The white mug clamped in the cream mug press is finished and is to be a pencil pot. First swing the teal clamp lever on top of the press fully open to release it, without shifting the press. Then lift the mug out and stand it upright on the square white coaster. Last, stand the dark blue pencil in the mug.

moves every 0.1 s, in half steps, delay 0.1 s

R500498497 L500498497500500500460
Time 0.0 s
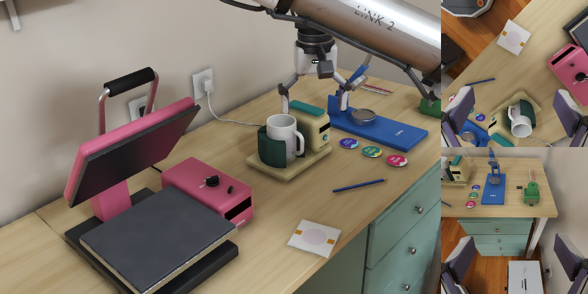C531 R718605495440547565571494570096e779518421 L542609459500600500400500502096e503523398

L503502508499510504460
L507510525498526509460
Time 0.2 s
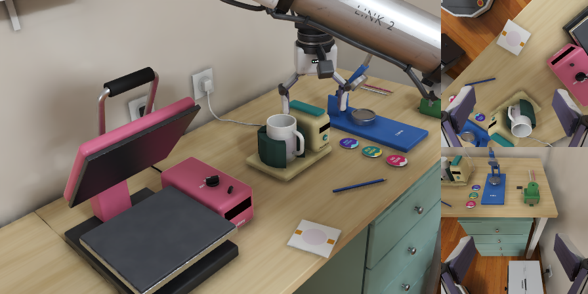C531 R718605495440547565571494570096e779518421 L542609460499600500400499504078e505521399

L513518546495542514500
L518522561493552518500
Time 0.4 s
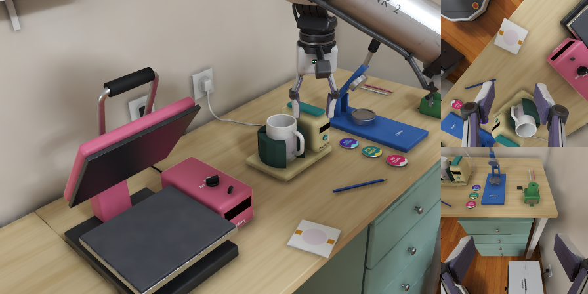C531 R718605495441547565571494570096e779517421 L542611462496600499401497513054e509516403

L522524569493558520500
R503500497 L520524571493560520500
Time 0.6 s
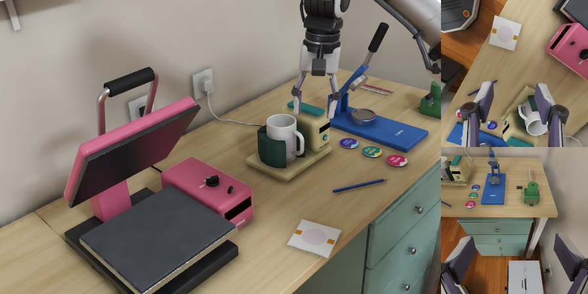C531 R718605495441548565572494570096e779517421 L544613469489599497405491530054e521506415

L519524570494560519500
L516524567494560519500
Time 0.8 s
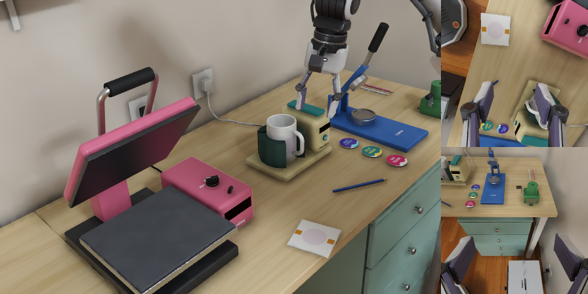C531 R719606496441547565572494570096e779517421 L546616476482598497414486549054e535502428

L516524567494560519500
L517526568493560520500
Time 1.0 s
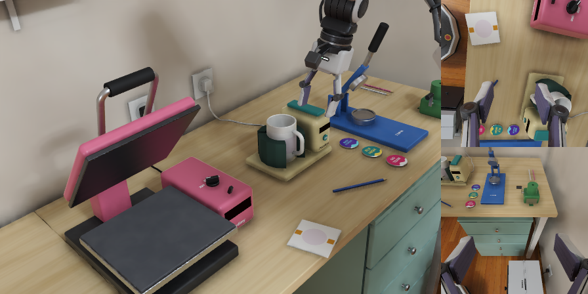C531 R718605495441547565572494570096e779518420 L548619484473596499430481569054e552502441

L518526571493560520500
L518526571493560520500
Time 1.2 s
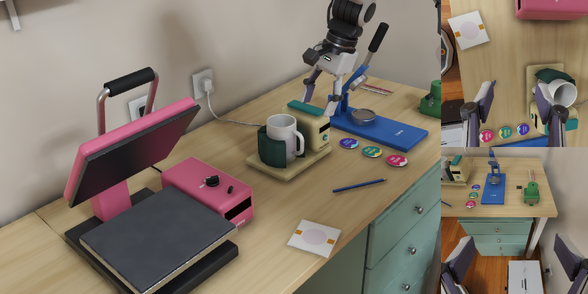C531 R718605495441547565572494570096e779518420 L550621489468595501442480579054e556502444

L518524571494560519500
L516524570494560519500
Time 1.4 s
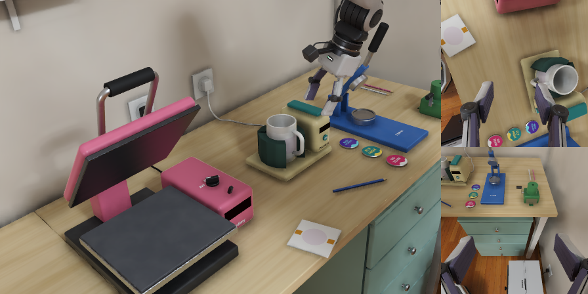C531 R718606495441547565572494570096e779518420 L552624497463593505460479589054e565506450

L516524570494562519500
L516524570493560520500
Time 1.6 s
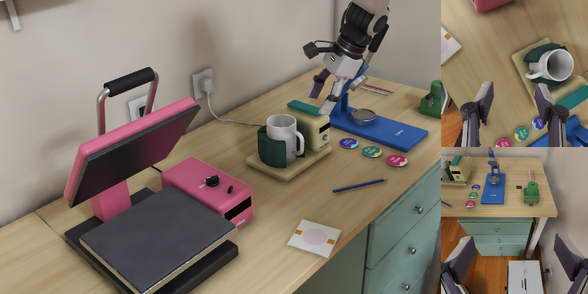C531 R719606495440547565571494570096e779518420 L553626504459590511480479596054e571509455

L518524571493560520500
L518524574493560520500
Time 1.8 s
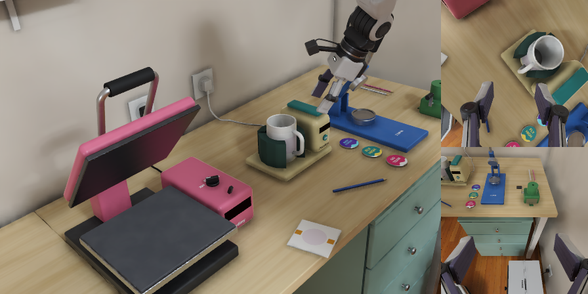C531 R718605495440547565571494570096e780518420 L555629510455588517501482598054e576513458

L518524571494560519500
L516524570496560520500
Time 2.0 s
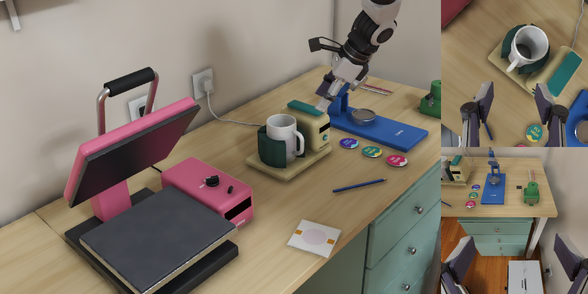C531 R719606495440547565571494570096e779518420 L557631518453585523521486597054e580517461

L516524570496562520500
L516524570493560520500
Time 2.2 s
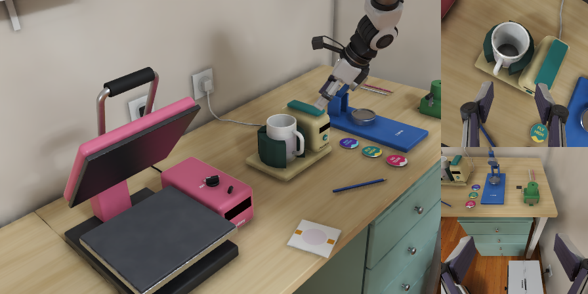C531 R719606495440547565571494570096e780518420 L559634525453583531541490591054e583521464

L516520564496554517500
L512516553495544514500
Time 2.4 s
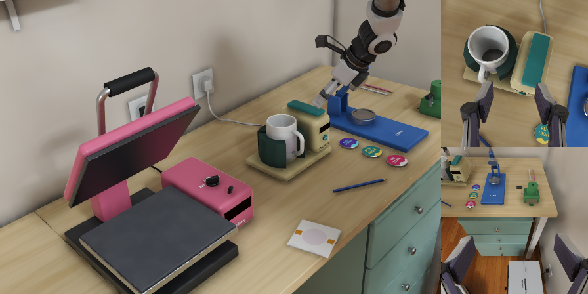C531 R718606495440547565571494570096e780518420 L561636531455581537558496581054e584526466

L506508532499528510500
L501502514500514506500
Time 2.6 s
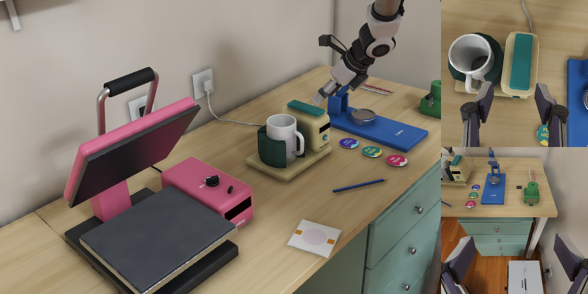C531 R718606495440547565571494570096e780518420 L562638536456580542569500573054e585529468

hold
L497498497
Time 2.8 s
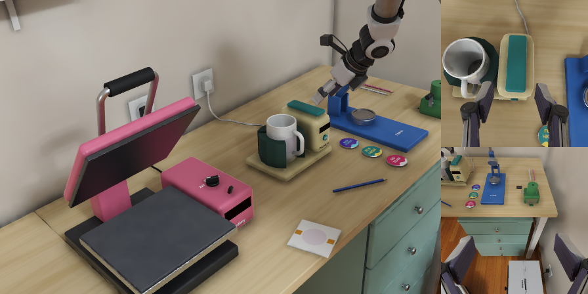C531 R718606495440547565571494570096e780518420 L563638538456579543571501570054e585530468

L497498497501500498500
hold
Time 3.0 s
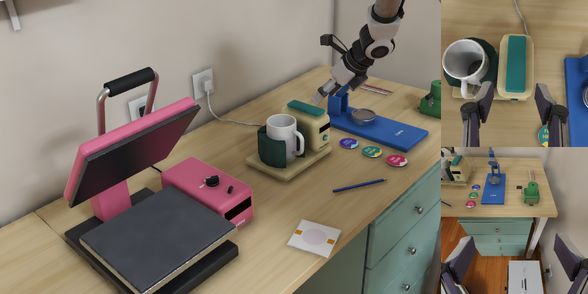C531 R718605495440547565571494570096e780518420 L563638538457579544571501570054e585530468

hold
hold
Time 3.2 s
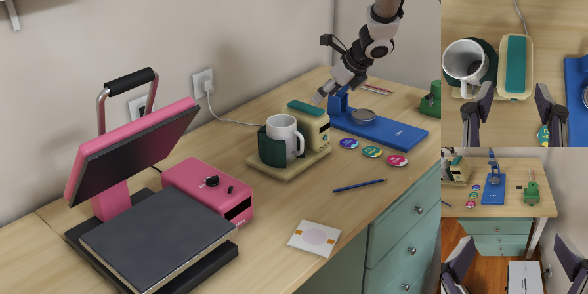C531 R718606495440547565571494570096e780518420 L563638538457579544571500570054e585530468

hold
L495498493
hold
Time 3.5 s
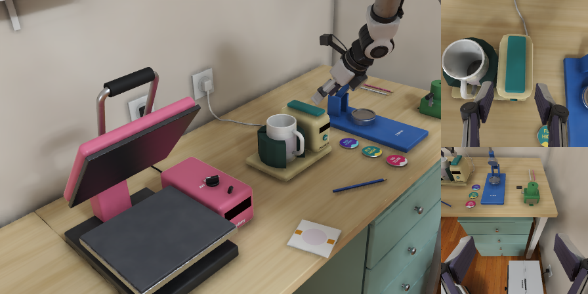C531 R718606495440547565571494570096e780518420 L562638538457579544571500570054e585530468

L495498493
hold
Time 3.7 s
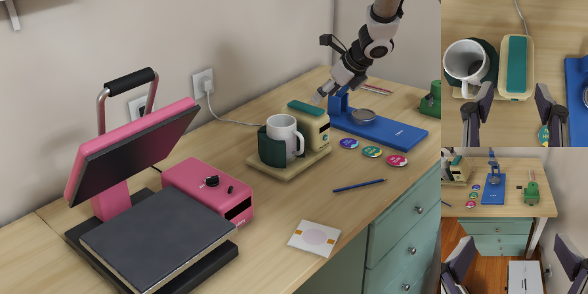C531 R718606495440547565571494570096e780518420 L562638537457579544571500570054e585530468

hold
hold
L497520500498500499500
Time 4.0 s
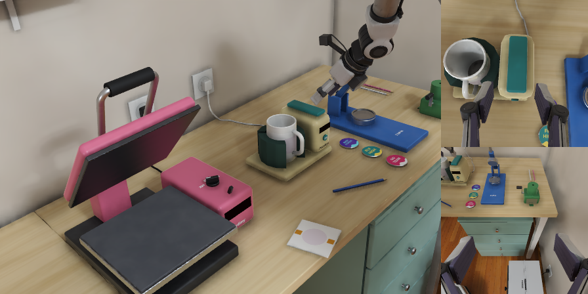C531 R718606495440547565571494570096e780518420 L562638537457579544571500570054e585530468

L495538506495500496500
L493550508495502496500
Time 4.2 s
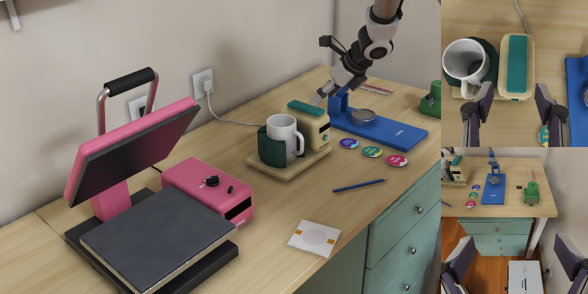C531 R719605495440547565571494570096e780518420 L562640537457579543571500570054e585531468

L493546508497502495500
L495538503
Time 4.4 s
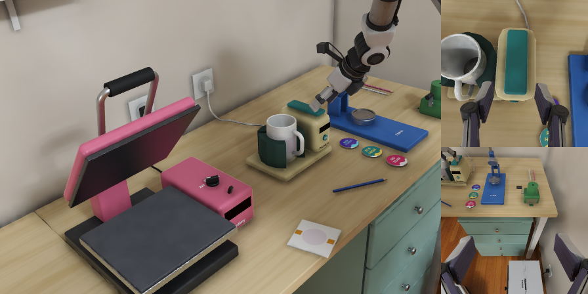C531 R718606495440547565571494570096e780518420 L562646539459581542572500570054e583537470

L496526502497500497500
L498514499
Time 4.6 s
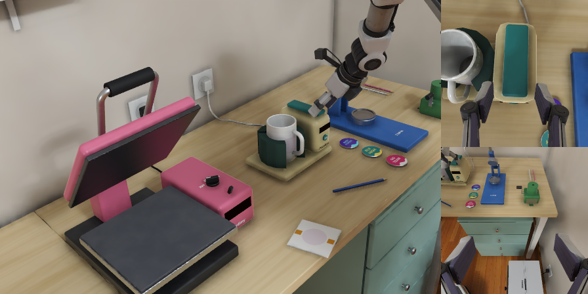C531 R718606495440547565571494570096e780518420 L561649539460582542572500570054e583539471

hold
hold
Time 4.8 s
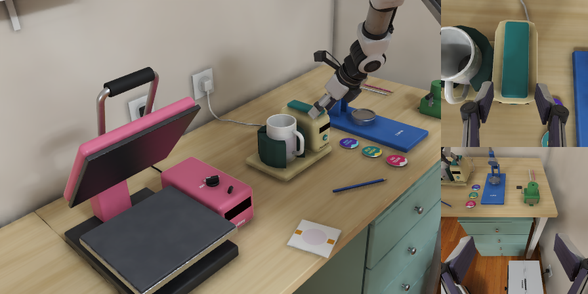C531 R718606495440547565571494570096e780518420 L561650540460582541572501570054e583541471

L497498497
hold
L497498497501500498470
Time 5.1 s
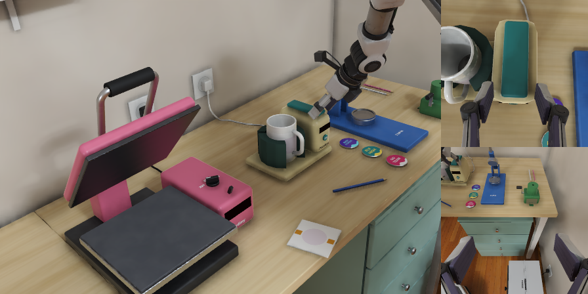C531 R718606495440547565571494570096e780518420 L561650540460582541572501570054e583541471

hold
hold
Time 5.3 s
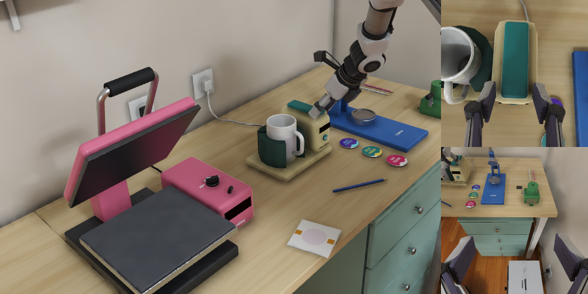C531 R718606495440547565571494570096e780518420 L561650540460582541572500569039e583541471

hold
L500496494
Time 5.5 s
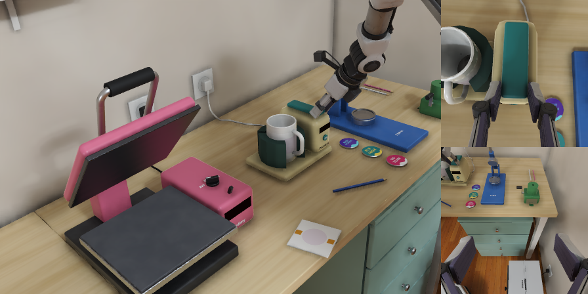C531 R718606495440547565571494570096e780518420 L561650540460582541572500569035e583541471

L501492493
L501484493
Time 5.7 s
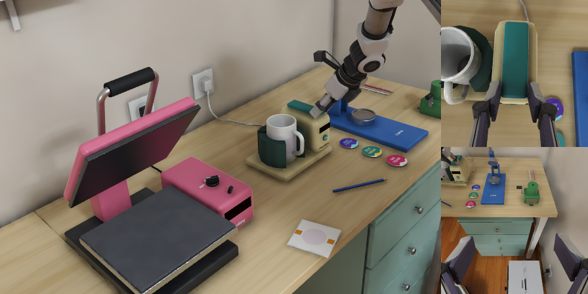C531 R718606495440547565571494570096e780518420 L561650540460582541572500569035e583540471

L501478493498500499500
L501474493
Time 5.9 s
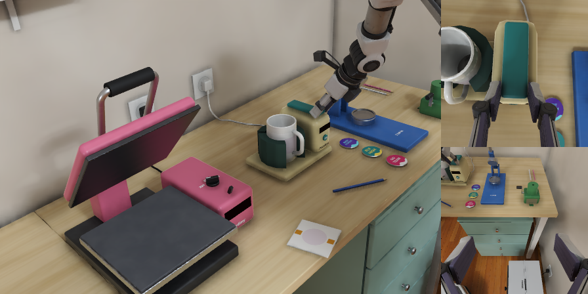C531 R718606496440548565571494570096e780518420 L561650540461583540572500569035e583540471

hold
L502480494503500503500
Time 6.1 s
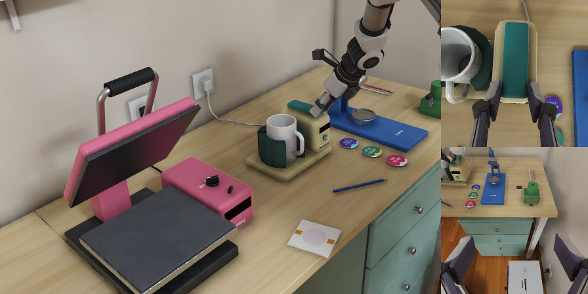C531 R718606496440548565571494570096e780518420 L561649540462584539572500569035e582539471

hold
hold
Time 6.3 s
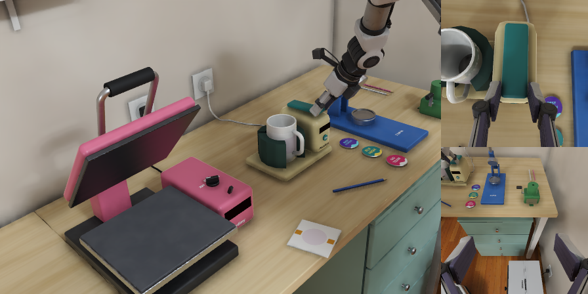C531 R718606496440547565571494570096e780518419 L561648540462584539572500569035e582538471

hold
L501482493502500501500
L500476494500500500500
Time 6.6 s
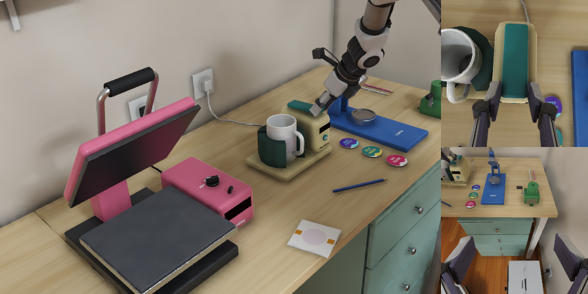C531 R718606496440547565571494570096e780518420 L561648540462584539572500569035e582538471

L498466496497500497500
L497460497497500497500
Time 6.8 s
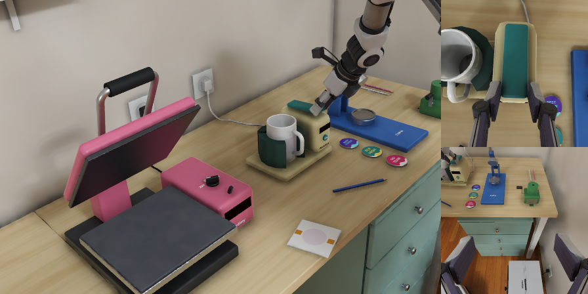C531 R718606496440547565571494570096e780518420 L561648540463584539572500569035e582537470

L494456500497500497500
L494448500500500497500
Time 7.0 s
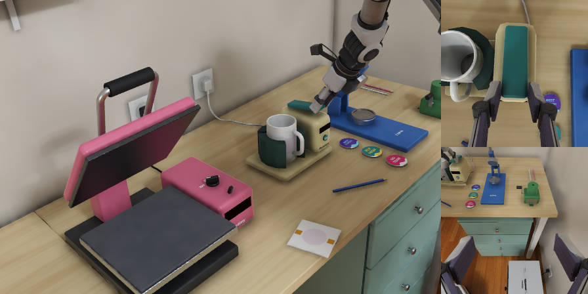C531 R718606496440547565571494570096e780518420 L561645540465586537572500569036e581536470

L495450503500498497500
L495456503500498497500
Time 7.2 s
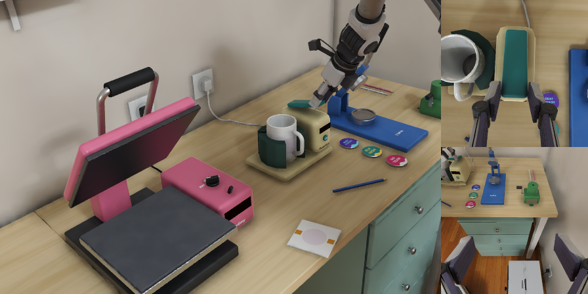C531 R718606496440547565571494570096e780518420 L560642540466587535573501569036e580534469

L496466502500498497500
L497472500
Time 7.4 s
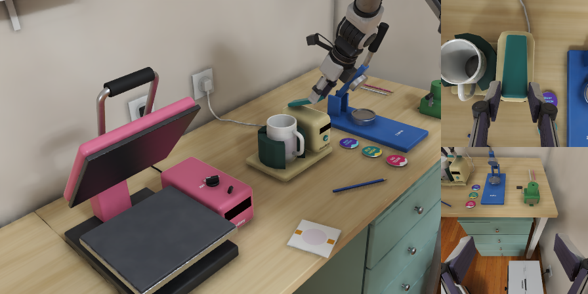C531 R718606496440547565571494570096e780518420 L560639541467588533572501569036e579532468

hold
hold
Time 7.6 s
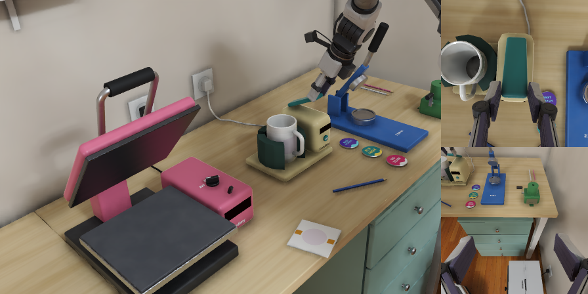C531 R718606496440547565571494570096e780518420 L559638541468589533572501569035e578531468

hold
hold
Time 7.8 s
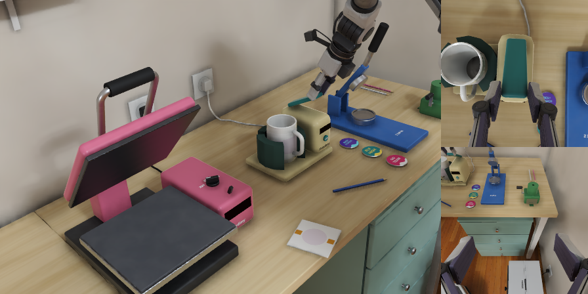C531 R718606496440547565571494570096e780518420 L559637542468589533572501569035e578531468

L500494497503500500515
hold
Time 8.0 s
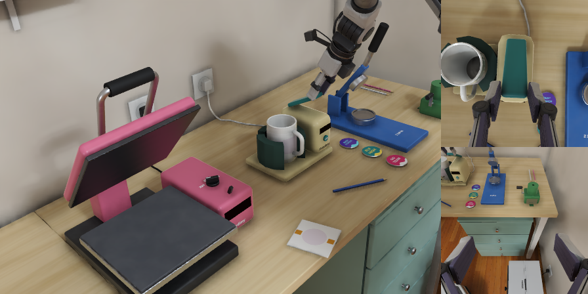C531 R718606496440547565571494570096e780518420 L559637542468589533572501569035e578531468

hold
hold
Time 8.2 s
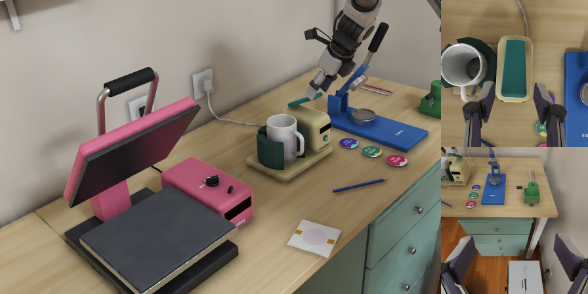C531 R718605495440547565571494570096e780518420 L559636541468588534573500569050e578531468

L504500493500500503500
L514494481499500504500
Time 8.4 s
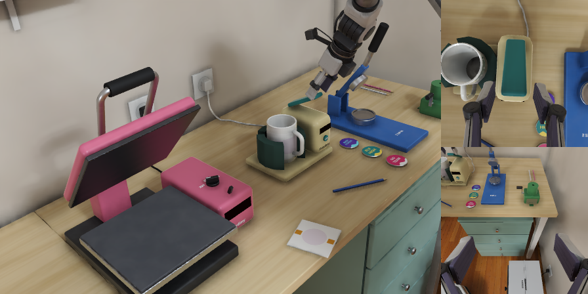C531 R719605495440547565571494570096e780518420 L559637542467588534572500569050e578531468

L522486472490504515500
L521482470479510530500
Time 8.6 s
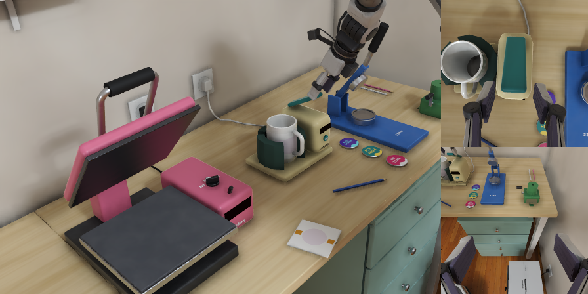C531 R718606496440547565571494570096e780518420 L561636540466588533573502569051e579530468

L519486472472516542500
L518494476468518546500
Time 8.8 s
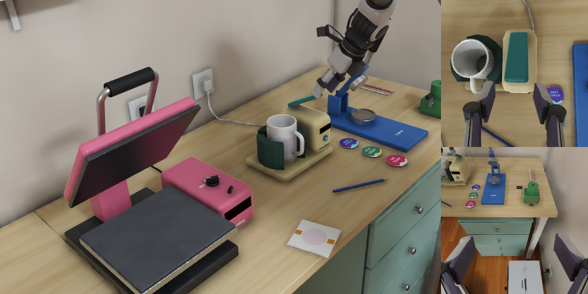C531 R718605495440547565571494570096e780518420 L563634537457586528574516565050e584529468

L516504482465518549500
L513514488467518550500
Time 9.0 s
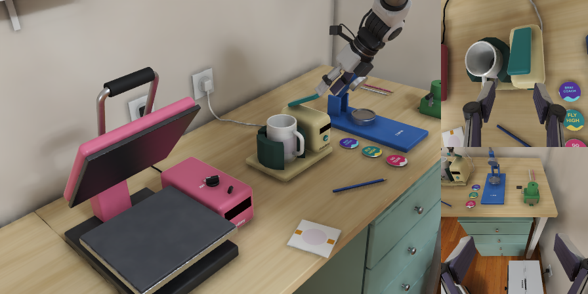C531 R719606495440547565571494570096e780518420 L565634535446581522574534558050e591531468

L511522491467518550500
L511524494468518549500
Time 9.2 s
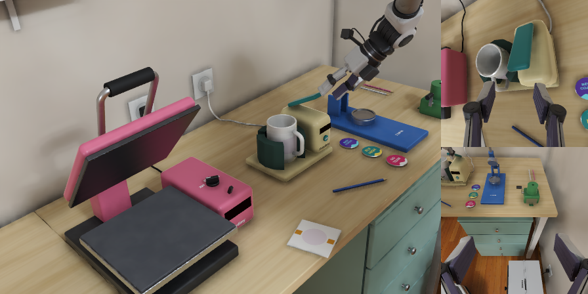C531 R719606495440547565571494570096e780518420 L567636534434573517570553548050e597537470

L508524497468518549500
L507524498468518549500
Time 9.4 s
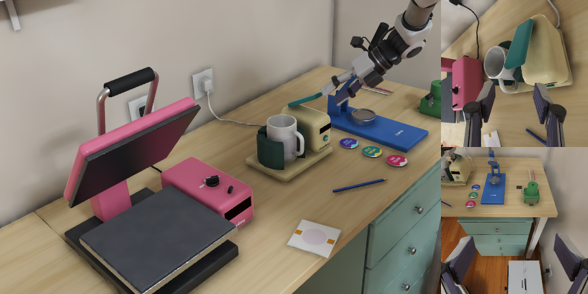C531 R718606495440547565571494570096e780518420 L568638534424563513563568537050e601545471

L506524500467518550500
L507524501467520550500
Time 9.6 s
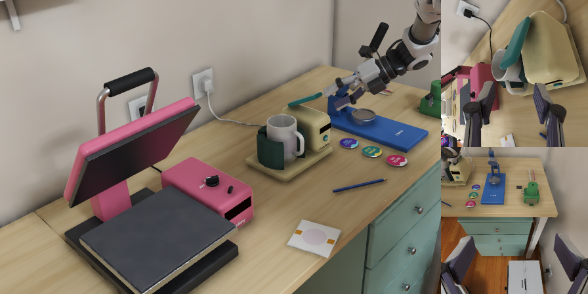C531 R719606495440547565571494570096e780518420 L569640534415551512552581525050e605554472

L507524501468520549500
L507524501468520549500
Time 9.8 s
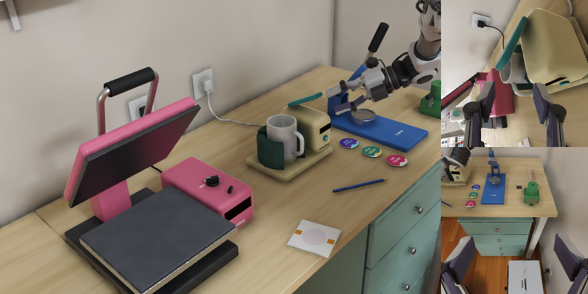C531 R719606495440547565571494570096e780518420 L570643535408538512539591512050e607564472

L506522500472516544500
L504518498477514536500
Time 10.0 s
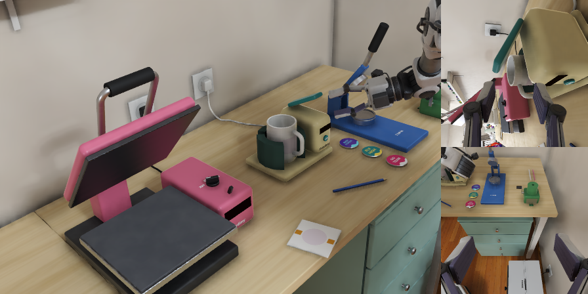C531 R719606495440547565571494570096e780518420 L571645535404524515525597500050e608574472

L501510498485510524500
L500504497492506512500
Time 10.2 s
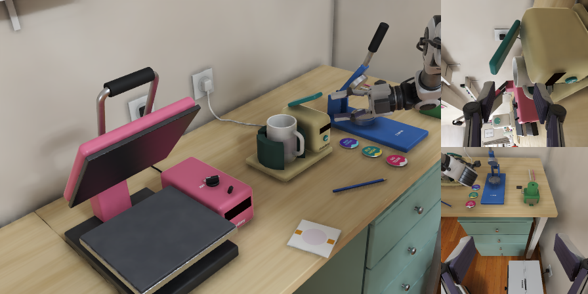C531 R719606495440547565571494570096e780518420 L571647535403515517514599492050e609583470

hold
L497498497
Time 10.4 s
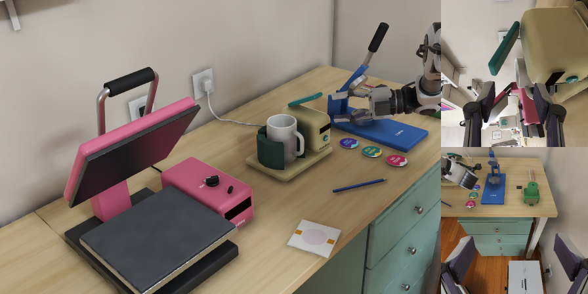C531 R718606495440547565571494570096e780518420 L572647535402512518510599489050e609587470

hold
L495498496500500500460
L490500496500500500460
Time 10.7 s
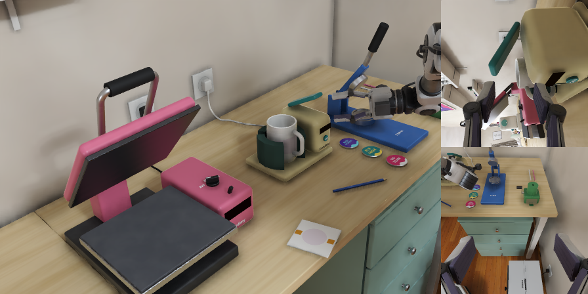C531 R719606495440547565571494570096e780518420 L571647535402512518510599490050e609587470

L483500498500498500460
L474500499498498499474
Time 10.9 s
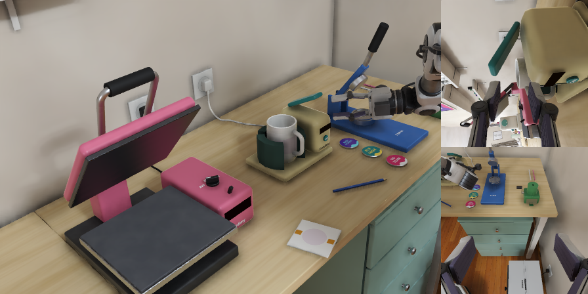C531 R719606495440547565571494570096e779518420 L571648535402512518510599489012e608587470

L466500499
L452502503
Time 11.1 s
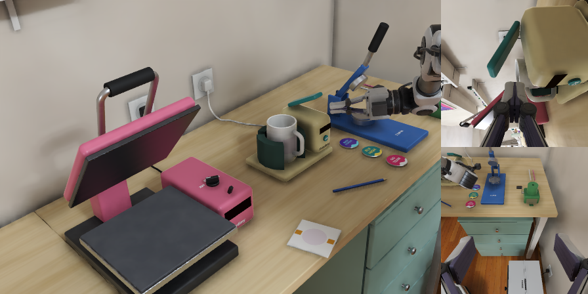C531 R719606495440547565571494570096e779518420 L569648536402512517510599489000e607588470

L439506506
L430506508
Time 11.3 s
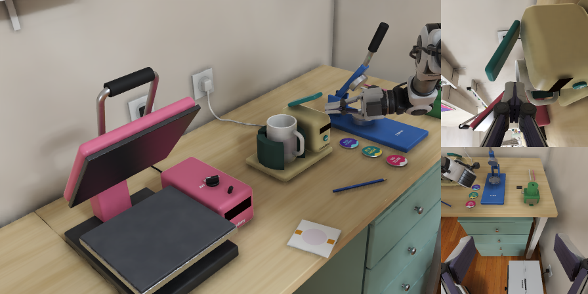C531 R719606495440547565571494570096e779518420 L565648536402512517510599489000e605587470

L430506508
L439504506
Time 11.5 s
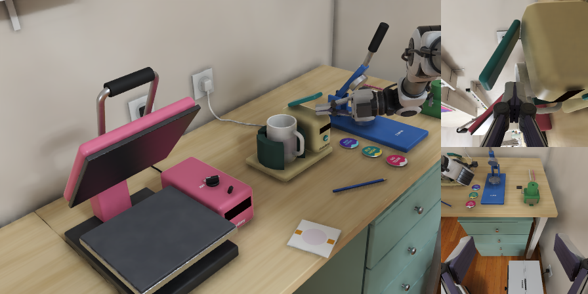C531 R719606495440547565571494570096e780518420 L559649537402512517510599489000e601588471

L456504504
L474500499
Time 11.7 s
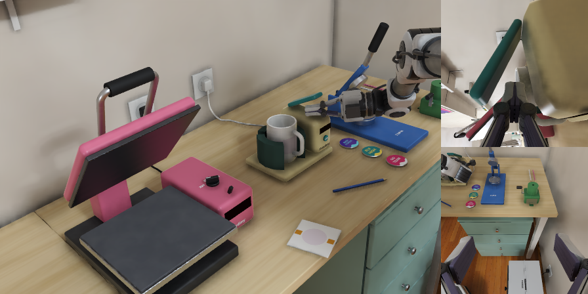C531 R718606495440547565571494570096e780518420 L552650538402512517511599489000e598589471

hold
L497498497
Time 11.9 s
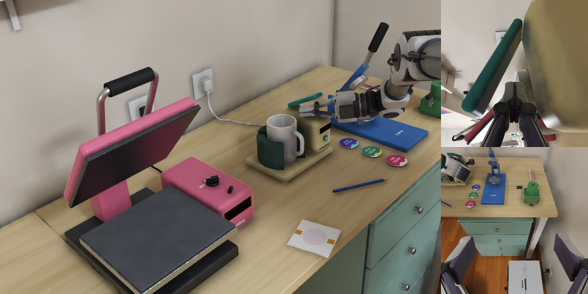C531 R718606495440547565571494570096e780518420 L550650539402512517510599489000e596590471

hold
hold
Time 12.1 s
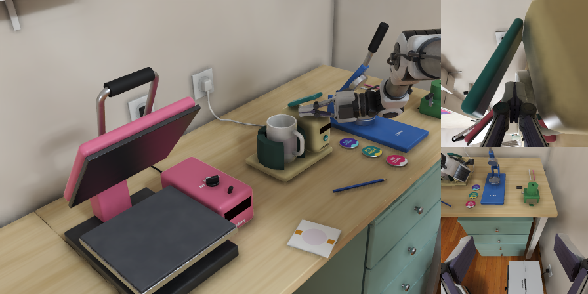C531 R719606495440547565571494570096e780518420 L549650539402512517510599489000e596590471

hold
L497498495500500497540
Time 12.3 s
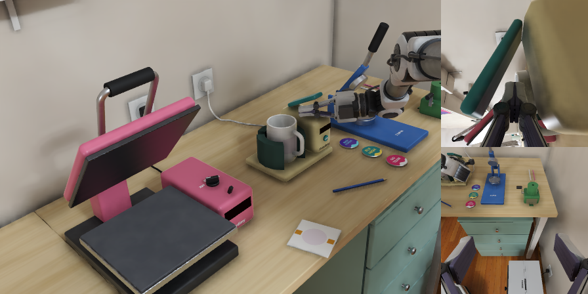C531 R719606495440547565571494570096e780518420 L549650539402512517510599489000e596590471

L495498496497500495540
L494496498491500489540
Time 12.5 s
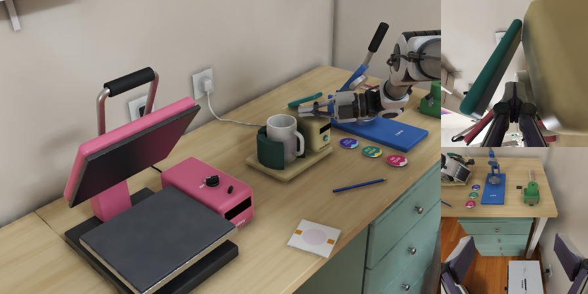C531 R718606495440547565571494570096e780518420 L549650539402513517511599489000e596590471

L494494498486500488540
L491498498483500486540
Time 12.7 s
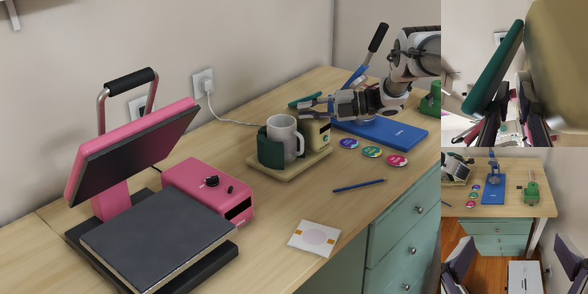C531 R719605495440547565571494570096e780518420 L549648539403517517515598486026e595585472

L491506498480500483540
L493514496479500482530
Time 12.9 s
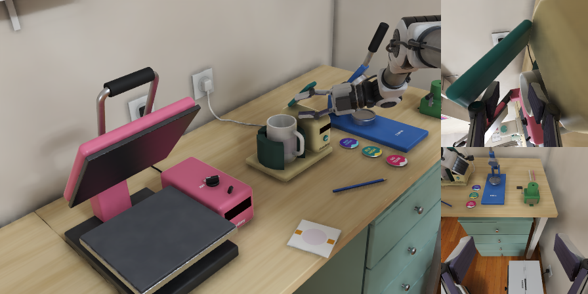C531 R719605495440547565571494570096e779518421 L548646540403521516518597483048e594583473

L497518495479500484500
L497518495479500487500
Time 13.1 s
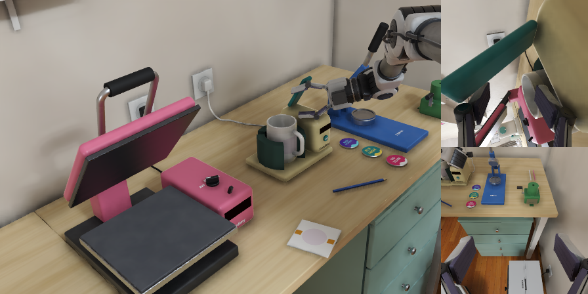C531 R718605495440547565571494570096e779518421 L546645541405527515524595479066e593578474

L497518497482500490500
R496498502 L497516497487500491500
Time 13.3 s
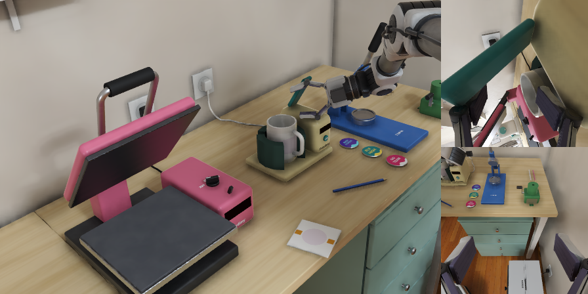C531 R719605495440547565571494570096e779518421 L546645540406531514527593475071e592577474

hold
hold
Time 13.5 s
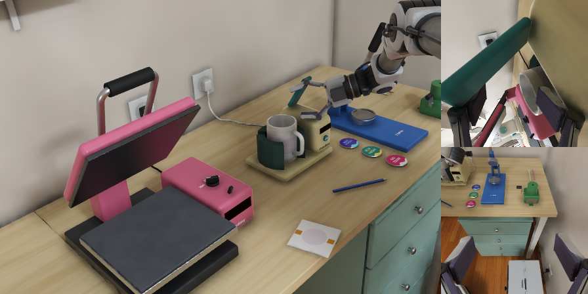C531 R719605494440547565572494570096e779518421 L546645540407533513529592473072e592576474

hold
R496500502
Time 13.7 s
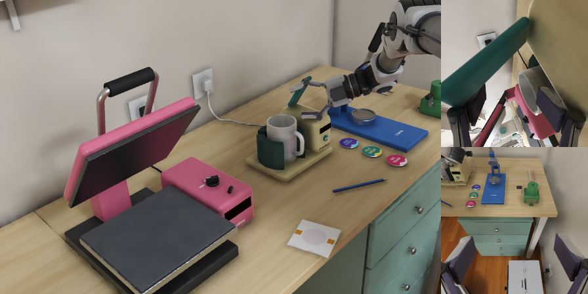C531 R719605495440547565571494570096e779517421 L546645540407534513530591472073e592576474

L507510498494500498490
L525502495493500499490
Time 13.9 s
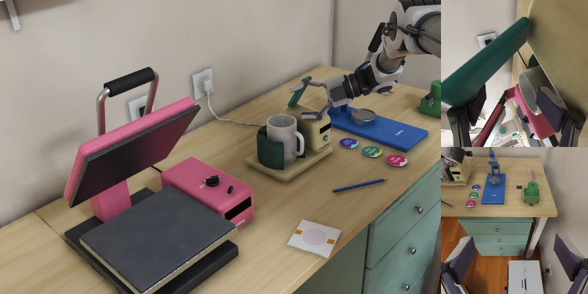C531 R719605495440547565571494570096e779517421 L546645540407534513530591472073e592576474

L541490496499498489490
L549480490512494471491
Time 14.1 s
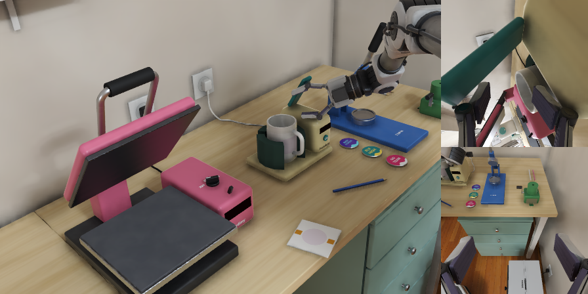C531 R719606495440547565571494570096e779518421 L548646540407535513530591471063e593575474

L539474483527490454500
L517472472533486447500
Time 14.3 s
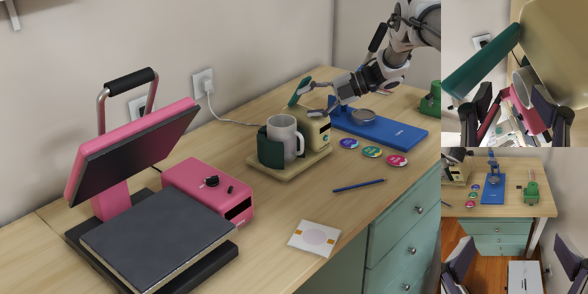C531 R718606496440548565571494570096e780518420 L553645540410541512537589474054e596569474

R498496493 L489474467533486444500
L468482470533486444500
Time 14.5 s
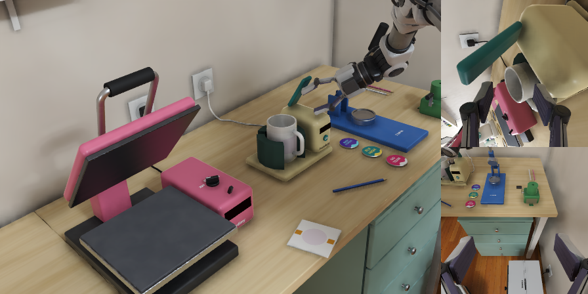C531 R719606495440547565571494570096e780518420 L555642538417554514552584485056e595557474

L457490473534486442500
L453494475534484442500
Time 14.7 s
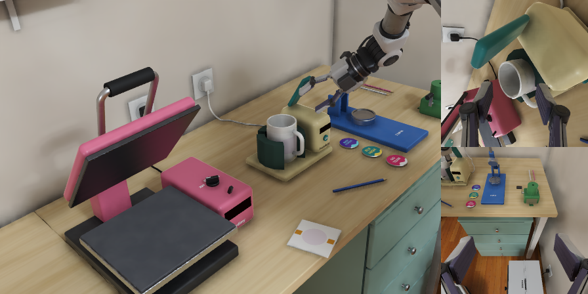C531 R719605495440547565571494570096e780518420 L553640535427566518567574497056e590545473

L454496476533484444500
L454496476532486445500
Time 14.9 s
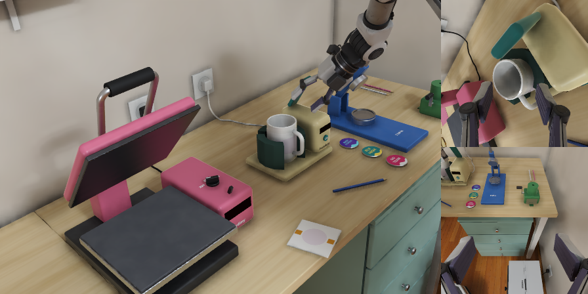C531 R718606496440547565571494570096e780518420 L548640533440577523580560508056e581537470

L455498479533486444500
L452500482535488445500
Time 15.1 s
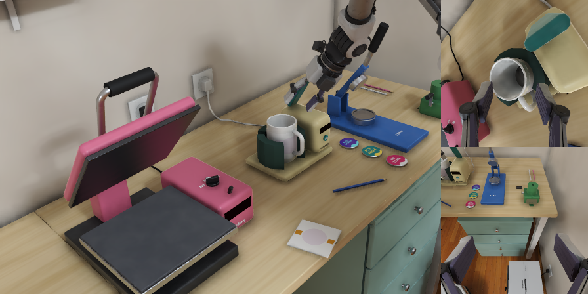C531 R719606495440547565571494570096e780518420 L544640532453584529588543518056e571531467

L455502485529488451500
R497498497 L462504488524490460500
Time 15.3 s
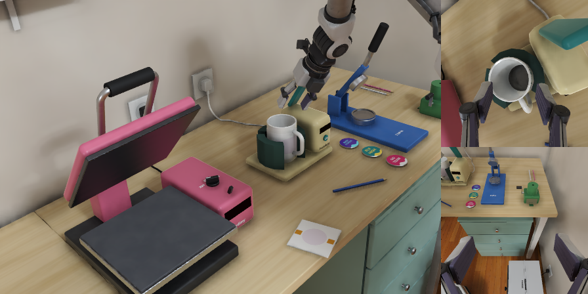C531 R719605495440547565571494570096e780518420 L540639530468587538594523526056e559528463

L475502492517492472500
hold
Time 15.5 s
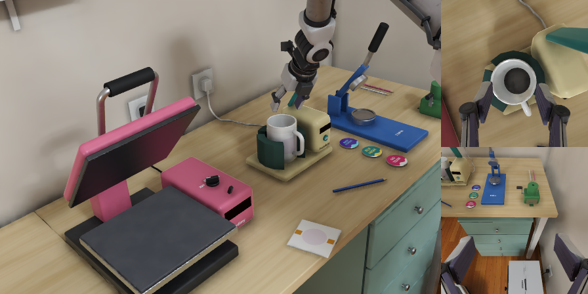C531 R718605495440547565571494570096e780518420 L536640529479587544595507531056e549528459

L500498494504500495500
hold
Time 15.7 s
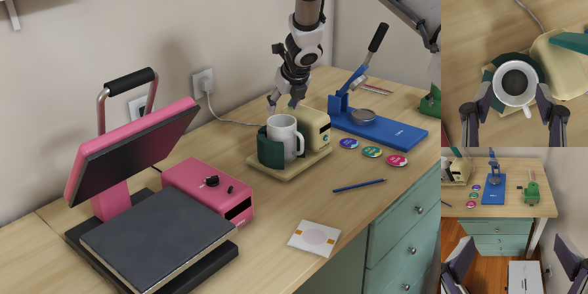C531 R718605495440547565571494570096e780518420 L534640529484587547595500533056e545528457

hold
hold
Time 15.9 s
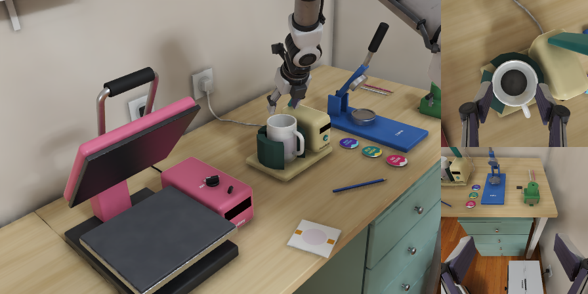C531 R718605495440547565571494570096e780518420 L535640529484587547595500532056e545528457

hold
hold
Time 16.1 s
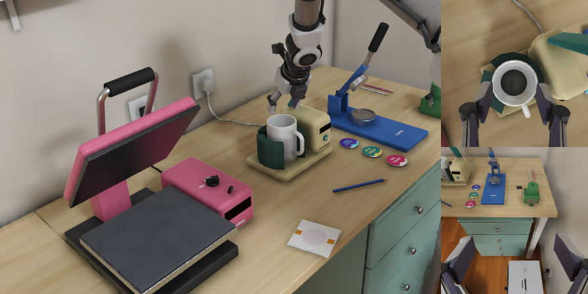C531 R718605495440547565571494570096e780518420 L535640529484587547595500532056e545528457

L501500496
L504502495
hold
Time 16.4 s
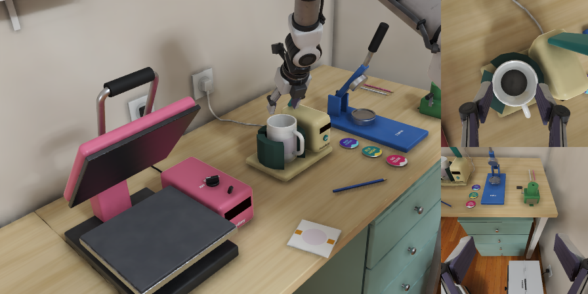C531 R718605495440547565571494570096e780518420 L535640529484587547595500532056e545528457

hold
hold
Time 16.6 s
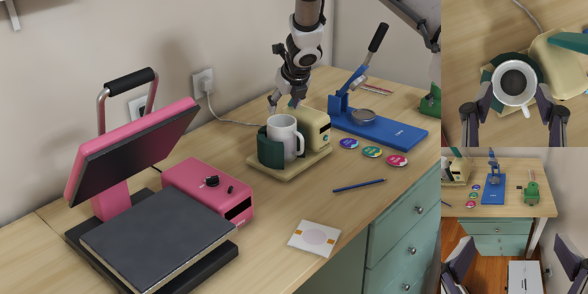C531 R718605495440547565571494570096e780518420 L535640529484587547595500532056e545528457

L499512502500500500540
L496524507
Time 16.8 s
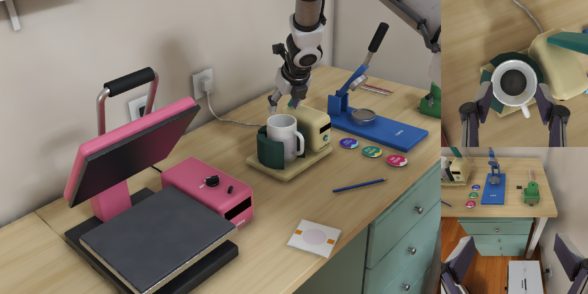C531 R718605495440547565571494570096e780518420 L535641529484587547595500532057e545529457

L494534513
L495536514
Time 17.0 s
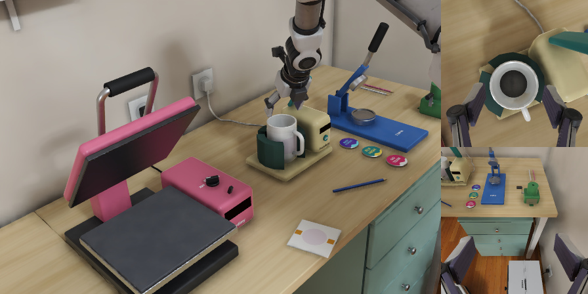C531 R718605495440547565571494570096e780518420 L535643530484587547595500532085e546531458

L496538510
L499540504
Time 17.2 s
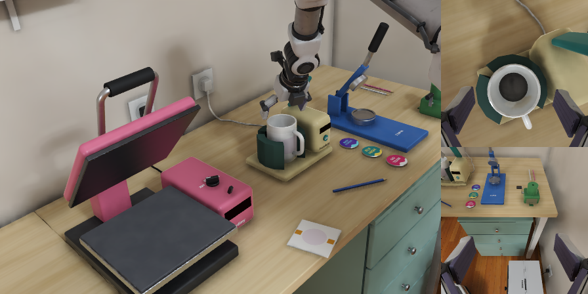C531 R718605495440547565571494570096e780518420 L534647532484587547595500532096e547534460

L498540499
L500540497
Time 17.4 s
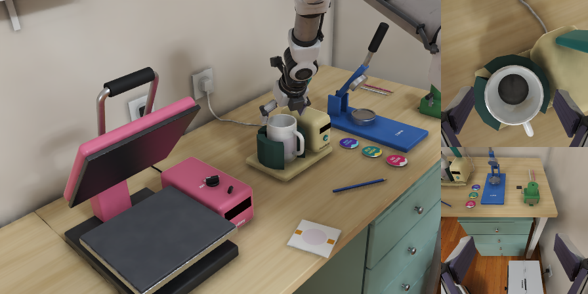C531 R718605495440547565571494570096e780518420 L534652533484587547595500532096e548539463

L500536497
L501530496
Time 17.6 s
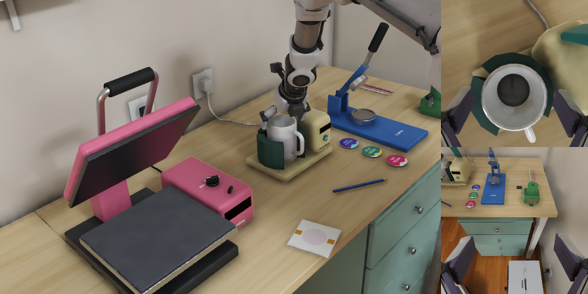C531 R718605495440547565571494570096e780518420 L534655533484587547595500532096e548541463

L501518496
hold
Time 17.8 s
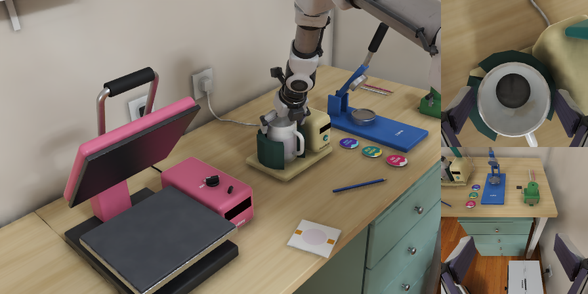C531 R718605495440547565571494570096e780518420 L534658533484587547595500532096e549544464

hold
hold
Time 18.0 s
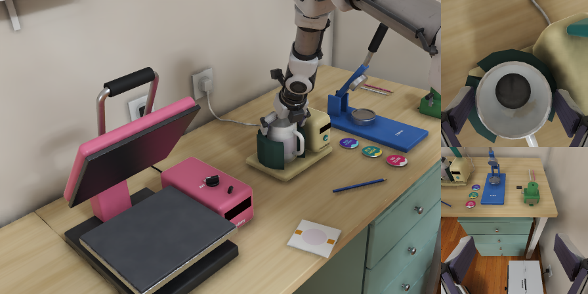C531 R718605495440547565571494570096e780518420 L534658533484587547595500532096e549544465

hold
L500500494500500500460
L500500494500500500460
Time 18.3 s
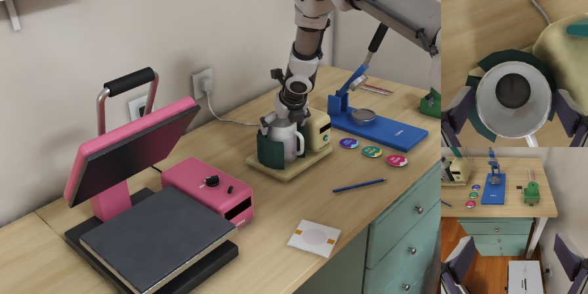C531 R718605495440547565571494570096e780518420 L534658533484587547595500532096e549544465

L500500494500500500460
L500500494500500500460
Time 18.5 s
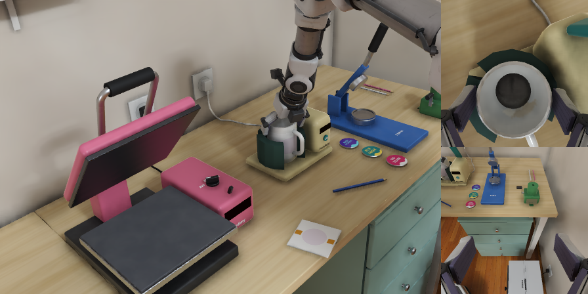C531 R718605495440547565571494570096e780518420 L534658533484587547595500532082e549544465

L501498496500500500490
L501488496500500500490
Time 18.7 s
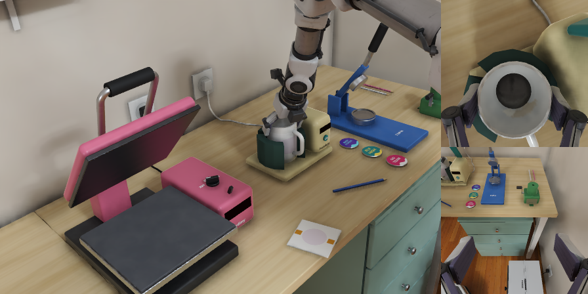C531 R718605495440547565571494570096e780518420 L534658533484587547595500532079e549544465

L501474496500500500490
L501448496
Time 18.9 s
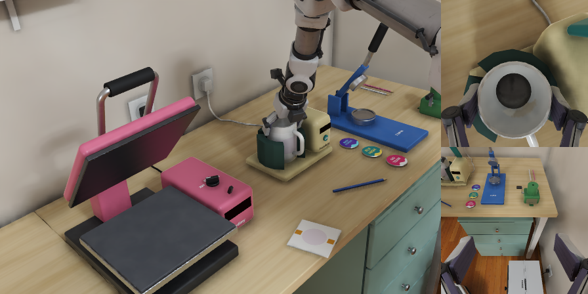C531 R718605495440547565571494570096e780518420 L534658533484587547595500532079e549544465

L502424494
L504404493
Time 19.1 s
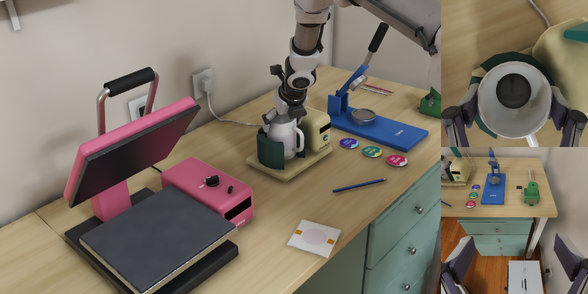C531 R718606496440547565571494570096e780518420 L533654533484587546595500532079e549541463

L502398489503498500500
L505408464500494500500
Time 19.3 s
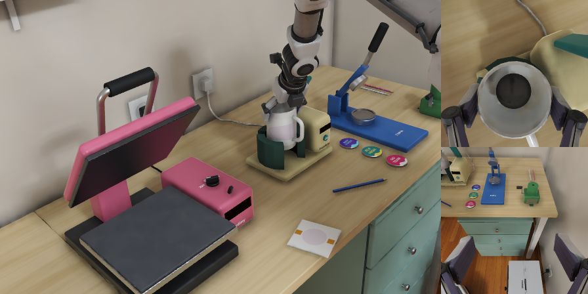C531 R718605495440547565571494570096e780518420 L534645533484587547595500532079e547534460

L508424433500488500500
L512456401500480500500
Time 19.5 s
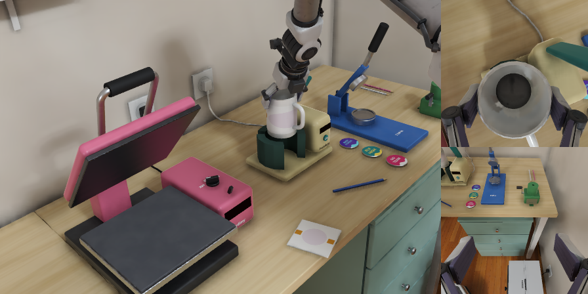C531 R718605495440547565571494570096e780518420 L534636531483587547594500533079e545527456

L515484380500474500500
L515508373500472500500
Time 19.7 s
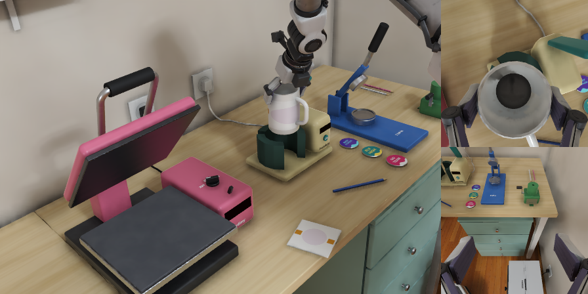C531 R718605495440547565571494570096e780518420 L535631523480587546592500539079e542520450

L515518373500470500500
L516526376498470499500
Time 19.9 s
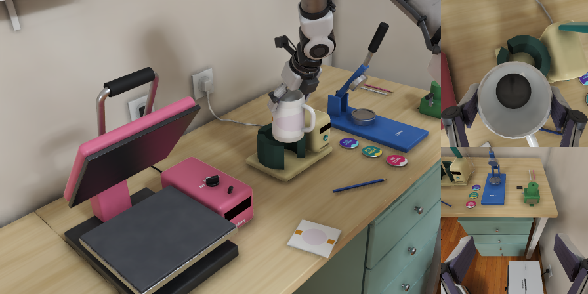C531 R718605495440547565571494570096e780518420 L536631511476586544588500547079e539517446

L514530377498470499500
L515536380498470499500
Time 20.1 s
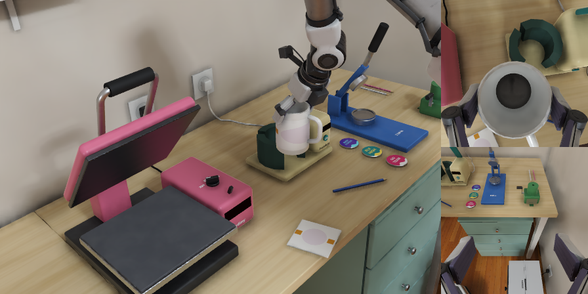C531 R718605495440547565571494570096e780518420 L537633499472586542583500556079e536517443

L515540380500470500500
L515544380497470500500
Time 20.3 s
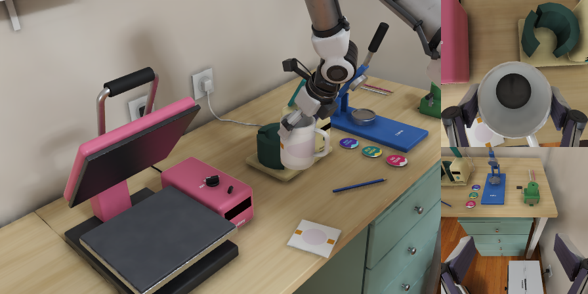C531 R718605495440547565571494570096e780518420 L539637488468586539577500563079e533518442

L515546380497470500500
L513550384498470499500
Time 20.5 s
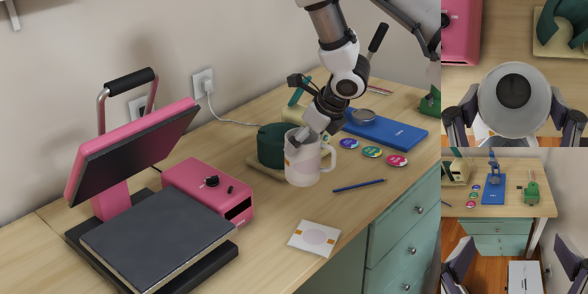C531 R718605495440547565571494570096e780518420 L540641477465586536571500571079e531522444

L514552390500470500500
L511552411500474500500
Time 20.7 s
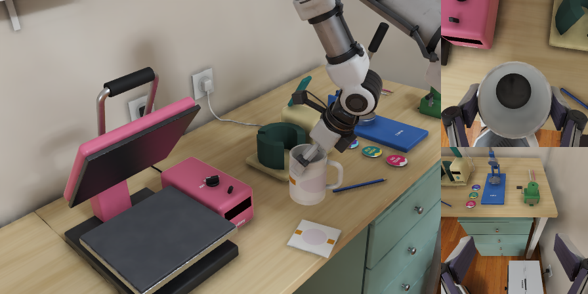C531 R718605495440547565571494570096e780518420 L541646466461587532563500577079e531527447

L508548436497480500500
L505530464
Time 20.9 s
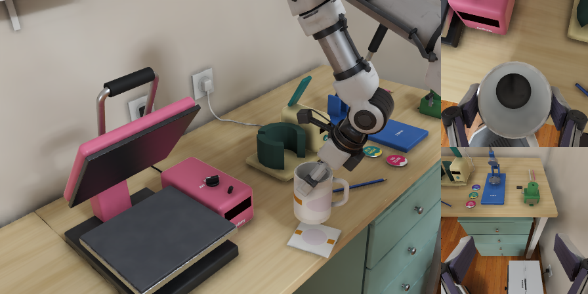C531 R718605495440547565571494570096e780518420 L542651457458586529556499583079e533533452

L503512484498496499500
hold
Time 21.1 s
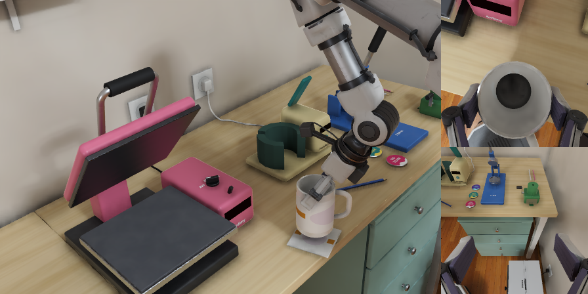C531 R718605495440547565571494570096e780518420 L543655453457587526552500585079e536538456

hold
L500496497
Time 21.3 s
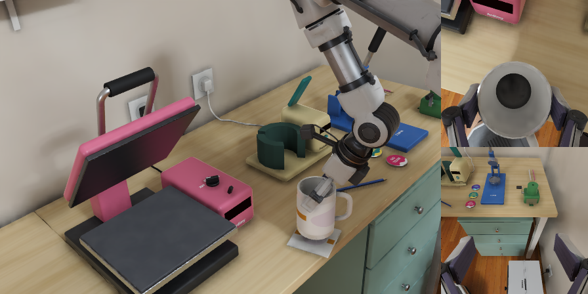C531 R718605495440547565571494570096e780518420 L543656453457587526552500585079e536538456

hold
hold
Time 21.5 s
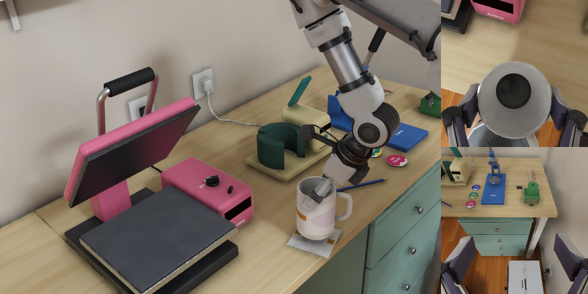C531 R718605495440547565571494570096e780518420 L543656452458587526552500585079e536538456

L500496500
hold
hold
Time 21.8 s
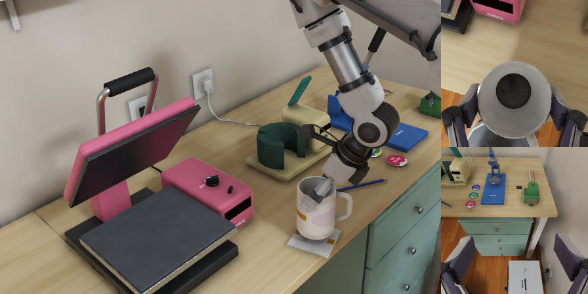C531 R718605495440547565571494570096e780518420 L543655453458587526552500585079e536538455

hold
L500510497
L500522497
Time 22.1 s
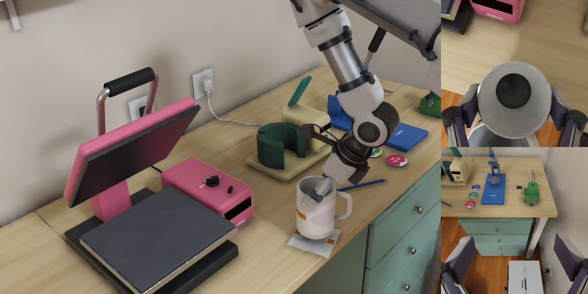C531 R718605495440547565571494570096e780518420 L543655453458587526552500585079e536538455

L500528497
L501524498
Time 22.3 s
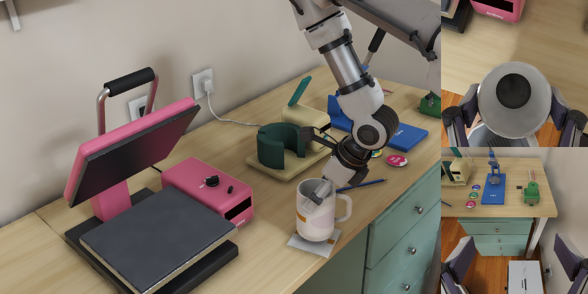C531 R718605495440547565571494570096e780518420 L543658453458587526552500586079e537540457

L501518498
L500512497
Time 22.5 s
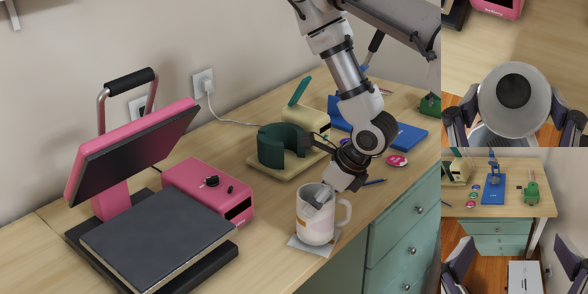C531 R718605495440547565571494570096e780518420 L543660453458587526552500585079e539543459

hold
hold
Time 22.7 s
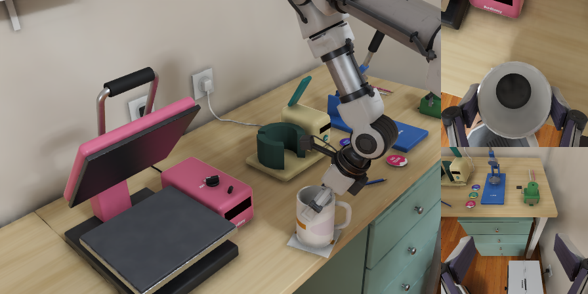C531 R718605495440547565571494570096e780518420 L543662453457587526552500586079e540544460

hold
L500500497
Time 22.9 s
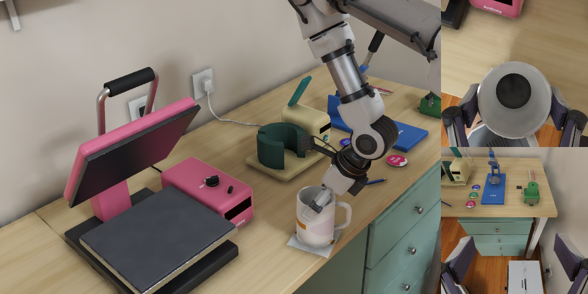C531 R718605495440547565571494570096e780518420 L543662453457587526552500585079e540544460

hold
L500498497
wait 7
L500498497500500500516
hold
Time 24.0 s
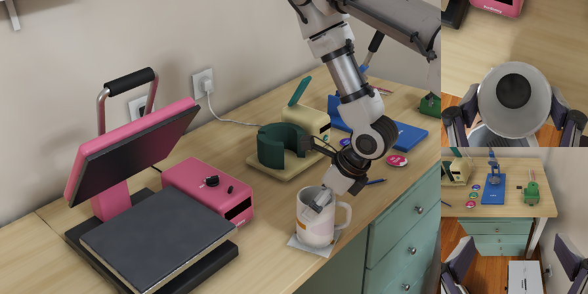C531 R718605495440547565571494570096e780518420 L543662453458587526552500585079e540544460

hold
hold
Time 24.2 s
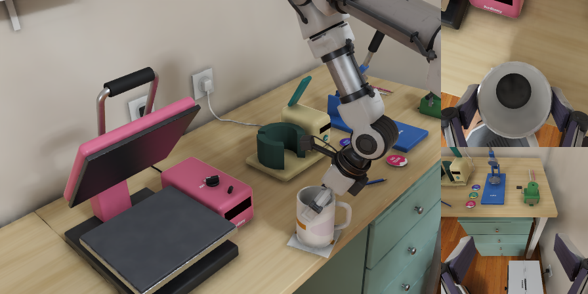C531 R718605495440547565571494570096e780518420 L543662453457587526552500585091e540544460

L498494499503498497500
L499468502508488488500
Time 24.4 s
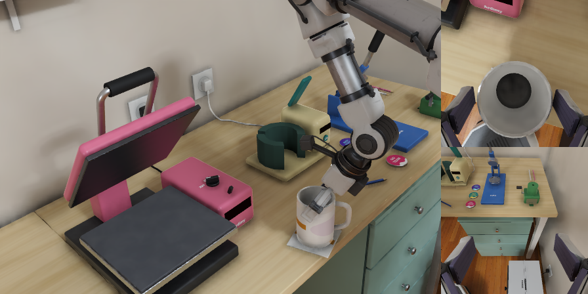C531 R718605495440547565571494570096e780518420 L543662453457587526552500585096e540544460

L503444508513484476500
L513440525509500471500
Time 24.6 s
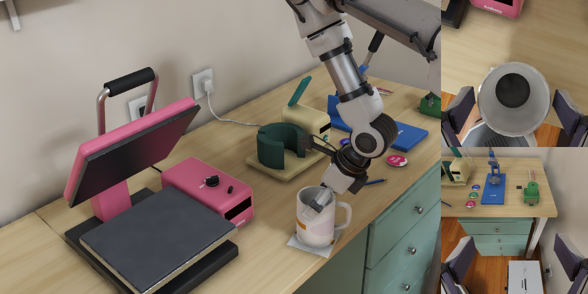C531 R719606495440547565571494570096e780518420 L543660453459587526550497587096e536542457

L523454541502524473500
L526474549493546483500
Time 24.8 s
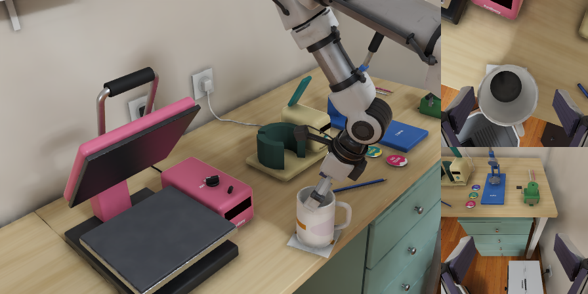C531 R718605495440547565571494570096e780518420 L544654455467590528546489588096e526536447

R500500500 L525492548487558494500
L523504544484566500500
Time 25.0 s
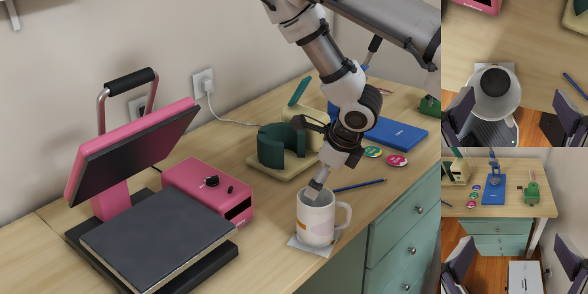C531 R718605495440547565571494570096e780518420 L546651460477592531557487581096e521532440

L521508540486566501500
L519510536487566502500
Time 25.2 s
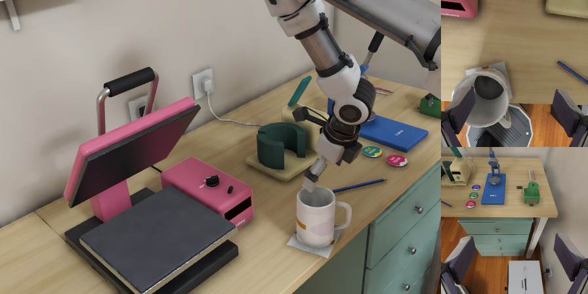C531 R718605495440547565571494570096e779518421 L549651464484594530573491568096e523530441

L518512531489566504500
L518514531489566504500
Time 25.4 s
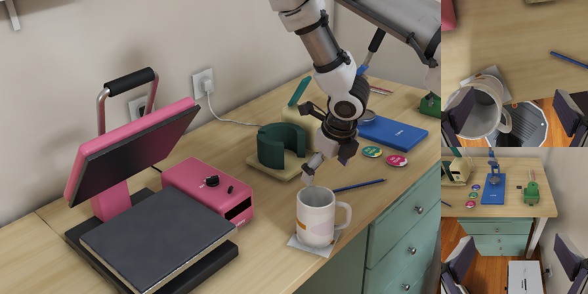C531 R718606495440547565571494570096e779518420 L551653469491596528589496545096e527529444

L516516533490566502500
L516518533492566501500
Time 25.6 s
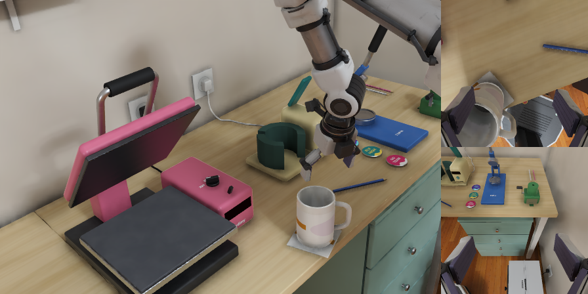C531 R718605495440547565571494570096e779518420 L552654471494596526596498530096e528529445

L516520533494566500500
L516522530496566499500
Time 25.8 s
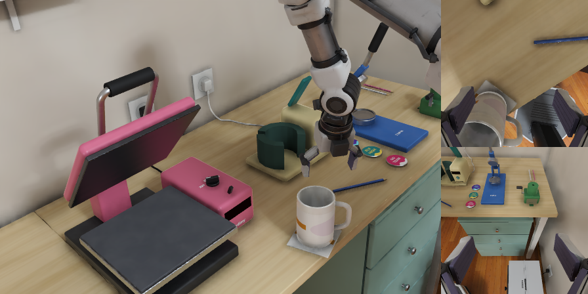C531 R718605495440547565571494570096e779518420 L554656475499597524600499508096e531529448

L516524530497566497500
L516524530498568496500
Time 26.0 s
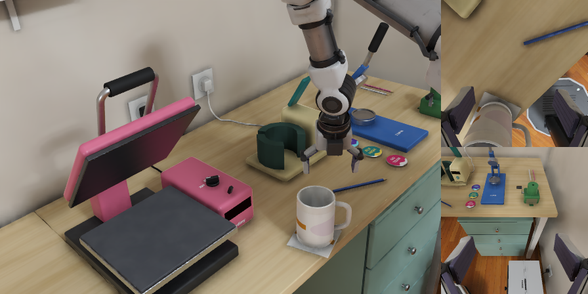C531 R718605495441547565571494570096e779518420 L556658478504598521599499486096e534530451

L516524530501568493500
L516524530504566493500
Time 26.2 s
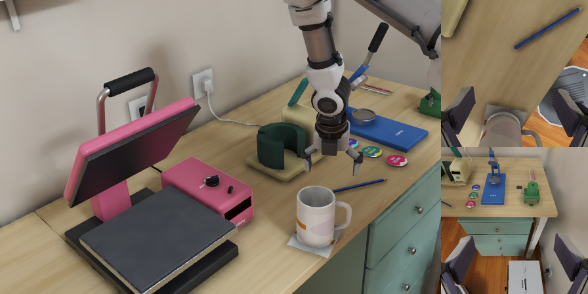C531 R718605495440547565571494570096e779518420 L557661481510598519593498464096e537532454

L515524529505564491500
L515522529507564492500
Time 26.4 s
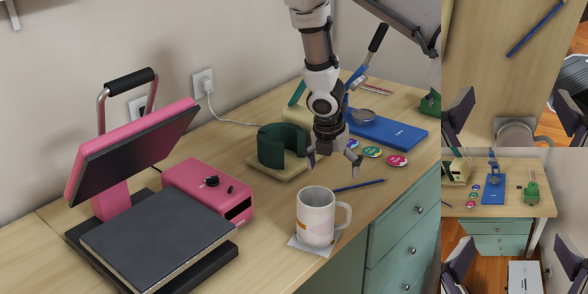C531 R718605495440547565571494570096e779518420 L559663485516597516582496444096e539535456

L515522529511562491500
L515522529512562489500
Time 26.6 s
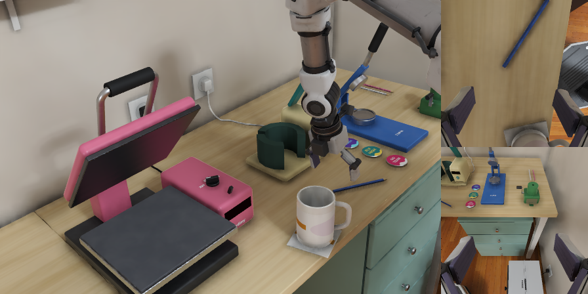C531 R718605495440547565571494570096e779518420 L561666488522597514569494427096e541538458

L513522527512558489500
L512518523514550491500
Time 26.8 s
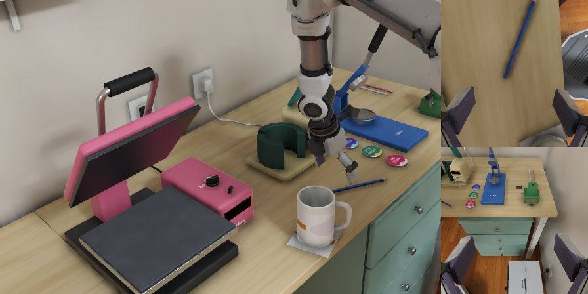C531 R718605495440547565571494570096e780518420 L562668491528595512552495414096e542541460

L508514518512538492500
L503506508507522495500
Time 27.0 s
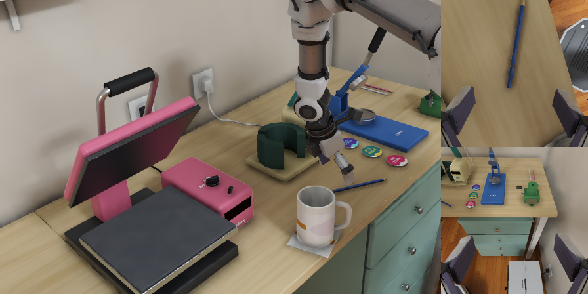C531 R718605495440547565571494570096e780518420 L564670493533594510535498406096e544545462

L502500501
hold
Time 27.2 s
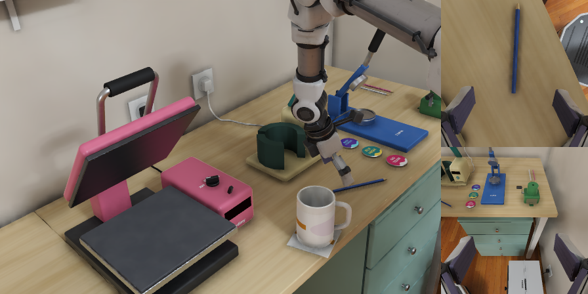C531 R718605495440547565571494570096e780518420 L564671495536593509526500403096e544546463

hold
L500502497500500500460
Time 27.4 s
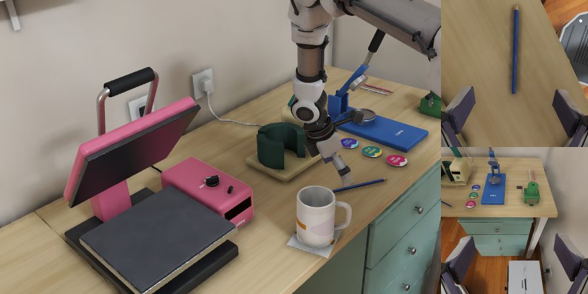C531 R718605495440547565571494570096e780518420 L564671495536593509525500403096e545546463

L500516497500500500460
L501532496500498500460
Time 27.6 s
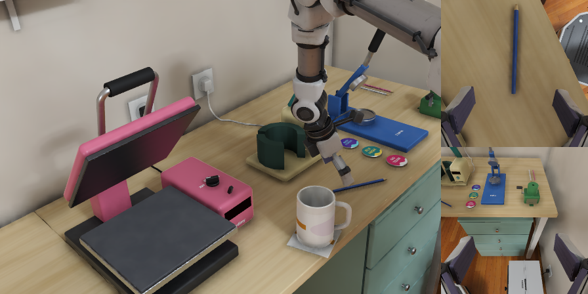C531 R718605495440547565571494570096e780518420 L564671495536593509525500403095e545546463

L501540496502498501460
L501540496503500500466
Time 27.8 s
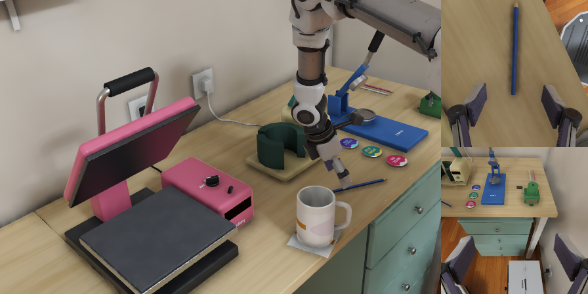C531 R718605495440547565571494570096e780518420 L565675494536593509526499403045e546551465

L500534497
L501524496500500500500
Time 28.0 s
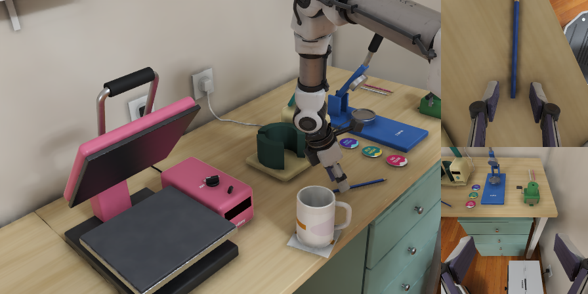C531 R718605495440547565571494570096e780518420 L565678494536593510526500403032e547553465

L500512497
hold
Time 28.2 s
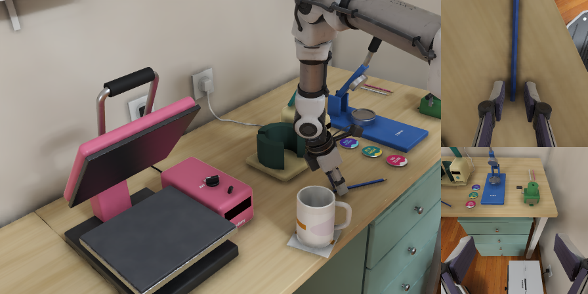C531 R718605495440547565571494570096e780518420 L565681494536593510526500403026e547555466

hold
hold
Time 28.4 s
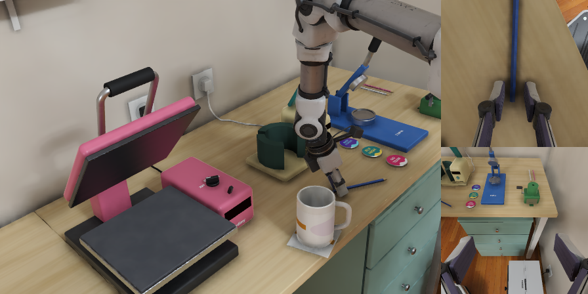C531 R718605495440547565571494570096e780518420 L565682494536593509526500403026e548556466

L500502497500500500490
L500502497500500500490
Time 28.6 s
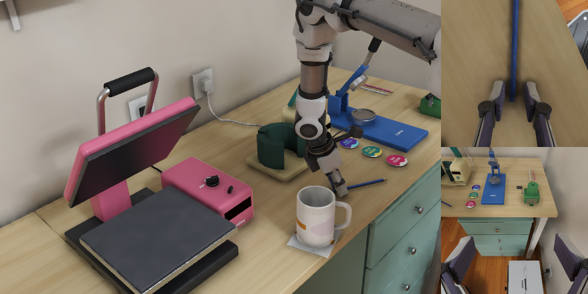C531 R718605495440547565571494570096e780518420 L565682494536593509526500403026e548556466

L500502497500500500490
L501502498501500498492
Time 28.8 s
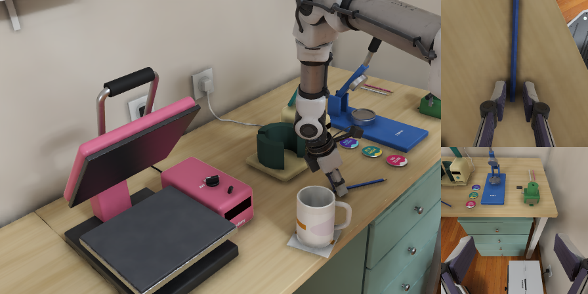C531 R718605495440547565571494570096e779518420 L565682494536593509526500403016e548556466

L501500498501500498492
L500500497500500500492
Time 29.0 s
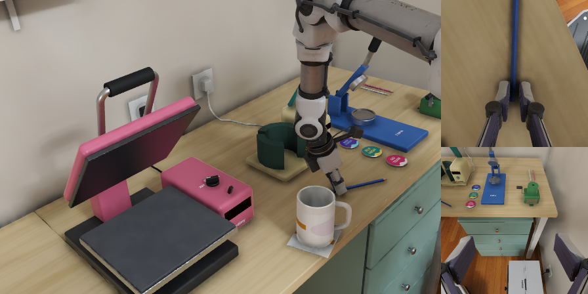C531 R718605495440547565571494570096e779518420 L565682494536593510526500403007e548556466

hold
hold
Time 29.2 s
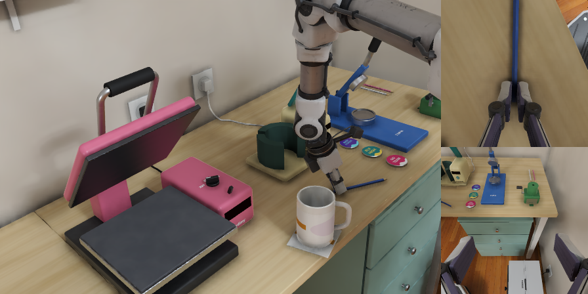C531 R718605495440547565571494570096e779518420 L565682494536593510526500403007e547556466

L500496497500498500500
L497472492501494498500
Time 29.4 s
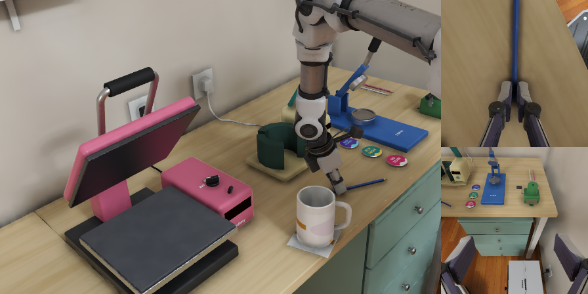C531 R718605495440547565571494570096e780518420 L565682494536593510526500403006e547556466

L493440486504488498500
L487408481508484509500
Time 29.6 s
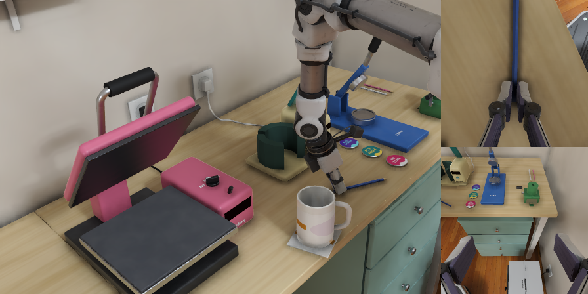C531 R718606495440547565571494570096e780518420 L565680494536593510527500404006e547554465

L488392477508482521500
L492408479507486522500
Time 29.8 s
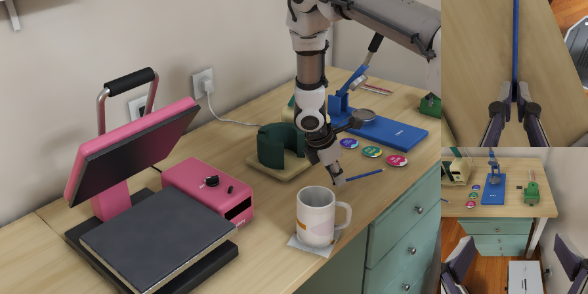C531 R718606496440547565571494570096e780518420 L563672493534593515532503405006e542546462

L496438483504492517500
L498458490502496515500
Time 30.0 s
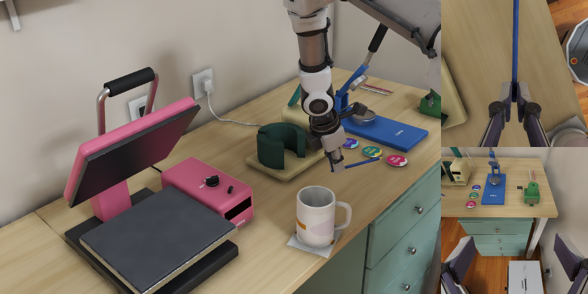C531 R718605495440547565571494570096e780518420 L562662491525595519537509408006e539535457

L497462495504498514500
L497460492502498515500
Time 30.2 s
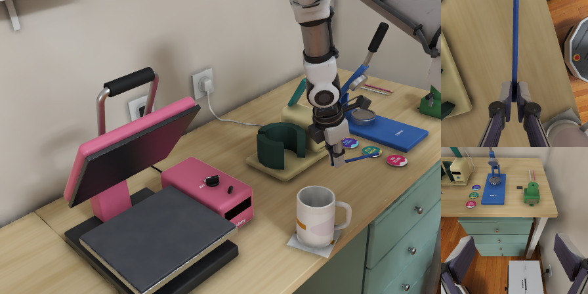C531 R718605495440547565571494570096e779518420 L562657490520596520538511408006e539531455

L493452483503498518500
L488430474501498530500
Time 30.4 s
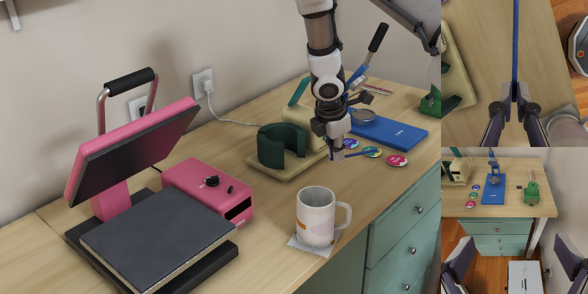C531 R718606496440547565571494570096e779518420 L561654490516596522538514409006e540527453

L480412462501500541500
L474410448498502551500
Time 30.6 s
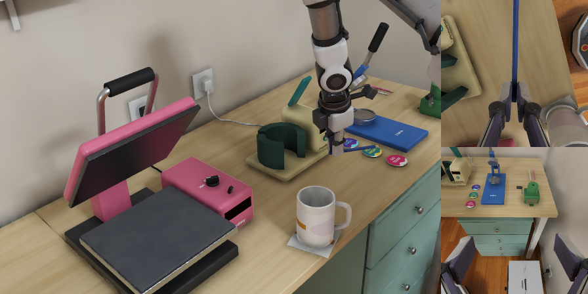C531 R718605495440547565571494570096e780518420 L560648488508597523537518409006e540521450

L468418440494504556500
L466432436487506558500
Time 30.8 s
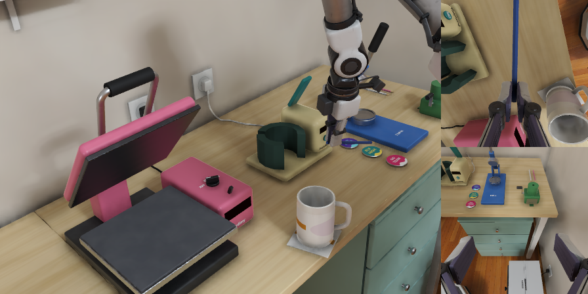C531 R718605495440547565571494570096e780518420 L557638483492597523533524409006e543513446

L463444436484510558500
L463458436478512558500
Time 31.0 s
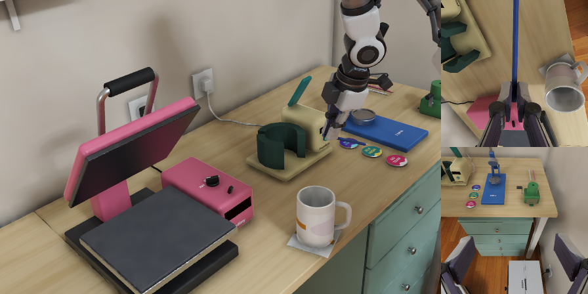C531 R718605495440547565571494570096e779518420 L553630476471594519525527407006e554504445

L463466439477512557500
L465472440475512556500
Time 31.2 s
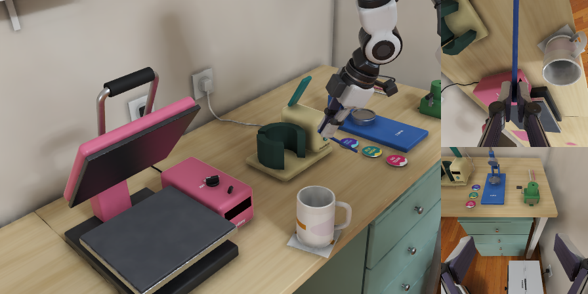C531 R718605495440547565571494570096e779518420 L551627472458589516518526405006e558503445

L466474441474512554500
L468478440472512553500
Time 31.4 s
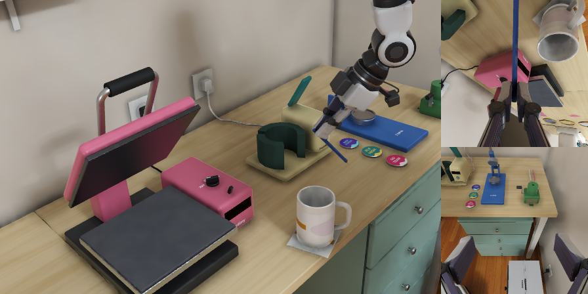C531 R718605495440547565571494570096e779518420 L547624466443581512510521403006e567503448

L468482440472510547500
L469486447476506540500
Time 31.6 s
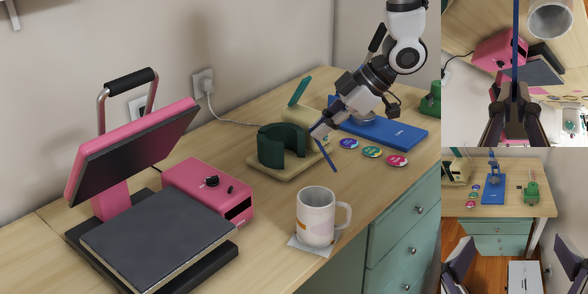C531 R718605495440547565571494570096e779518420 L544622461430571508503513401006e575505452

L476490458482502530500
L486496477488502516500
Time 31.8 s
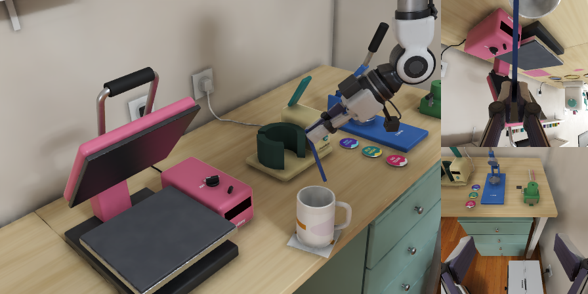C531 R719606495440547565571494570096e779518420 L542620455421562504499505400006e579508455

hold
hold
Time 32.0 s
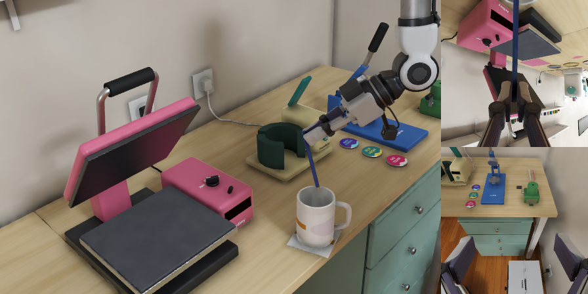C531 R718605495440547565571494570096e779518420 L540619453417556502498500400006e582511457

hold
hold
hold
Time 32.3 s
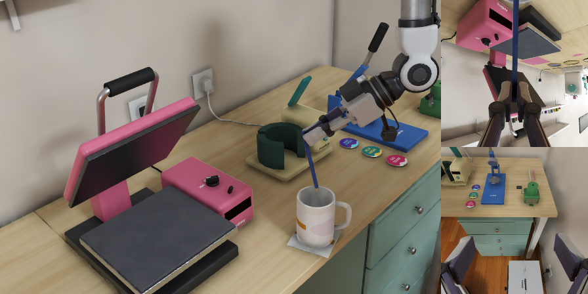C531 R719605495440547565571494570096e779518420 L540620453417556502498500400006e582511457

L495502496
hold
hold
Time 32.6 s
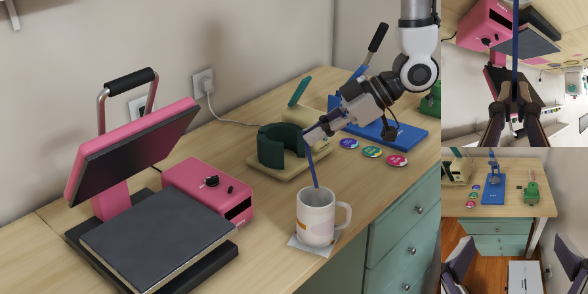C531 R719605495440547565571494570096e779518420 L540620453417556502498500400006e581511458

hold
L497524497
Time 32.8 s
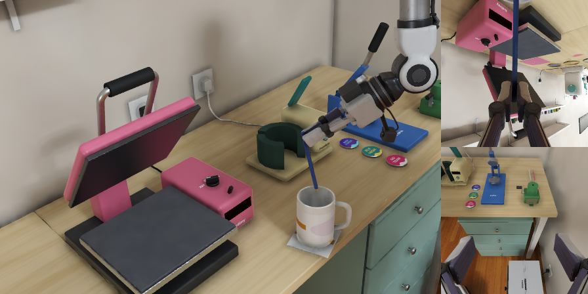C531 R718605495440547565571494570096e779518420 L540620453417556502498500400006e581511458

L495548496
L494572498
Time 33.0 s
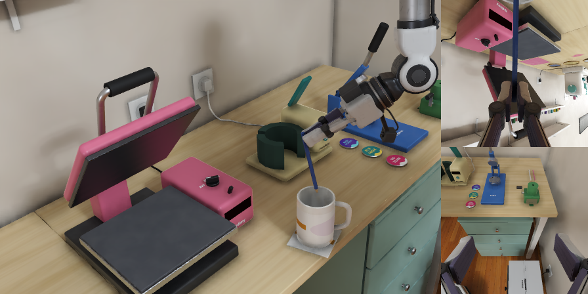C531 R718605495440547565571494570096e779518420 L540621453417556502498500400006e581513458

L493582499
L493588499
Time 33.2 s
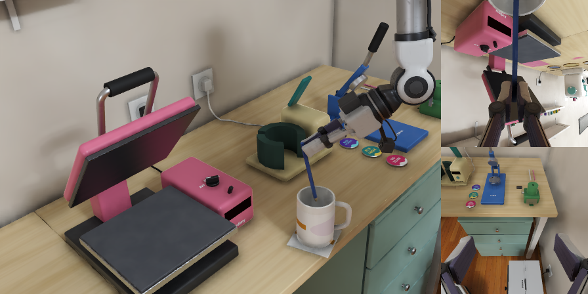C531 R719605495440547565571494570096e779518420 L539630453417555502498499400006e581525465

L494584498501500498500
L495572496
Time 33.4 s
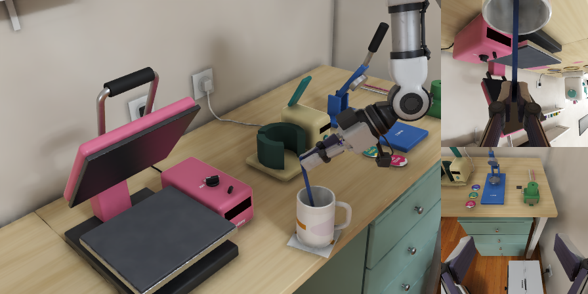C531 R718606495440547565571494570096e779518420 L539636453417555502498499400006e580530468

L495560496
L495546496
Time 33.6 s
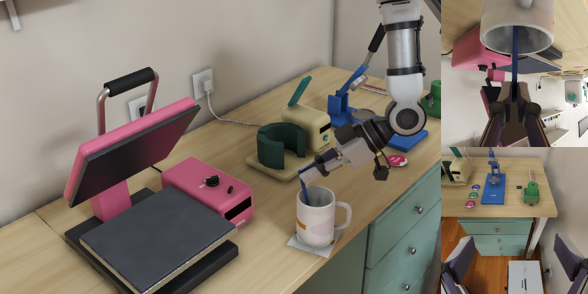C531 R718605495440547565571494570096e780518420 L538645453417555502498500400006e580541471

L497532497
hold
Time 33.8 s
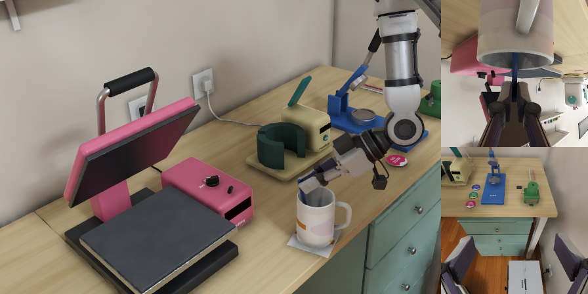C531 R718605495440547565571494570096e780518420 L538649453417555502498500400006e580543472

L500510497
L498510499
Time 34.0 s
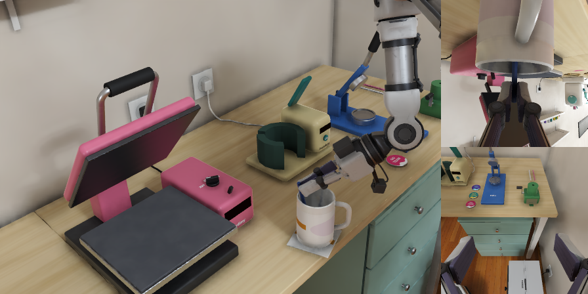C531 R719605495440547565571494570096e779518420 L538650452416554502498500400007e580545472

hold
hold
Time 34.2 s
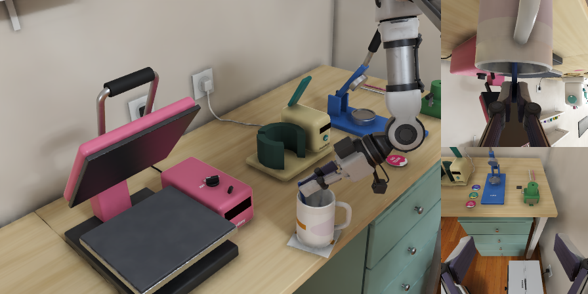C531 R719605495440547565571494570096e779518421 L538650452416554502498500400007e581545472

L496500499500500500500
hold
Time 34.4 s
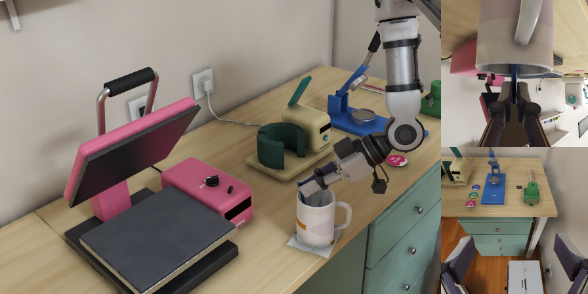C531 R719606495440547565571494570096e779518421 L538650453416554502498500400006e581545472

hold
hold
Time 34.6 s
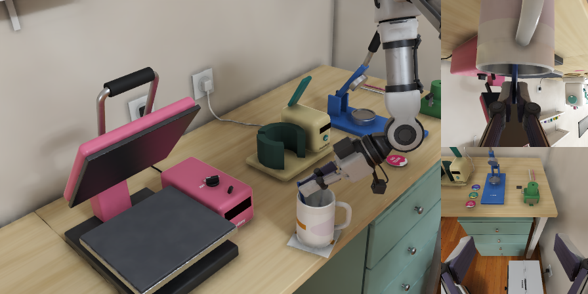C531 R718606495440547565571494570096e779518420 L538650453416554502498500400006e581545472

hold
L500498497500500500516
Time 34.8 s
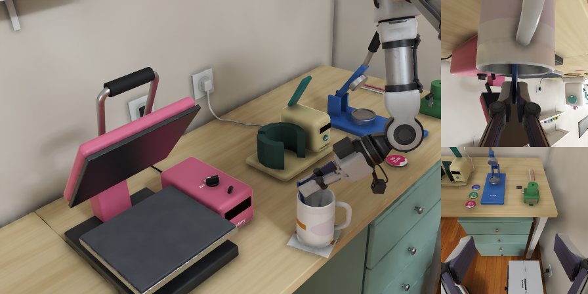C531 R718606495440547565571494570096e780518420 L538650453416554502498500400006e581545472

hold
L498500499
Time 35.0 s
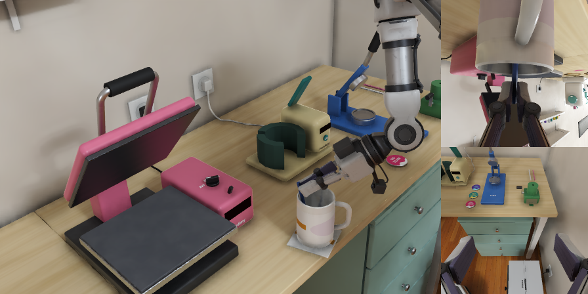C531 R718605495440547565571494570096e780518420 L538650452416554502498500400009e581545472

hold
L501496498501500498500
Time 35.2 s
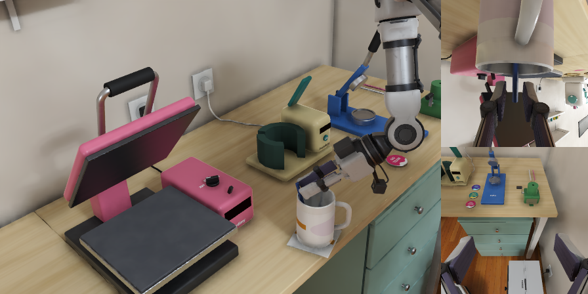C531 R718605495440547565571494570096e779518420 L538650453416554502498500400022e581545472

L517480496500500497500
L535460496
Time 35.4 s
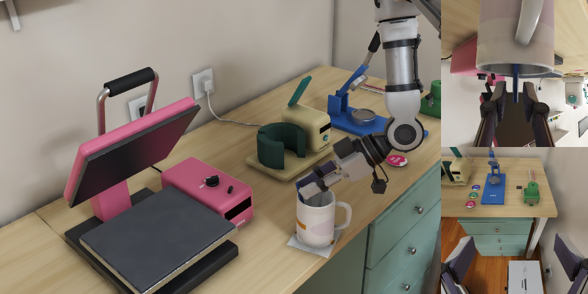C531 R718605495440547565571494570096e779518420 L538650453416554502498500400022e581545472

L554438496500500497500
L564422497
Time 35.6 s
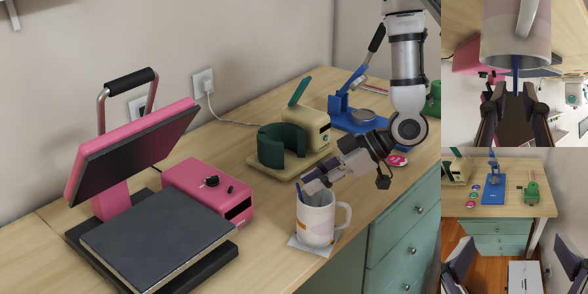C531 R718605495440547565571494570096e779518420 L541647452417555502498500400022e586541472

L559426496
L545442497
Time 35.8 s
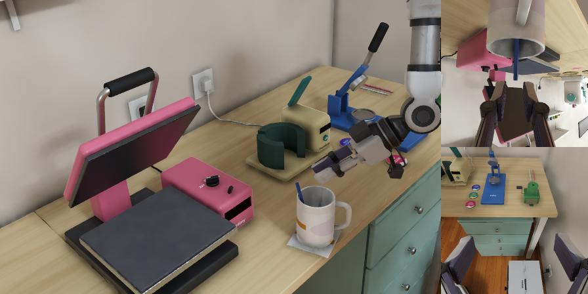C531 R718605495440547565571494570096e779518420 L547639452417556502497500400022e598533468

L524468497
hold
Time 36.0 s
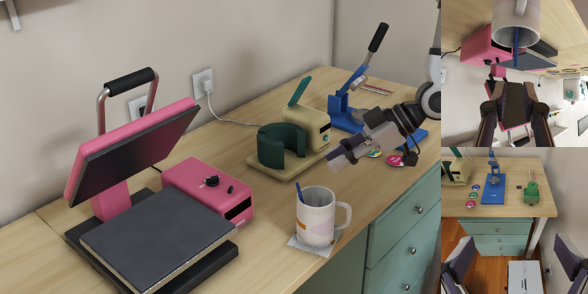C531 R719606495440547565571494570096e779518420 L553633452417556502497501400022e609527463

hold
hold
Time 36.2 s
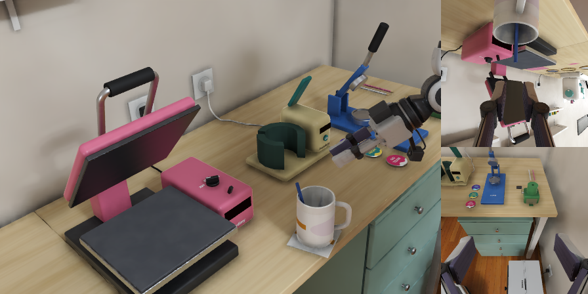C531 R719605495440547565571494570096e779517421 L554632452417556502498500400022e612525462

hold
hold
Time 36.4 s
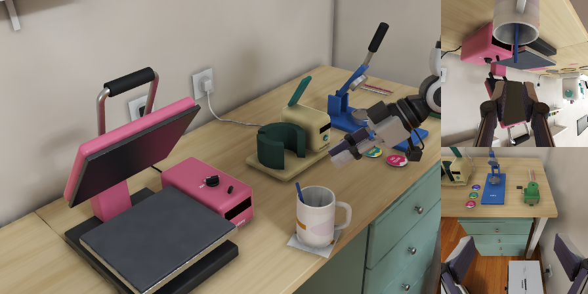C531 R718605495440547565571494570096e779517421 L553632452417556502498500400022e612525462

hold
hold
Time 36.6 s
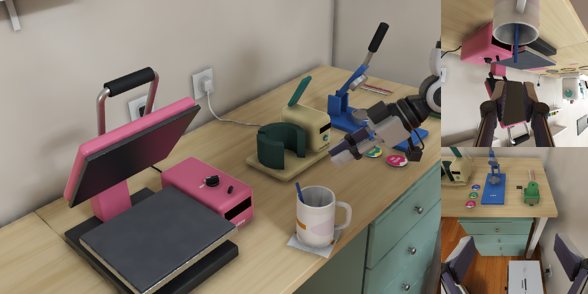C531 R718606495440547565571494570096e779518420 L554632452417556502498500400022e612525462

hold
hold
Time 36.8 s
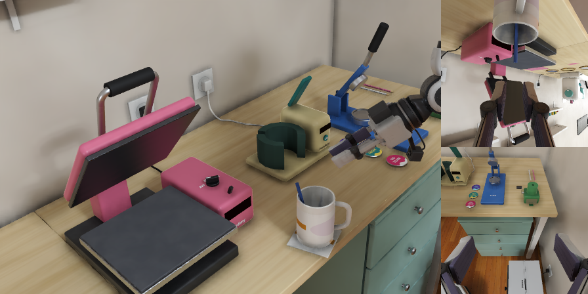C531 R719605495440547565571494570096e779518420 L554632452417556502498500400022e612525462

hold
hold
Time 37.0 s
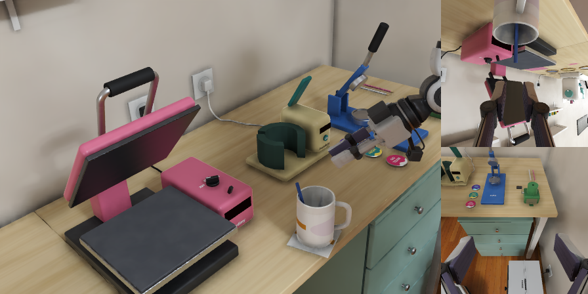C531 R718605495440547565571494570096e779518420 L554632452417556502498500400022e612525462

hold
hold
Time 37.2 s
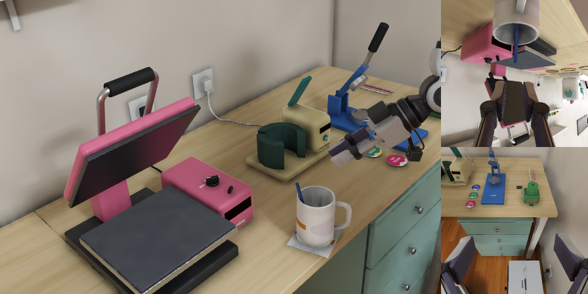C531 R719606495440547565571494570096e779518420 L554632452417556502498500400022e612525462

hold
hold
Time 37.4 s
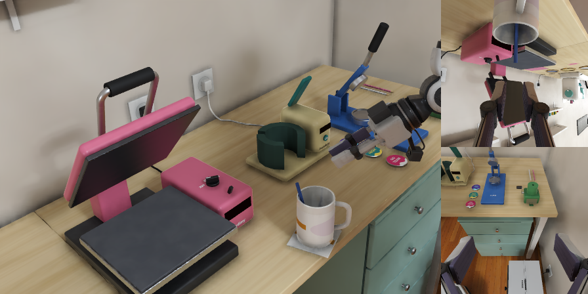C531 R719605495440547565571494570096e779518420 L554632452417556502498500400022e612525462

hold
hold
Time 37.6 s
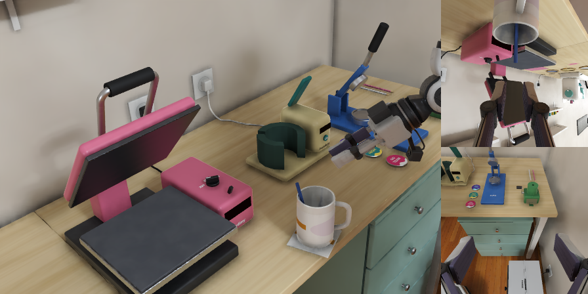C531 R719605495440547565571494570096e779518420 L554632452417556502498500400022e612525462

done
